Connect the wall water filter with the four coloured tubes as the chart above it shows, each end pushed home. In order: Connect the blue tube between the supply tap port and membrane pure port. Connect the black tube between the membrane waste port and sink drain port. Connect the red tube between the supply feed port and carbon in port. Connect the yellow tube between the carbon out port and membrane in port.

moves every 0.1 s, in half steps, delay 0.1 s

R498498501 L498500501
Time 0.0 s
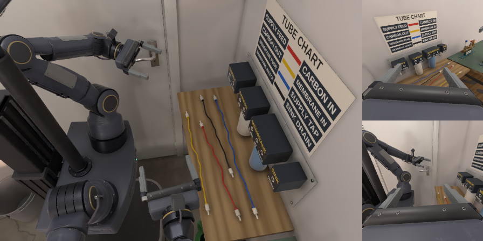C552 R484637324477512597597497524110e431645230 L471640427593518467463525410110e380595387

B497501506
B488502521
B479504538
L493498504 B474504545
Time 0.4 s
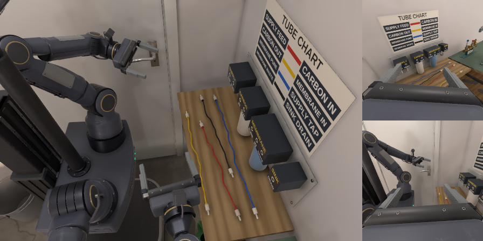C552 R482637329471511595596498529110e434645233 L463641431594519472468525409110e374595386

B477504540
B487502523
hold
hold
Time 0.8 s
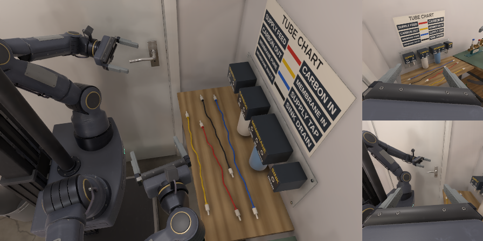C552 R477636337464512593593497536110e437645236 L450640437596518479475525406110e366595385

R504502502
hold
hold
hold
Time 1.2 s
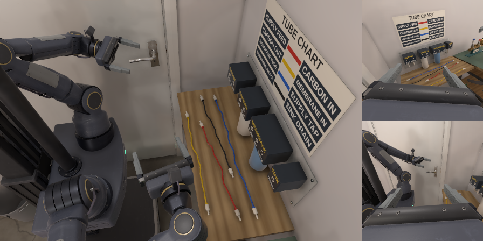C552 R478637336464512593593497536110e438645236 L451640437596518479475525406110e367595385

hold
R498502501 L498502501
R498512501e500512500 L498512501e500512500
R498528501e500530500 L498530501e500530500
R498544501e500544500 L498546501e500542503
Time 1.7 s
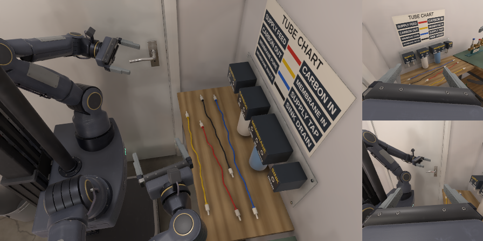C552 R478640336464512593593497536110e437648236 L451643437596518479475525406110e367597386

R498550501e500548500 L500552503e499542506
R500552503e500548500 L500552503e501542507
R500544503e500544500 L498544501e500544500
R498528501e501536502 L498528501e499548490
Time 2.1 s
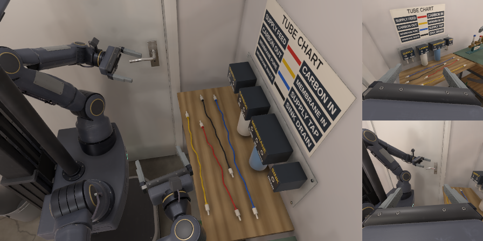C552 R478649336464512593593497536110e437656236 L451653437596518479475525406110e367604387

hold
R498500501
hold
hold
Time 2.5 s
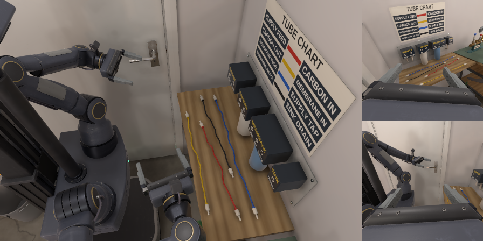C552 R478651336464512593593497536110e438660236 L451655437596518479475525406110e366610385

L498502501
R500500503500502500460 L501502502500500500460
R501500502497508503460 L509504505497500500460
R506500501494518505460 L522508508493498501460
R508500501492528509460 L535512510488498502460
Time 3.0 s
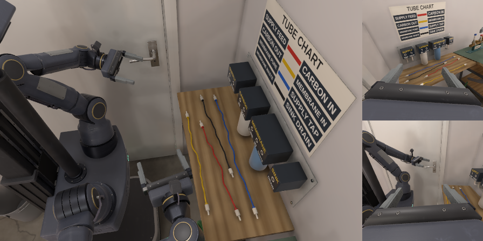C552 R479652336470513595595500530093e434658236 L454656438596518479475523406089e367609388

R513502500491536510460 L546516511486496502460
R518504500490544513460 L554522515481494503460
R523504499489550515467e413456508 L560528515480492504471
R523506496489552515500e412456513 L562530516480490507500
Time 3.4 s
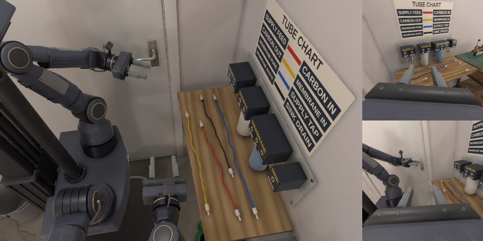C552 R482652336494517598600509505042e423652236 L463660440596518480478512403038e369605397

R525506495490554513500 L562534516478490508500
R527508495493554514500 L562538516476488509500
R527512495493554514500 L562542516478486511500
R529514494495554512500 L561542514479486515500
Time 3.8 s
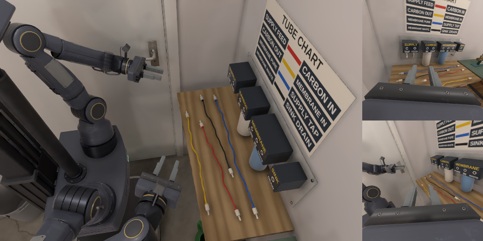C552 R488654335533526591591518462031e401639242 L478668443597521485486494401031e377601417

R529518494493554511500 L561546514477486516500
R532522494495554509500 L561550511477484519500
R535526495495556509500 L564552512477484522500
R536532493495554507500 L564550512479482525500
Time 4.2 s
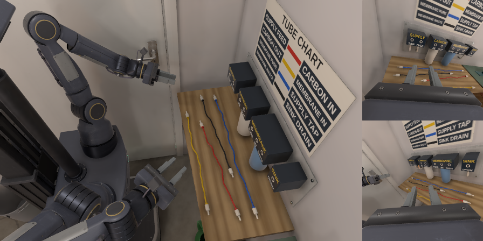C552 R495659333563533570567522429031e391627254 L491678445594533490498476403031e387601433

R539538491495554507500 L564550512479482528500
R542542488496552508500 L563548510479482531500
R542542488496550508500 L559542511480482532500
R542540488496544508500 L550534510483482530500
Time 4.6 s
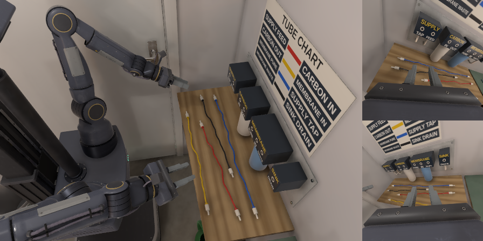C552 R503667331582539542536523410031e393612272 L504688447586551496517464408031e397604445

R541538487496540508500 L543528514487482529500
R541534487499536508500 L536522515489480527500
R544534487501538510500 L531522516490478529500e548506502
R551538486500542513500 L527522519493474532500
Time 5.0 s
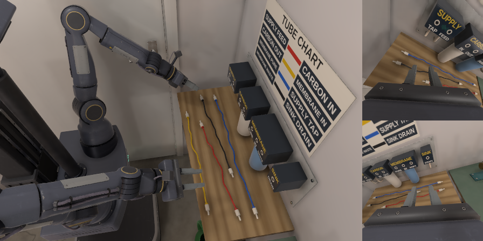C552 R512675329588545518508523403031e407604283 L512694450574567502537461416031e407607449

R554544484501546517500 L520524525497468534500
R552548485503548519500 L512524529503462534500
R548550486501550520500 L504524530507458533500
R544552487499552524500 L496522529512456529500
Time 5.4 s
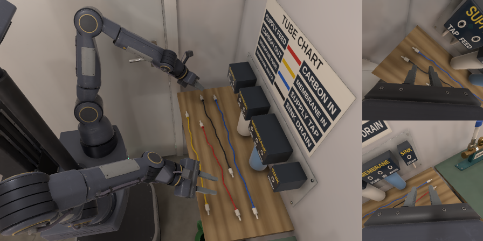C552 R524685326582556489472523407031e431604290 L516700456553583518565474429031e419608447

R537550488498550523500 L491518526518456524500
R528548487495548522500 L488512520525456518500
R523544486493548519500 L489508515529456510500
R521542488491548518500e592540551 L494504508533458502500
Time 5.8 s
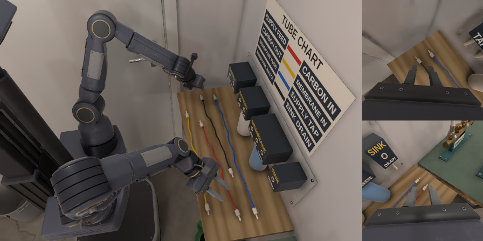C552 R531696323562568461438513423031e452609300 L514703460531584545587494451031e431609440

R525542492489548515500 L504508505534460497500
R535552495489550512500 L518520503533458496500
R551564499491548508500 L535538505526458497500
R571572504495542504500 L556558508516462497500
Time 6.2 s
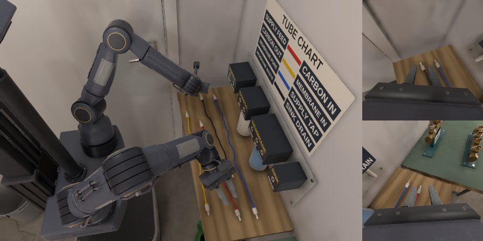C552 R538706323538569438414501448031e471622313 L518707461516570569597500478031e448616429

R583572509498532501500 L569568510507470499500
R580560512 L570562512502484499500
R571548511 L563550510
R553530508 L546534506
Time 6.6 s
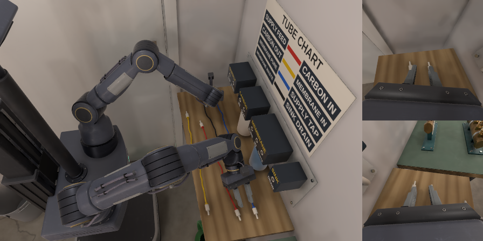C552 R555720325528568433408499462031e485640322 L532720463506568573600500492031e466633425

R535518505 L529520504
R517506502 L514508501
hold
hold
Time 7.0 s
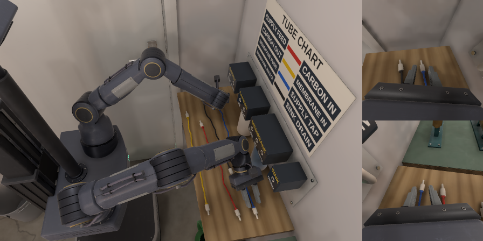C552 R559723325528568433408500461031e487644324 L537723464506568573600500492031e469637425

R500498500
hold
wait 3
R496496498 L497498500
L497496500
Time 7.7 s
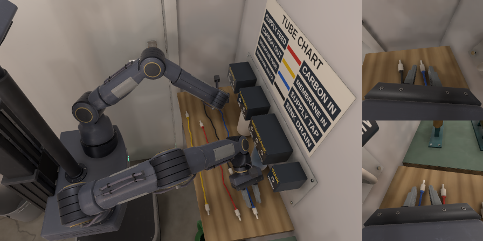C552 R560722325529568433408500461031e487644324 L536723464507568573600500491031e468637425

hold
hold
hold
R502514490 L499514508
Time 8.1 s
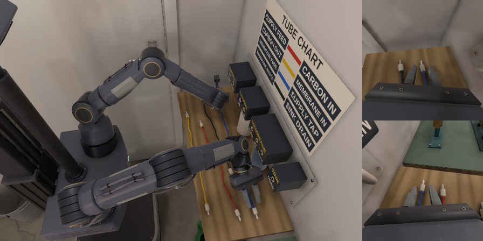C552 R559722325529568433408500461031e487644324 L536722464507568573600500491031e468637425

R509530482 L500530516
R509538480498502501500 L501536517498500501500
R505534488 L502532512
R501524494 L499524506
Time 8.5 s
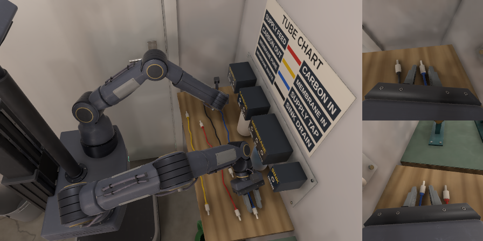C552 R561729322528568432408499461031e489648324 L537729467506569572600500491031e471641427

R500514497 L498514501
R499506498 L497506500
hold
hold
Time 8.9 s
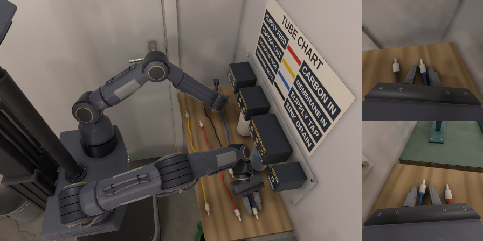C552 R561731322528568432408500461031e490649324 L537731467506569572600500491031e471642427

R499504498500500500469 L497500500500500500469
hold
hold
hold
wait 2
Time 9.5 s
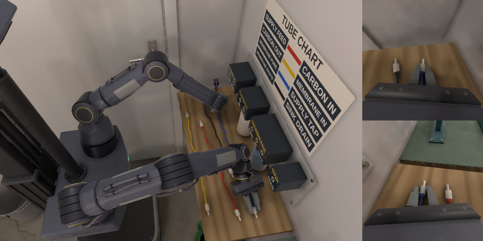C552 R562731322529568432408500461014e490649324 L537731467507569572600500491013e471642427

hold
hold
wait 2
R482486494 L487482497
R468468493 L476462496
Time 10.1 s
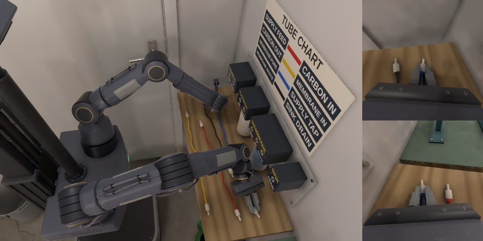C552 R561730322528568432408500461013e489648324 L536731467506569572600500491013e471641427

R452440493 L462436495
R446428495500496500500 L455424496500502500500
R454430507500484500500 L463428502500516500500
R464442522500472500500 L476440509502528499500e444440511
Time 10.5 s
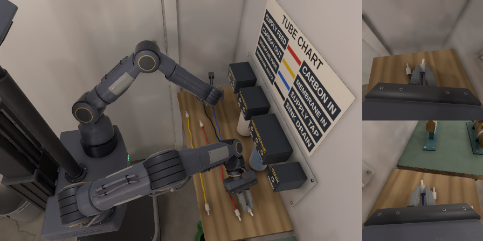C552 R551718321532568434410500457013e482634319 L529717466510569572599500487013e461628428

R474452535500466500500 L486452512500536497500
R482460538500464500500 L490460506500536497500
R486464543500462500500 L493464504499538498500
R486466546500464500500 L494466499499538498500
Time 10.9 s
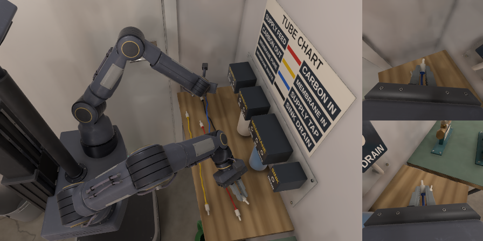C552 R547709329547568444424500435013e474625315 L527708468529568567592498462013e449618432

R487466550500464500500 L495466497497538497500
R488466551500464500500 L496468493497536497500
R489468556501462502500 L498468488499538498500
R488468557501462502500 L498468486499538498500
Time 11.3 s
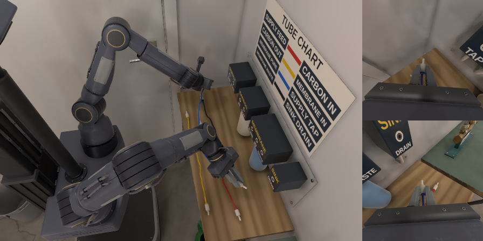C552 R545702340560568458443500418013e468619313 L526702467547569556579497438013e438612437

R487468560500464500500 L498468486497538497500
R489466561500464500500 L499468483497538497500
R490468563500462500500 L503468482499538498500
R491466565502462499500 L505466478499538498500
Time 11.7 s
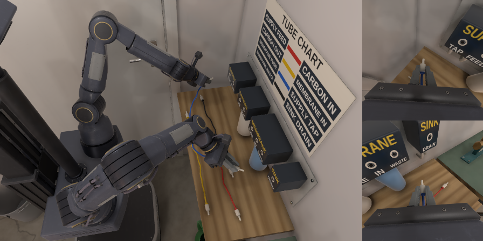C552 R543696351568568473464499407013e465617312 L526696464560569542562495421013e430609440

R494466568500464500500 L508466478497536500500
R499464571500464500500 L511464475496538498500
R503464573500462500500 L518464477496538498500
R508464572503462500500 L523464478499538498500
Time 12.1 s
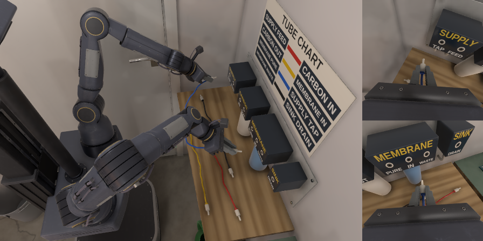C552 R543689368573568494493499400013e463615311 L529688459570569521536492407013e420608446

R514466564503468500500 L526468481499534498500
R519470554500474500500 L527472483499528498500
R521478537500482500500 L527478488499520498500
R519484520502490499500 L522482492500512500500
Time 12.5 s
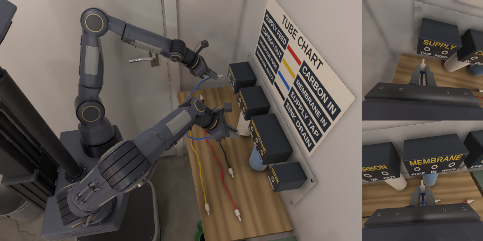C552 R546683379572569508512499401013e465616312 L535683456573568506517491402013e420611454

R512490505502496499500
L502494499
L499498498
R496498498500500500500
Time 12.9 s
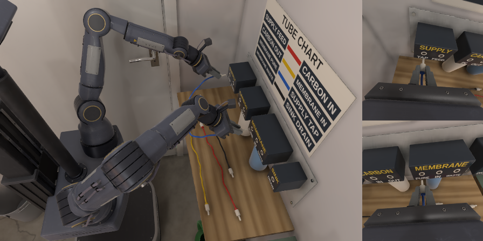C552 R548682380572568510514500401013e465617312 L537681456573568504515491402013e421612455

hold
R499498498
hold
L497500497
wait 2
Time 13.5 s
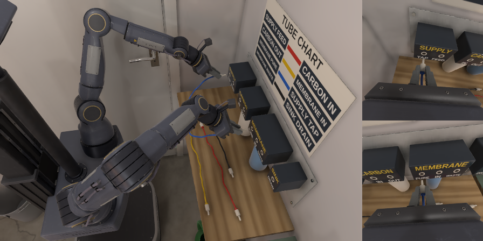C552 R548682380572568510514500401013e465617312 L537682456573568504515491401013e421612455

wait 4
R507498499 L504496499
R516496500 L513496500
R518496500 L517498502
R517496502 L517498502
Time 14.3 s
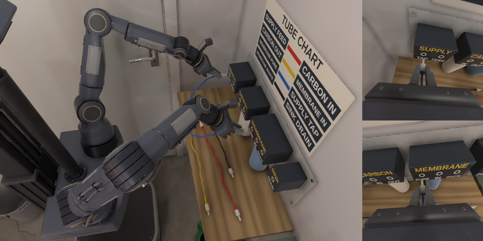C552 R550681381572568510514500401013e467618312 L539682456573568504515491402013e423613455

R517498502 L516498500
R517498502 L516498500
R514498501 L514498501
R511498501 L514496501
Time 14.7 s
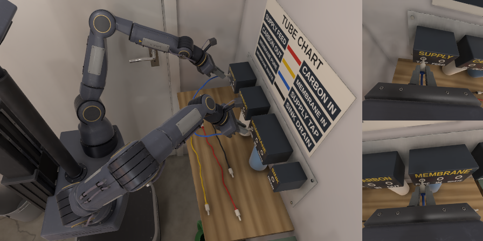C552 R554681381572568510514500401013e469620313 L542682456573568504515491402013e426615456

R508498501
hold
hold
hold
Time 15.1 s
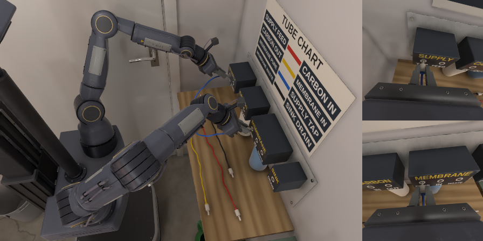C552 R555681381572569510514500401013e469620314 L543682457572569504515491402013e427615456

R513500500500500497500 L513498500500500497500
R524500501 L523498502502500496500
R531500500501500494500 L528498503502500496500
R536500499 L533498502501500494500
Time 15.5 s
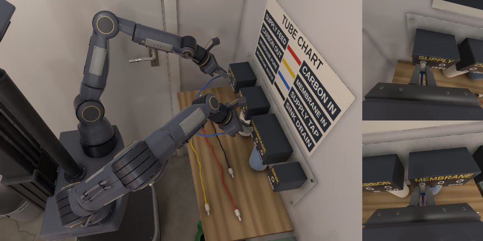C552 R557681381572568509514499401013e471621315 L545682457573569505515491401013e429616456

R537500501 L534498503
R536500499 L531498503501500492500
R537500501502500493500 L532498504
R534500500 L529498504
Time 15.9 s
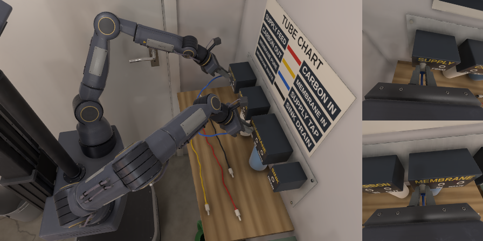C552 R558681382572569510514499401013e472623315 L546682457573568505515491401013e430617456

R521500501502500496500 L518498503501500494500
R507498499 L506498501500500497500
R497498500502500499500 L497498500
R490498498 L490498498502500499500
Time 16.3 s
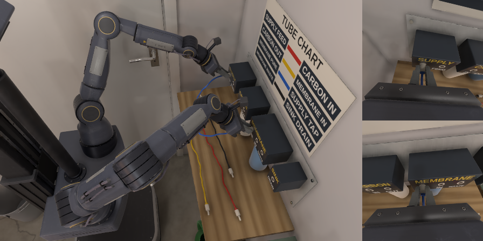C552 R558681382572569510514499401013e471621314 L546682457573569505515491402013e429616456

R490498498
R490498498
hold
hold
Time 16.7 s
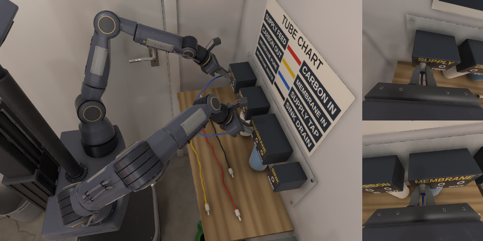C552 R558681382573568510514500401013e470621314 L546682457573568505515491401013e428616456

R496496498500500500500 B500500500
hold
hold
hold
R496498498
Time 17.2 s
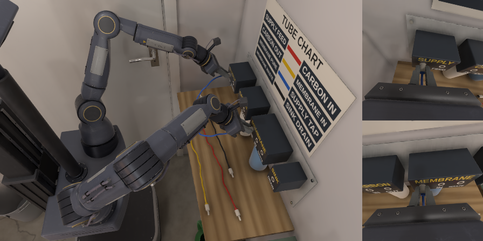C552 R558681382573568510514500401013e470621314 L546682457573568505515491401013e428616456

hold
hold
hold
R496498498500500500518 L492498499498500501518
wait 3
R499498498 L495496497
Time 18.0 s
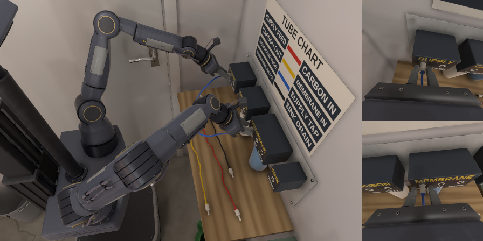C552 R557681382573568510514500401031e470621314 L545682457573568505515491402031e427616456

hold
R496496498 L496494498
R476482496 L480482498
R452464493 L462466495
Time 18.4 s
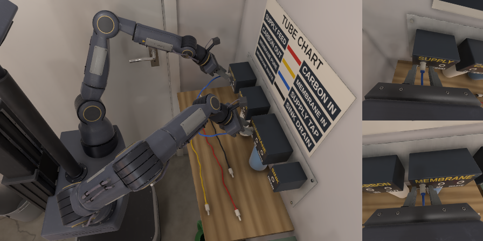C552 R556680381572568510514500401031e469620314 L544681457573569504515491402031e426615456

R432450487500504500500 L441450495502496499500
R418450477498512501500 L424448496502488499500
R408466467500522503500 L409462503501478502500
R399480460500530503500 L400476508503470503500
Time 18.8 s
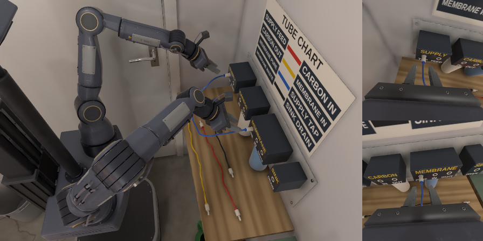C552 R540671377573569504506500400031e459612309 L529672457572568511523492403031e412608450

R398492452501536502500 L397488513503464503500
R402496451501540502500 L399496514501462502500
R409500453500540503500 L406500516501460504500
R416502458498540501500 L412500513501460504500
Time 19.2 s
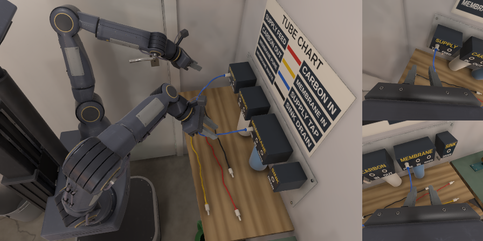C552 R520670368571569486480500402031e449606308 L508670460566569530547493412031e396604443

R418508461500540503500 L417502512501460504500
R417514463500540503500 L417506509503460503500
R424528465500540503500 L421516508501460504500
R435542469500540503500 L425528507500460503500
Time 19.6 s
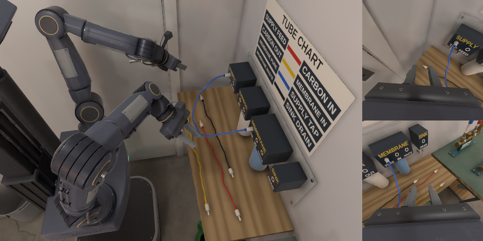C552 R504673361563570467454500411031e445605310 L491672462553570548570496429031e388603440

R451558476500540503500 L437544506500462503500
R462570480501540502500 L449556504500462503500
R477580485501540502500 L464568501500460503500
R485584489501540502500 L476576499501460504500
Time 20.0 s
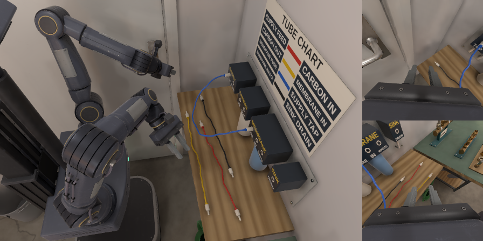C552 R496687356551571451431500428031e450607318 L481683463536571560587497451031e392603442

R492590494501538502500 L485584497499460506500
R496594498501538502500 L491590495498460504500
R513594503501536502500e563556560 L499594493498462501500
R533594509501534502500 L511598491498464501500
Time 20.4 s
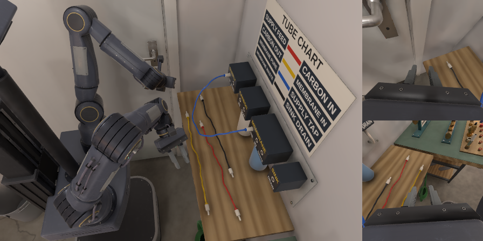C552 R496706356535572440414500449031e462616332 L479702463516572567597499477031e416608448

R563572513503526500500 L535588495498474501500
R585548515503516500500 L560572500500484500500
R601528515 L582548507500492500500e591556513
R611520514500502500500 L596530512
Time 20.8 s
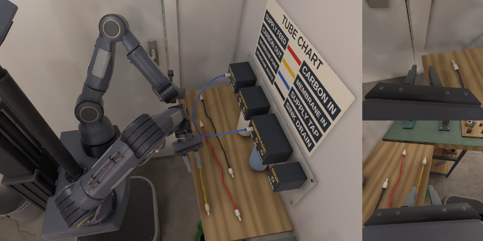C552 R510718359526572436408499461031e470626338 L488716463507572569600500490031e435616450

R609514516 L600518513
R608512514 L600514513
R598510512 L591512513
R579508510 L573508509
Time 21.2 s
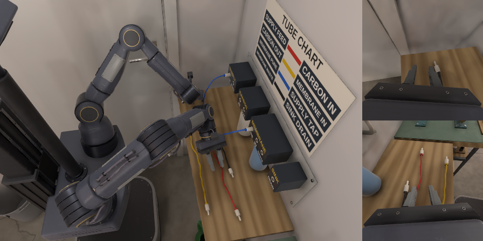C552 R534722363525572436407499462031e480641344 L511722466505573568600501491031e452629450

R558504507 L555504506
R537502503 L534502503
R518498500 L516500500
hold
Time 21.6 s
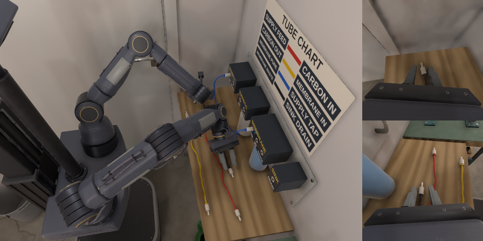C552 R543723364526572436408499462031e482647347 L519723467506573568600500491031e457633450

hold
hold
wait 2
R499502498 L499500498
R502514499 L500512500500494500500
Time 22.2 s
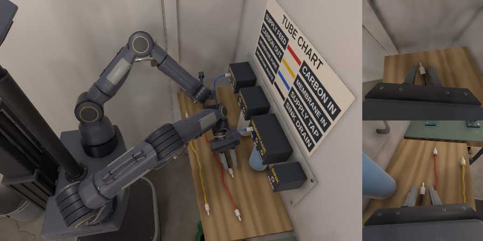C552 R544723364527572436408500461031e482647347 L519723467506573568600500491031e457633449

R503528497502502499500 L501528502500490500500
R503534497 L501534502500490500500
R502532499 L498532501500494500500
R499522498 L498524501
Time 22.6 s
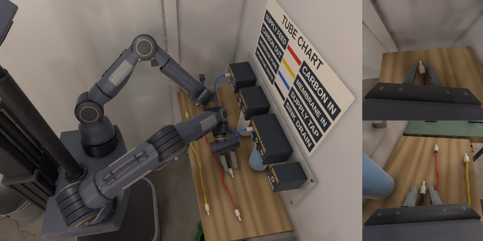C552 R544728364527572436408500462031e484651347 L520728468503573569600500496031e461637449

R499514498 L499516498
R499506498
hold
hold
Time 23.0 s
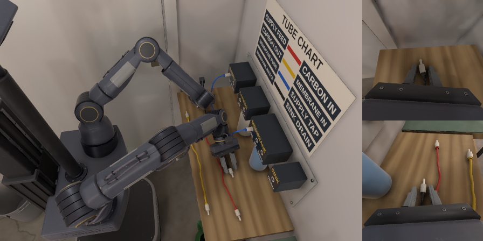C552 R544731364527572436407500462031e484652348 L520731468502573569600500497031e462639449

R499502498501502502469 L499500498500498500469
hold
R499502498500500500500 L499500498500500500500
hold
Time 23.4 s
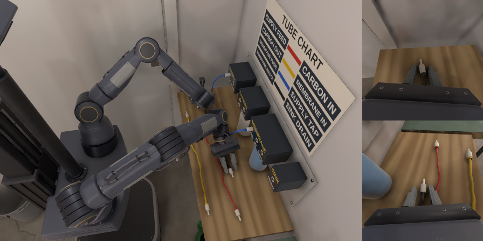C552 R544731364526573436407500463031e484652348 L520731468502572569600500498031e462639449

L499500498
hold
hold
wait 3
R492480496 L493480498
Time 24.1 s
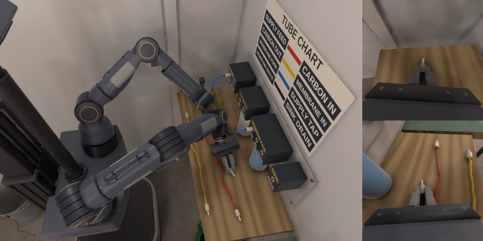C552 R544731364526572436407500462013e484653348 L520731468502572569600500497013e462639449

R485454494 L486456496
R464430494 L469432494
R440428490 L448426491
R413446486 L422442487e441446510
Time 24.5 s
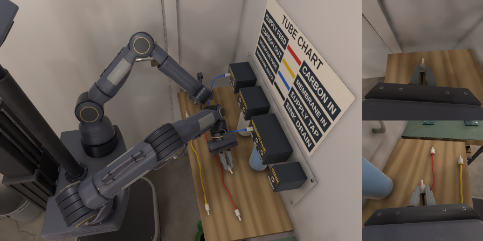C552 R538720363526572436407500462013e480641344 L514720467502573569600500497013e454630449

R397470482 L405464486
R385484481 L393480485
R384486480 L392484483
R385486474500496500500 L396478475500504500500
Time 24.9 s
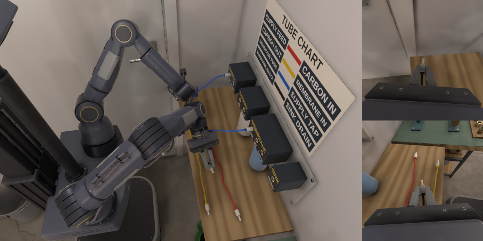C552 R515715359527572436407501462013e472628338 L493714464503572569600499497013e440619451

R395484465502490499500 L407466463500510500500
R411468452503482497500 L433448444500520497500
R430452441502474496500 L460430430499528496500
R454434439503468495500 L486420418498534494500
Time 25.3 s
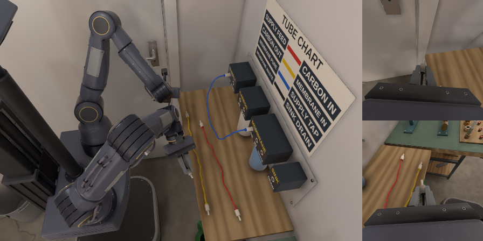C552 R497709350536572441413503451013e461615327 L479705454513572568599497484013e424609447

R480424444503466495500 L505418412498536494500
R497420450505464496500 L518422407498538491500
R508422457503466495500 L523426406496538493500
R514422460505464493500 L529428403496538493500
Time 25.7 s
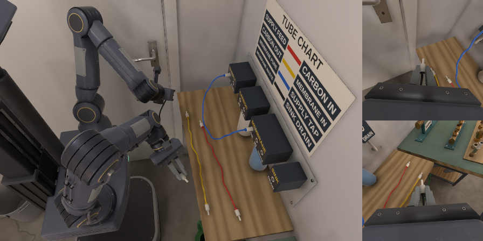C552 R495693340552572455428508431013e444605306 L481689435534572560591492458013e411605443

R516430466506466495500 L534434404498536494500
R525434471506466495500 L547442401496536493500
R534440475505466496500 L557452400495536494500
R546448480505466496500 L566462401495536494500e552508493
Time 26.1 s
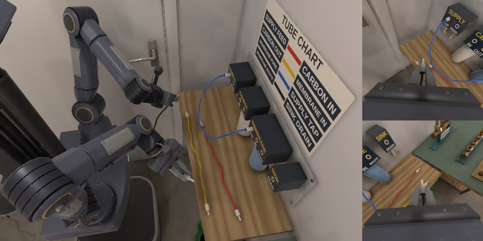C552 R500679334563572472448513416013e426603291 L491677415551572547577487437013e413604441

R554460484507468496500 L568474404495534494500
R559474487507468496500 L572484406493534495500
R564482489506468498500 L576490403493534495500
R565490490506468498500 L576496403493534495500
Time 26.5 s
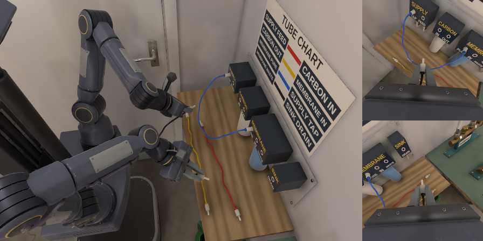C552 R511674331569572488466517408013e420603286 L504673397562572533561483423013e423606440

R565496493506468498500 L577500405493534495500
R565500493506470498500 L575502406495532497500
R566502495506470498500 L577502408495532497500
R570502496507470499500 L578504409495530497500
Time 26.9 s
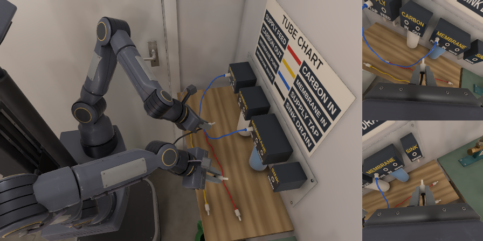C552 R527673329570571509490522403013e423603287 L522673375569571512539478410013e442613432

R571502498506472498500 L579506413493530495500
R574508498506472498500 L583512418495528497500
R577516498504474499500 L586518425495528497500
R574526501504480499500e583536475 L579526447496520498500
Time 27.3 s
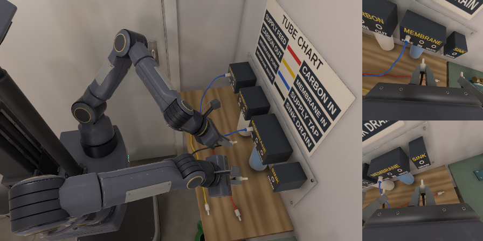C552 R543675328567570525509527404013e436606286 L540676357571570496519475405013e456622425

R563530507502488499500e577540470 L565530472496512498500
R546526506e560536478 L546526493
R529518507500498500500e542526488 L531520503499502498500
R514510504
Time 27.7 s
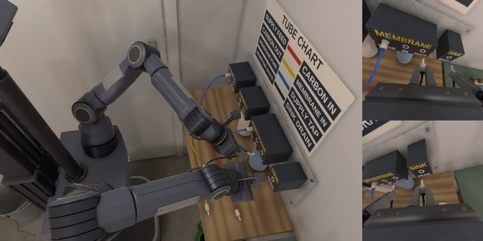C552 R554681329565570530514527405013e448613282 L551681354571570490514473405013e463629422

L503502503
R497498503
hold
hold
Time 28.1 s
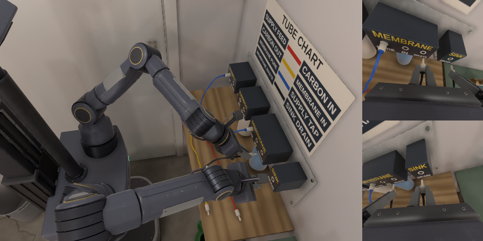C552 R555682329565570530514527405013e449614282 L551682354571570490514473405013e463629422

hold
R497498503 L497498503
L497498505
hold
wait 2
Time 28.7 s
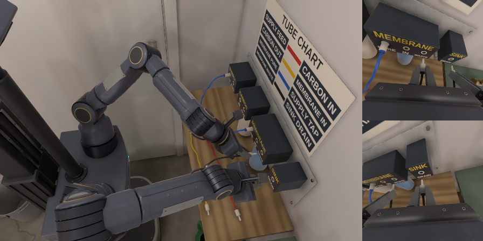C552 R555682330565570530514527405013e449614282 L551682354571570490514473405013e463629422

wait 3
R511496504 L507496502
R522496505e525518492 L515496503
R525496505 L518498503
R521498503 L518498503
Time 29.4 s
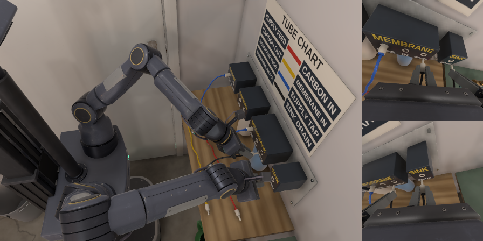C552 R558682330565570530514527405013e451615281 L554682355571570490514473405013e464630422

R515496506 L517496504
R514498504 L514496504
R514498504 L514498504
R514498504 L514498504
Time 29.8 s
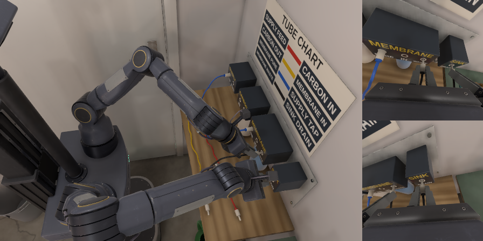C552 R562681331565570530514527405013e456618281 L557682355571570490514473405013e466632421

L510498502
R508498504
hold
L504498502
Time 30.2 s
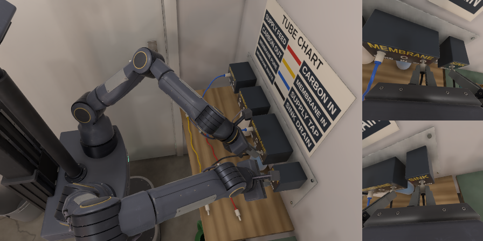C552 R562681331564571530514527405013e456618281 L558682355571570491514473405013e466633420

R508498504
R517498504502500496500 L514498507500500497500
R525498505501500494500 L525498511499500496500
R531498506502500493500 L531498513501500494500
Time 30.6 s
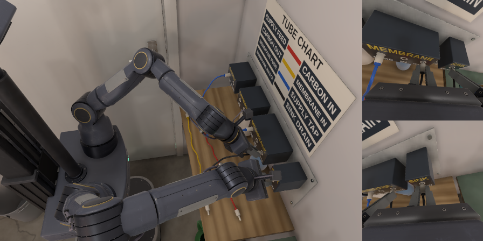C552 R563681331565570530514527405013e458619281 L559682355571570490514473405013e467634420

R539498506 L537500516
R542498507501502492500 L540500516
R544500505 L540500516499498493500
hold
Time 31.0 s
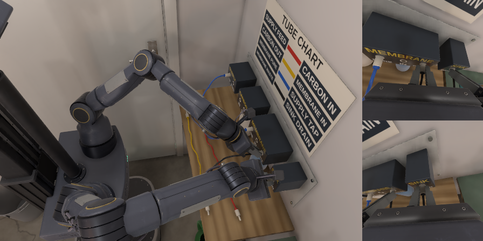C552 R565681331565570530514527405013e460621282 L560682356570570489513473405013e468635420

R535498505 L537500516
R524498504502502493500 L525498511501496494500
R510498502502502496500 L509498505
R500498500 L500498500500498497500
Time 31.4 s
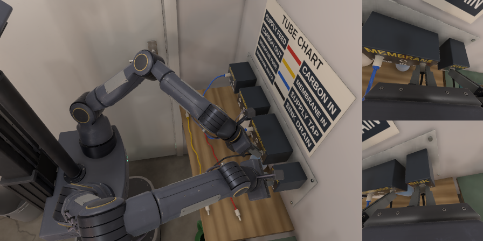C552 R565681331565570530514527405013e459620282 L560682355570570490513473405013e468635420

R493498501500502497500 L493498498
R493498501 L492498499
R494498502
hold
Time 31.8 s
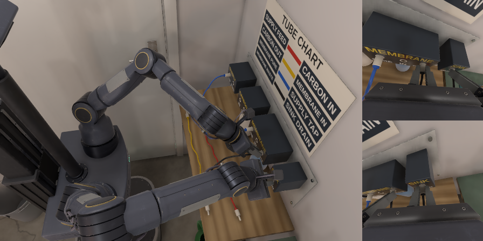C552 R565682331565570529514527405013e458619282 L560682355571570490514473405013e467633420

hold
R494498502500500500518 L493498501500500500518
L492498499
hold
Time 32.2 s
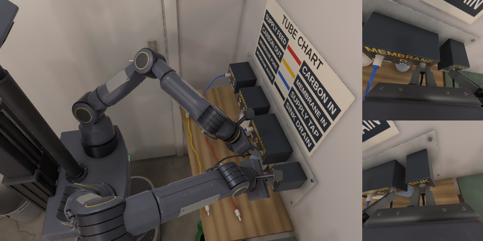C552 R565682331565570529514527405013e458619282 L560682355571569490514473405013e467633420

hold
hold
hold
R490490501 L493492501
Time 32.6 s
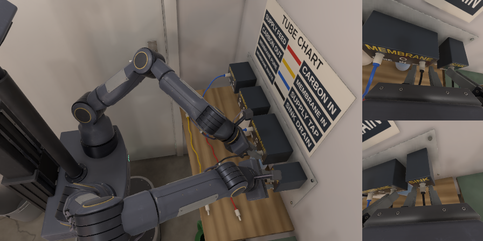C552 R564681331565570529514527405031e457619282 L559681355571569490513473405031e466633420

R475474498 L477478498
R451458491500502500500 L455460499500498500500
R430448488500506500500 L433448507501494502500
R416454484497512500500 L418454524503486500500e457456520
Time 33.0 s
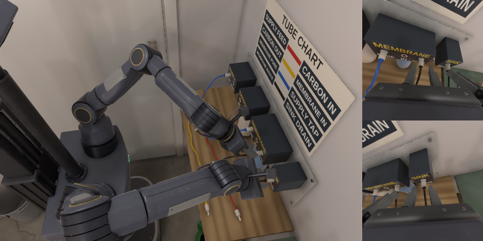C552 R555674329566570528512527405031e448613281 L551675355571570492515473405031e462627422

R407470476494522499500 L408466543504476502500e450452524
R406486472493528501500 L405482558507468502500
R406494469493532501500 L400492568507464502500
R411498468493534501500 L401500572507464502500
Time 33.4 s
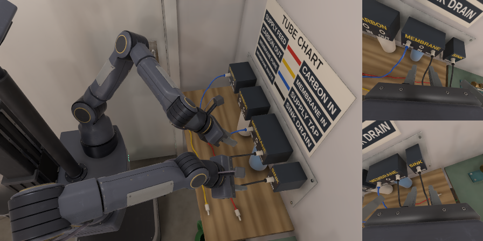C552 R536670323570570513494523403031e427605285 L532670365571570509534477409031e450617426

R415500470493536501500 L407500575507462505500
R418500470491538502500 L408500577508460506500
R418504470493538504500 L408500577508460506500
R422512472493538504500 L409506576507460505500
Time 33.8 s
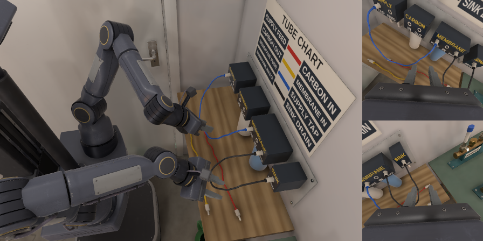C552 R519671317570571491469518407031e414603285 L513670381563571530558482421031e439610430

R427524475493538504500 L414512572505460506500
R435538478494538505500 L417522572506458508500
R446552482494536505500 L424534566505460509500
R459564488494538505500 L434548565505460509500
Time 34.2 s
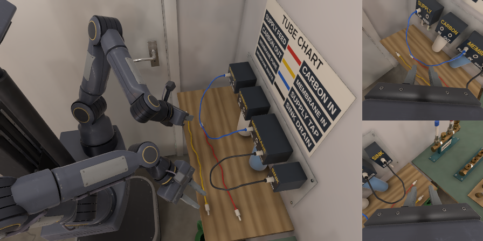C552 R506678312563572470445513417031e414603285 L496675395549572549578487439031e432607432

R471574493494538505500 L444560565504460507500
R483580498494538505500 L457570561504460507500e528514503
R488582502495536507500 L472574557504462507500
R494588505495536507500 L480580554504462507500
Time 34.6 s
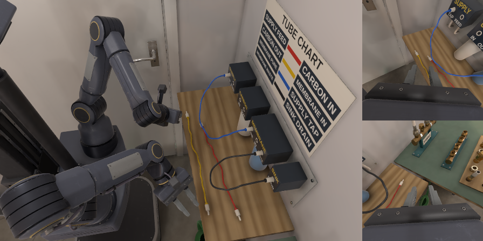C552 R502694311549572452425507434031e436606288 L488688408530573562593493463031e436609432

R498594510495538507500 L481588552502460509500
R517592517495536507500 L490592545502462509500
R543582524497532505500 L504592539501466507500
R570564525498524504500e601570540 L528584531501476504500
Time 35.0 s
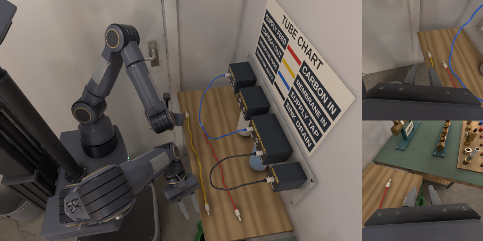C552 R506713314532572439411501455031e464617298 L486708417508573568599499489031e449617430

R590540521500512503500e576562528 L555570522500488503500
R603522518501504502500e558552522 L578552516
R611516517e550550523 L592534514
R604514515 L592522514499500498500
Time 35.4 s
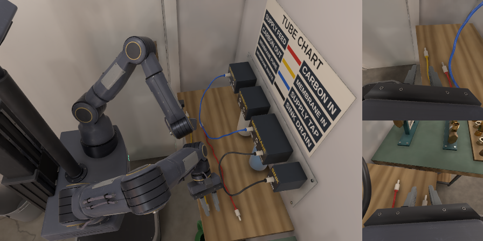C552 R527720318526573437408500461031e477629304 L501719421503573569600501495031e461627429

R590512514 L583516512
R570508512 L565510509
R549504509 L545506507
R527502504 L527502504
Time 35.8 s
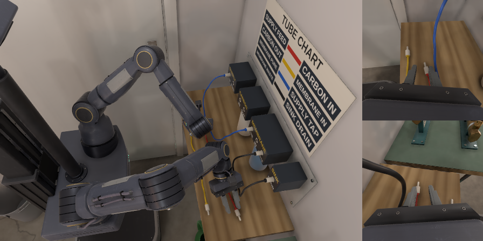C552 R542723321526573437408500461031e483637308 L515722423503573568600501495031e467634427

R511500501
hold
hold
hold
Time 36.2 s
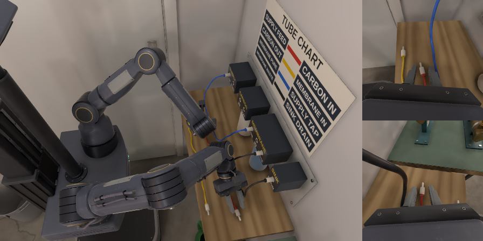C552 R544723321527573437408500460031e484637309 L517723424503573568600500495031e467635427

hold
hold
L499498498
hold
L499500498
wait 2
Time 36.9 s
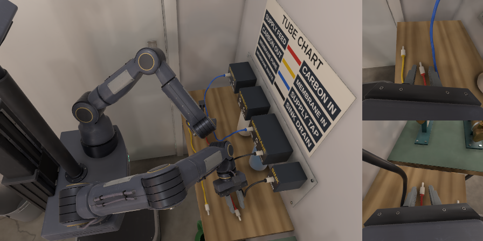C552 R544723321527573437408500460031e484637309 L517723423503573568600500495031e467635426

R500512500500502500500 L498514501502498499500
R503528500500506500500 L498528504502496499500
R503534500 L498536504500496500500e517528502
R500532500 L498532504500496500500
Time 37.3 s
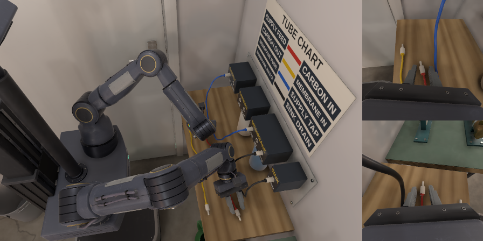C552 R545727321525573437407500463031e486641310 L517728424502573569600500497031e469638426

R499522498499502498500 L498524501
R499516498 L500514500
R497508500 L498506501
hold
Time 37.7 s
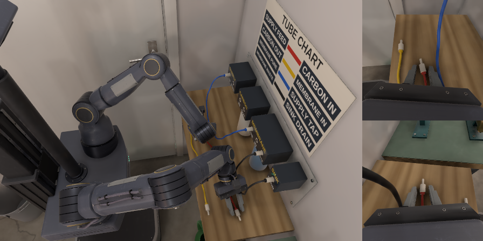C552 R545731321525573436407501464031e487643311 L517731424501572569600500498031e471640426

hold
R497502500498500501469 L498502501500500500469
hold
hold
R497502500500498500500
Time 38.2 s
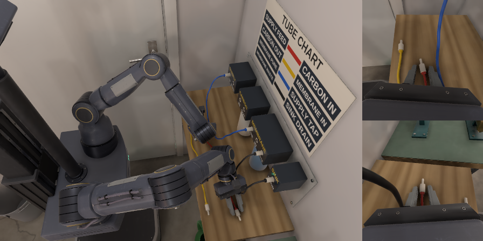C552 R545731321525573436407500464015e487643311 L517731424501572569600500498023e471641426

hold
hold
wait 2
R493480498 L493480501
R485456497 L487458500
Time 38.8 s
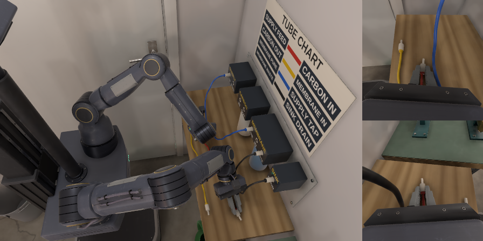C552 R545731321525573437407500463013e487642310 L517731424501572569600500498013e470640426

R465432493 L472434497
R443428491 L454430494
R417444488 L429440489
R398466486 L409462487
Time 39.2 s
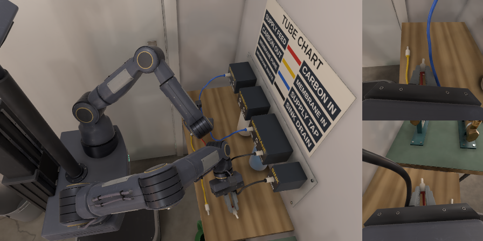C552 R538720320526573437407500463013e481633307 L512720423502573569600500498013e465632428

R387482483e454454470 L398474486
R388484487500500500500e457460473 L402474488500500500500
R390482503500492500500 L413460502499510498500
R397472520500480497500 L428442516499520498500
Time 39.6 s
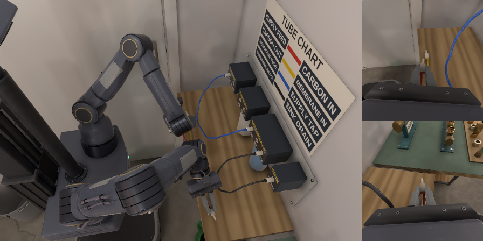C552 R514714317527573437407501462013e469621300 L491712420503573569600499497013e451619431

R411452540502472496500 L449426529499530496500
R431434552503468495500 L471418534499534493500
R459424563503466495500 L490420535499536493500
R476420572505464493500 L498424533499538493500
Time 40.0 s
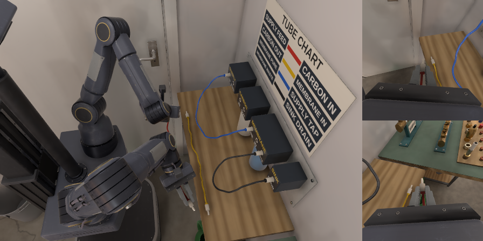C552 R499706324539573443415504447013e458613300 L482699425518573566597496478013e434610437

R488420580506462495500 L506426529498538494500
R494422583506462495500 L512428524498538494500
R501428588506464495500 L524436519496538493500
R509430592506464495500 L534444519496538493500
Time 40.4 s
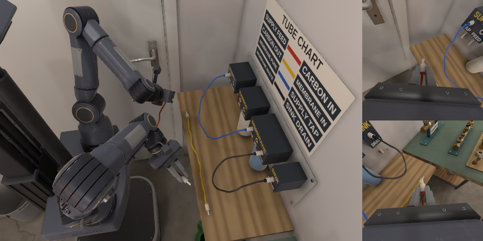C552 R496689340555573459433509427013e447607299 L483684432538573557588491453013e408604443

R521436597506462495500e508502509 L545452520495540494500
R532446598506464495500 L552464516495538494500
R543462602507464496500 L561476514495538494500
R549474605507464496500 L564486512495538494500
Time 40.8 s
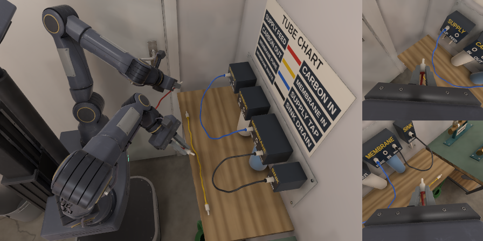C552 R501675362566572480457515411013e450608302 L493674436557572540569485429013e393603442

R554486606507464496500 L565494509496538495500
R556494604507466496500 L563500507495536497500
R560500603509466498500 L565502506495536497500
R559502602509466498500 L565500506493534495500
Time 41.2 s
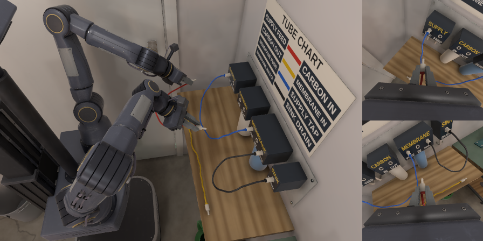C552 R512673384570571500480520404013e460613310 L507673438567572521548480414013e398604443

R560502601509466498500 L568500506495534497500
R564504598507468499500 L570504506495532497500
R568512591507472499500 L572512508495530497500
R572518586507474499500 L573518507496528498500e569534552
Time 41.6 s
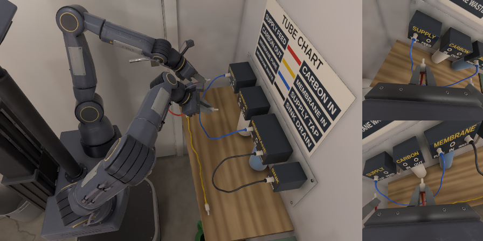C552 R525674405568571519502524403013e470621319 L522674440571571501526475407013e409606448

R568528563504480499500 L568526506497520500500e569544557
R560532538504488499500 L558528507499512498500e561544551
R545528517 L541524502
R531520506 L527518501
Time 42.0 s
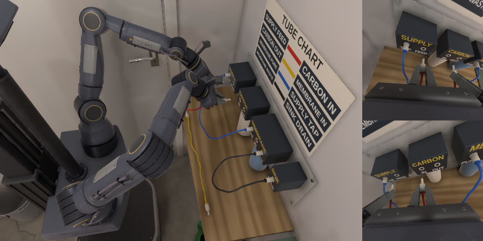C552 R539680417565570529514527405013e478630326 L536680442571570491514473405013e421614457

R514510498 L513508500500500500500
hold
hold
hold
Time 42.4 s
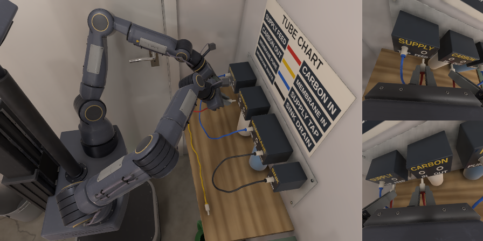C552 R542682417565570530514528405013e479631326 L538682442571570491514473405013e423615458

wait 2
R499498496 L497496497
hold
R499498496
hold
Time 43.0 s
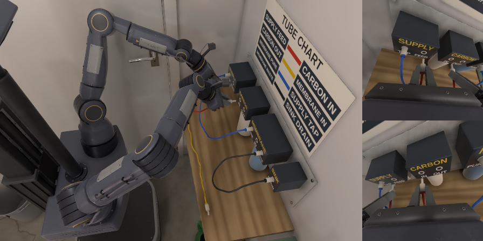C552 R542682417565570530514527405013e479631326 L538682442571570491514473405013e423615458

hold
R497498497
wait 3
R506496501 L509500498
R513496503 L517500499
R515496503 L521500501
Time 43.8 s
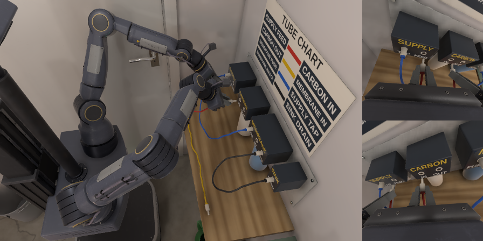C552 R544682417565570530514527405013e479632326 L540682442571570491514473405013e425616458

R517496502 L520498502
R516498500 L517498502
R516498500 L516498500
R516498500 L513498500
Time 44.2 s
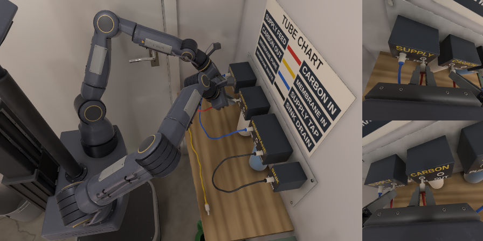C552 R547681418565570530514527405013e480633328 L544682443571570491514473405013e428618459

R514498501 L514498501
R510498499 L510498499
hold
hold
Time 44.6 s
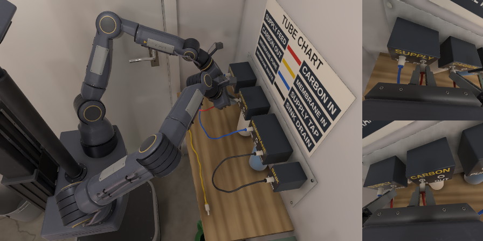C552 R548681418564571529514527405013e481634329 L546682443570570491514473405013e430619459

R507498499500500497500
R509498498 L504498499
R519498497 L513498500500500497500
R533500496501500494500 L521500501501500494500
R540500495502500493500 L528500503
R545500494502502493500 L534500503501500494500
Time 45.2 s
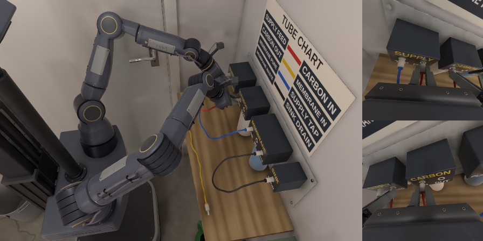C552 R550681418565570529515527405013e481636329 L547682443571570491514473405013e432620459

R549500496502502493500 L535500505
R550500495 L535500505
R545500494 L535500505501498492500
R542500494 L532500504
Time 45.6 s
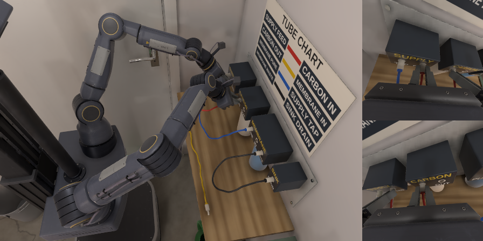C552 R551681418564571530515527405013e482637330 L548682443570571490513473405013e434621460

R527498495502504493500 L521500503499498493500
R510498497502504496500 L508498501499498496500
R499498498 L499498498500498497500
R490498498500504497500 L495498497
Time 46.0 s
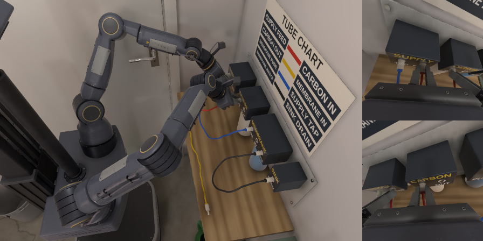C552 R551681418564570530515527405013e482636329 L548682443570571490513473405013e432620460

R490498498 L495498497
hold
L496498495
hold
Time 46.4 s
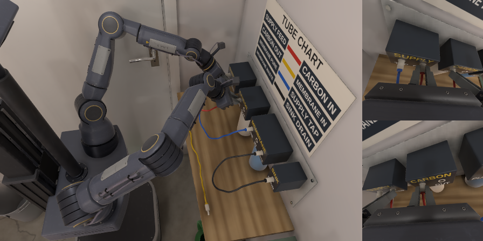C552 R551681418566570529514527405013e481635329 L548682443571570490514473405013e431619459

hold
hold
R496496498500500500500 L496496498
hold
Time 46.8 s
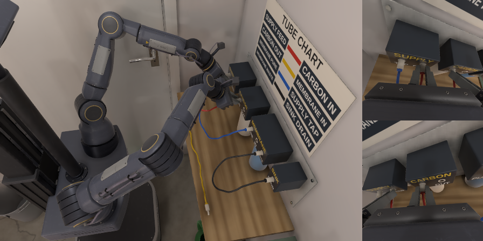C552 R551681418566569529514527405013e481635329 L548682443571570491514473405013e431619459

hold
hold
R497498497 L497498497
hold
hold
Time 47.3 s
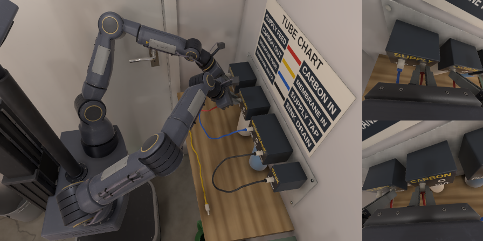C552 R551681418566569529514527405013e481635329 L548682443571570491514473405013e431619459

hold
R496498498500500500518 L496498498500500500518
hold
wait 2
L499496498
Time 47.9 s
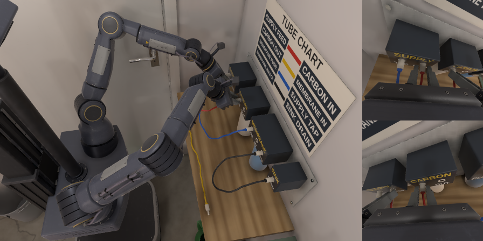C552 R551682418566570529514527405031e481635329 L547682443571570490514473405031e431619459

R500498497
R495494497 L495494497
R476480496 L478480495
R454464492 L457464492
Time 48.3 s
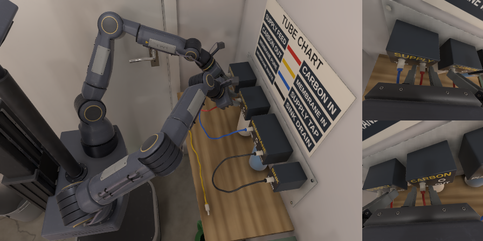C552 R549680418566570529514527405031e480634329 L546681443571570490514473405031e429618459

R435452478500504500500 L437448490500496500500
R424450462498510501500 L424448490503490500500
R419462440496518501500 L414460491504482502500
R421478420494526499500 L408478493507474502500
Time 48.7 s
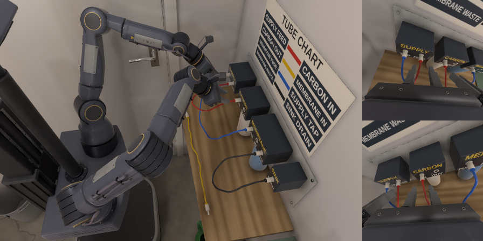C552 R535671411567570524508526404031e473624322 L532671441571570496520474405031e414610453

R425492407493532501500 L409490497507470502500
R428498398493534501500 L412496498507468502500
R433500397493536501500 L416500499505466503500
R433502392491538502500 L416500499505464503500
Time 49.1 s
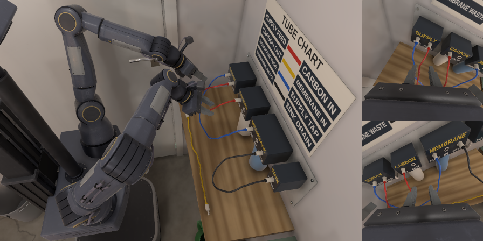C552 R520670392571570505485522403031e462614314 L513670441569571516541479411031e399604444

R433502392493538504500 L419500500507462505500
R434504393493538504500 L421504498507462505500
R436514392491540505500 L419512497507460505500
R440526397491540505500 L424522496505460506500
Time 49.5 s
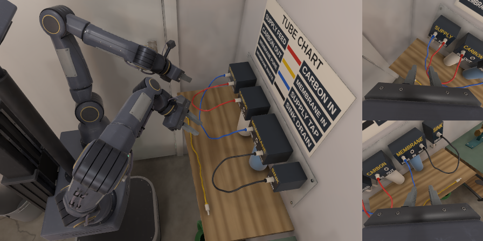C552 R506672370568571483460516410031e452608306 L497672441560571537564485425031e391603441

R450540399491540505500e483494480 L434538493505460506500
R459554401491540505500e496500485 L444554492505460506500
R473568408494540505500e512506495 L460566492504462507500
R484576415494542505500e524512504 L471574490504462507500
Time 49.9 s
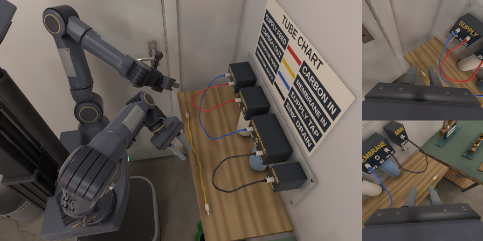C552 R499680352560572464439511422031e449607303 L486680440546572552581489443031e395604442

R493582420494542508500e536518509 L484580487504460507500
R500586425494540508500e546526511 L492586484504460507500
R503590432495538507500e557532515 L497592481504460507500
R510596440495536507500 L503596479504464507500
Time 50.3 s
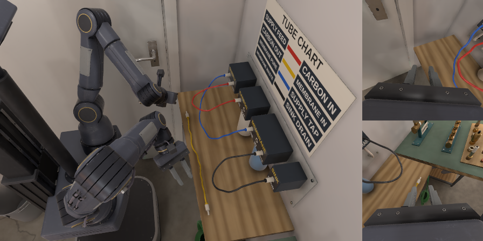C552 R498700334540572444416504445031e459613305 L483700437523572565596496471031e428610445

R527594454497532505500 L520594481501468507500
R544588468498526504500 L541590484499474506500
R557568487500516503500 L557572497500484503500
R561548501 L561550504e561554496
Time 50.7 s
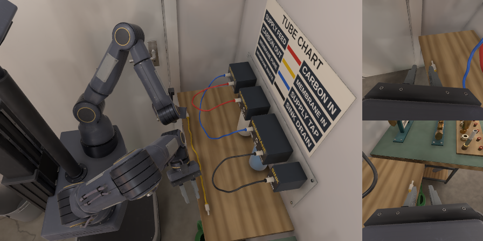C552 R505717327527572436408500461031e470620309 L489716434508572569599500488031e448620442

R549526509 L548528507
R534514506 L534516506
R515506503 L517506502
hold
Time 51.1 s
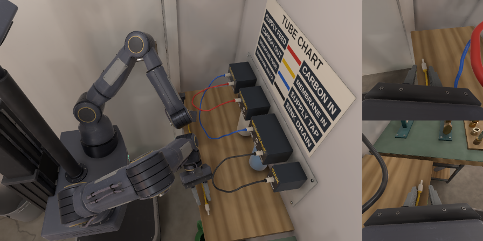C552 R514723328526572436407500462031e477628312 L499723435507572569599500490031e458629441

L499498498
hold
R499498498
hold
L498498501
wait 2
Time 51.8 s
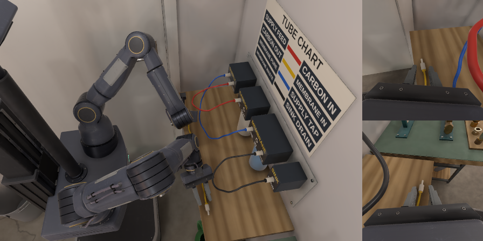C552 R514723328526572436407500462031e477628312 L499723435507572569599500489031e457629441

L497500500
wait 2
R503508497 L501508507
R509522490 L503524519500498500500
R513532487500498500500 L504534523
R508534491 L503536519
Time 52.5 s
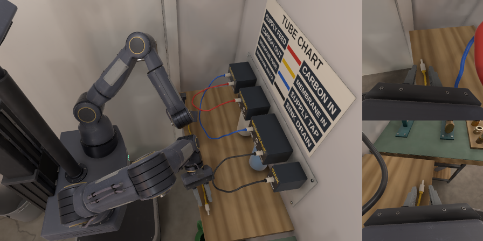C552 R516726327526572436408500462031e479630312 L499726438507572569600500490031e459631442

R503528495 L501528510
R500520497 L499520506
R500508497 L498510501
hold
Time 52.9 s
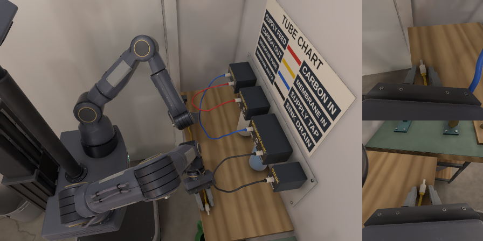C552 R517731326527572436408500461031e481632313 L500731440507572569600500490031e461633443

hold
R499500498500500500469 L498502501500500500469
hold
hold
hold
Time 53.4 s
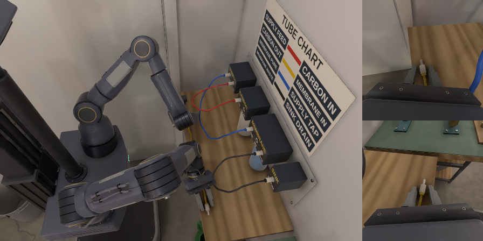C552 R517731326527572436408500461023e481632313 L500731440507572569600500490031e461633443

hold
hold
hold
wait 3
R494478499 L494480499
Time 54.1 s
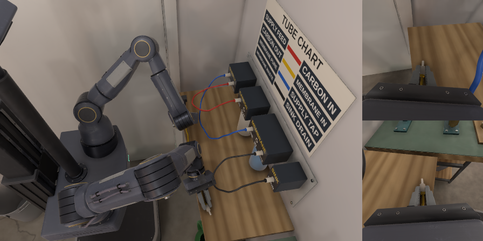C552 R517731326527572436408500461013e481632313 L500731440507572569600500490013e461633443

R486454499e480476483 L486456499
R468430496 L469430494
R445424491 L450422493
R426430489500496500500 L429428486500504500500
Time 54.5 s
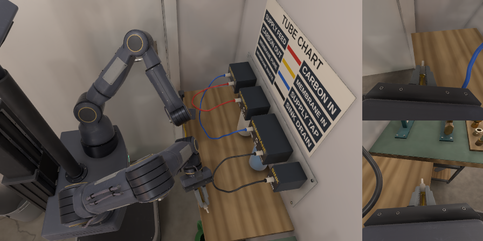C552 R511719325527572437408500461013e473624308 L494719439507572569599500490013e452625443

R414438491500488500500 L415436482500512500500
R431430498499478498500 L432428478500524500500e415446508
R454412507499468498500 L457412476500532500500
R479408515500462500500 L485408476500536500500
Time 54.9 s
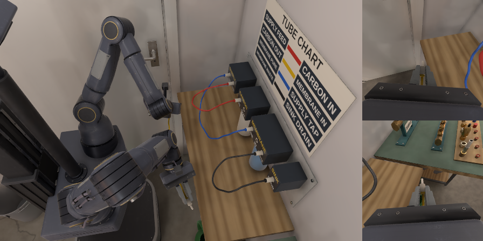C552 R497704325537572441415501448013e457612302 L481704435518572567597499475013e434612445

R493412519500462500500 L501410473500538500500
R503416526500460500500 L510416468500540500500
R507420530500460500500 L516420466500540497500
R515428534502462499500 L526428465500538497500
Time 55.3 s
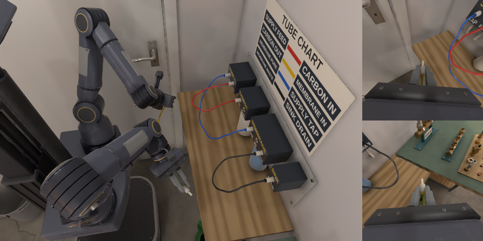C552 R497687330552572454433501426013e441606294 L483687429536572559586499449013e416606444

R526434538502462499500 L539432465499540498500
R540444545502460499500 L553444464499540498500
R550456547502462499500 L561456464499538498500
R559472552502462499500 L572472461499538498500
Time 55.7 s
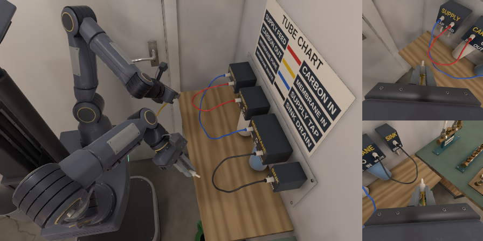C552 R505675339562572471455502410013e435604291 L493675421551572546569498427013e409605444

R566484554502460499500 L579484460499540498500
R569494555502460499500e540514501 L583494459499540498500
R571498558502460499500e547516503 L586498457499540498500
R574504561502462499500e553520508 L589502457499540498500
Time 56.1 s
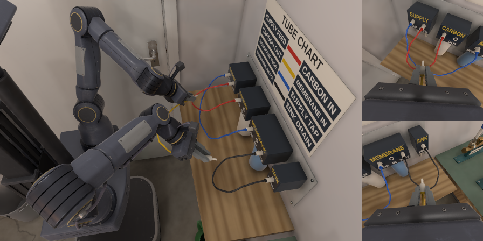C552 R519673350568572489482502402013e442607292 L510673413562572530546497411013e418607445

R579504564502460499500 L596504456499540498500
R585510562502462499500 L602510460499538498500e580536514
R589518556503466500500 L601518465499534498500e584542513
R583528543503476500500 L591528478499524498500
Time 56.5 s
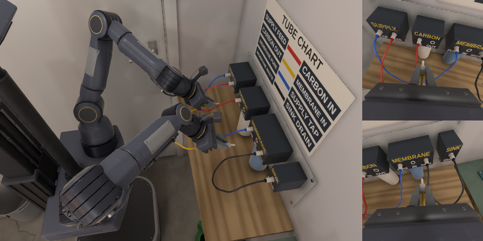C552 R537675363568573508509503400013e456613295 L531675405568573512520497402013e434614448

R569532526502488499500 L573532491499514498500
R547526513 L548528499
R529518507 L531522503
R515510503 L515510503
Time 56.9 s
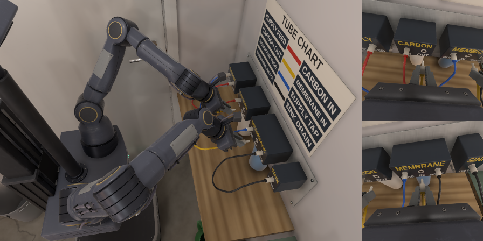C552 R549681367568572512514504401013e465618297 L543681404569572507514496401013e443620448

hold
L497498500
R494498499500498500500
hold
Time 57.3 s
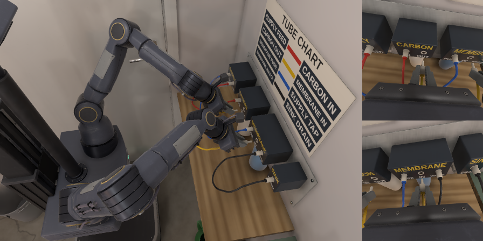C552 R550682367568572512514504401013e466619298 L544682404569572507514496401013e444620448

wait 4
R498498501
hold
hold
hold
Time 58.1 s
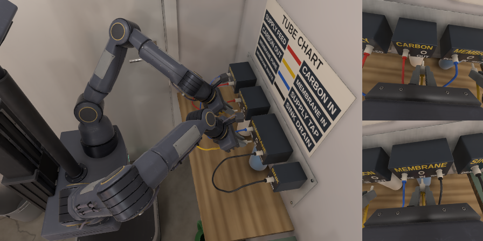C552 R549682367568572513515504401013e466619298 L544682404569572507514496401013e444620448

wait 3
R506500501 L515498503
R513500503 L529496504
R518500503 L531498506
R518498503 L521498503
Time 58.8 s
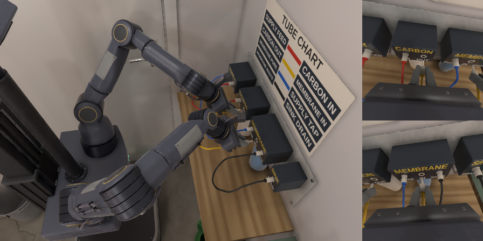C552 R552682368568572513515504401013e467620299 L549682405569572507515496401013e447622447

R515496503 L515498503
R515496503 L514498501
R515498503 L514498501
R514498501 L515498503
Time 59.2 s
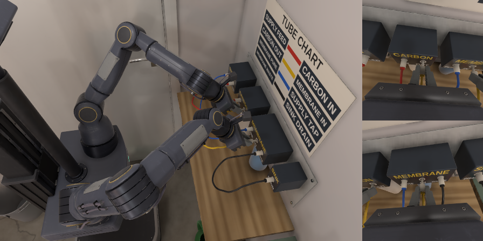C552 R555682368568572513515504401013e469622300 L552682405569572507514496401013e450624447

hold
R508500501 L510498502
hold
hold
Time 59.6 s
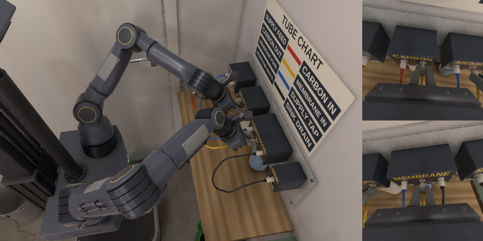C552 R556681368568573513515504401013e470622300 L552682405568573507514496401013e450624446

hold
L513498503
L515498503
L517498504
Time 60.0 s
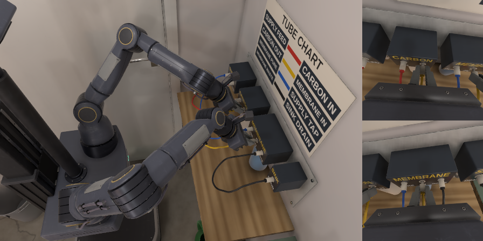C552 R556682368568572513515504401013e470622300 L553682405568573507514496401013e451625446

L517498504
hold
hold
hold
L507498502
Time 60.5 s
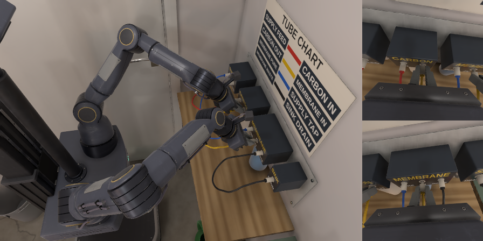C552 R556682368568572513515504401013e470622300 L554681405567574507514496401013e452625446

L500498503501500494510
L498498501500500497508
L498498501500500497500
hold
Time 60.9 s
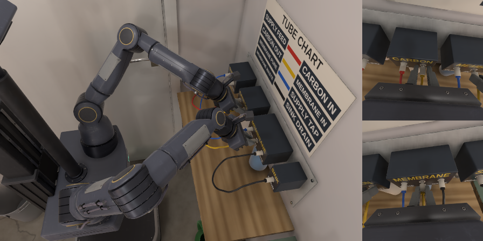C552 R557682368568572513515504401013e470622300 L554682405568573507514496401023e451625446

L494498499
L492498499
L489498499
L490498498
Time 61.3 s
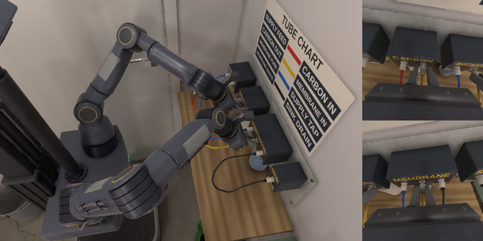C552 R557682368568572513515504401013e470622300 L553682405569572507514496401021e450624447

hold
hold
L497498500500500500479
hold
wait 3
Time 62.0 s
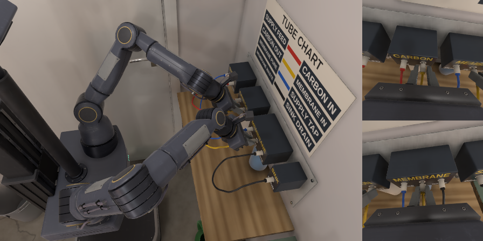C552 R557682368568572513515504401013e470622300 L552682405569572507514496401014e449624447

hold
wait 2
R510500499502500499500 L510498502
R521500501502500496500 L519500505500500497500
R530500501 L529500507501500494500
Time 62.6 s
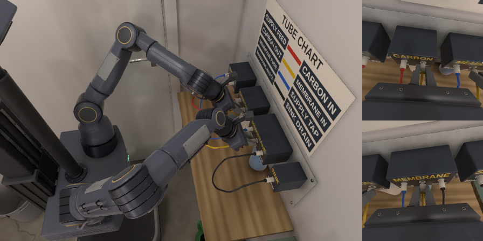C552 R557682368568572513515504401013e471623300 L552681405568573507514496401013e450624446

R538500502501500494500 L537500510
R541502502 L541500512
R540502501 L543500511501500492500
R537502501502502493500 L539500512
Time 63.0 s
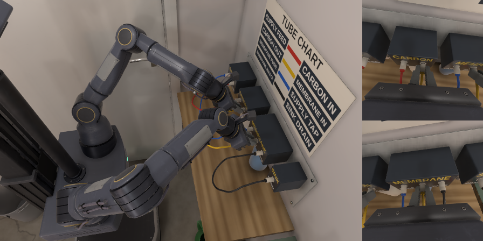C552 R558681369568573513515504401013e473625301 L553681405568573507514496401013e452626446

R534502500 L535500510
R521500501502500493500 L524500506501498494500
R507500499502500496500 L511498504
R497500500 L501498502500500497500
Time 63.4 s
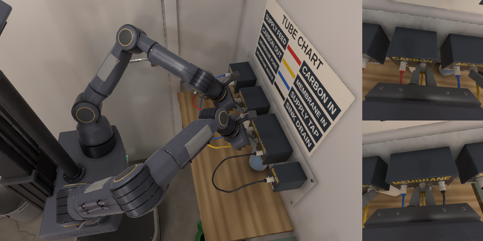C552 R558681369567573513515504401013e472624301 L553682405568573507514496401013e451625446

R492500499500500497500 L494498499
R492500499
R492500499
L497498500
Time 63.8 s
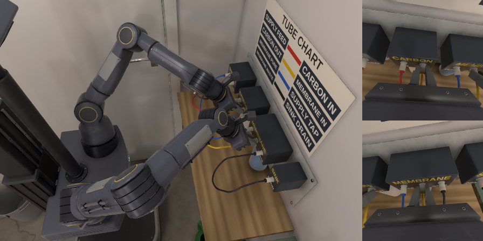C552 R558682369568572513515504401013e471623300 L553682405569572507514496401013e450624446

hold
hold
hold
R496498498500500500500
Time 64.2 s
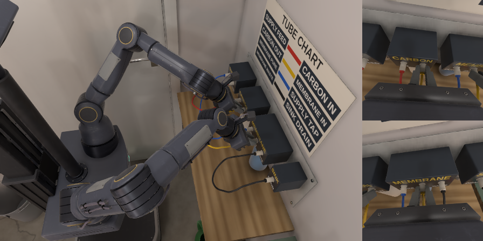C552 R558682369569571513515504401013e471622300 L553682405569572507514496401013e450624446

hold
hold
hold
R497498500
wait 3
R497498500500500500518 L493498498500498500518
hold
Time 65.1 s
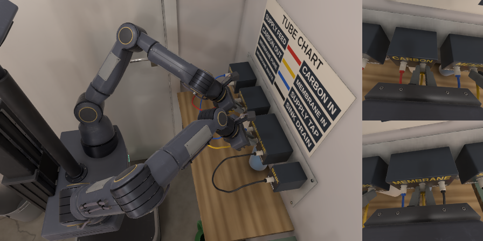C552 R558682369569572513515504401013e471623300 L553682405569572507514496401013e450624446

hold
hold
hold
hold
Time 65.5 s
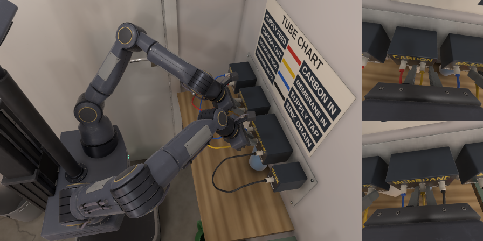C552 R558682369569572513515504401023e471623300 L553681405569572508515496401031e450624446

R493494498 L496496501
R478482495498500501500 L482480497
R459466495 L465464495
R441450495 L445446491500502500500
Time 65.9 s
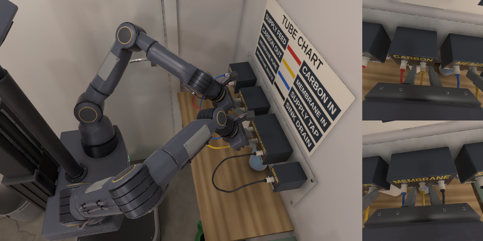C552 R556679368568572513515504401031e468620299 L551679405569572508515496401031e447621446

R429442489 L430442491
R418444483 L413444492
R413454476 L405454496
R415464477 L409464497
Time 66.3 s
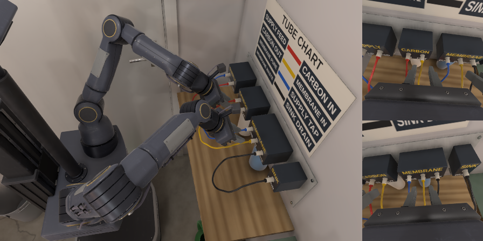C552 R541669365568572513515504401031e454612294 L536668403569572507514496401031e432613448

R427474481 L423476499
R449484485 L446486498
R465490490 L463490499
R482494494 L482494500
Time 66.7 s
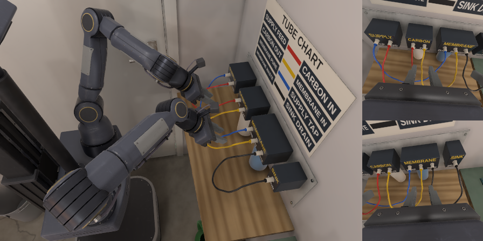C552 R528664362568572513515504401031e444608290 L521664403569572507514496401031e420608448

hold
hold
hold
hold
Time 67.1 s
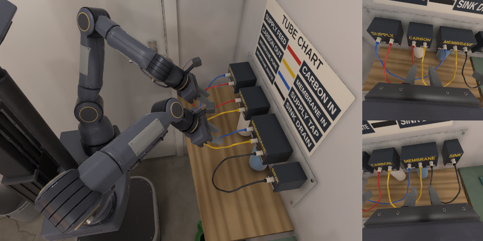C552 R526663361568572513515504401031e443608290 L520663403569572507514496401031e420608448

hold
hold
hold
L497498500
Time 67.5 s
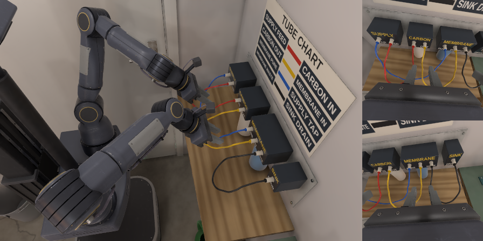C552 R526663361568572513515504401031e443608290 L520663403569572507514496401031e420608448

hold
hold
hold
hold
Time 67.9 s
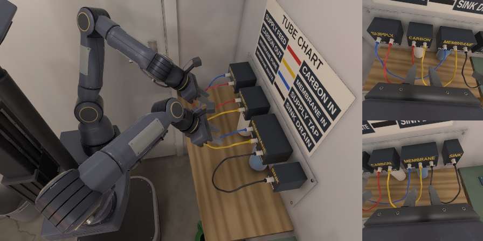C552 R526663361568572513515504401031e443608290 L520663403569572507514496401031e420608448

done
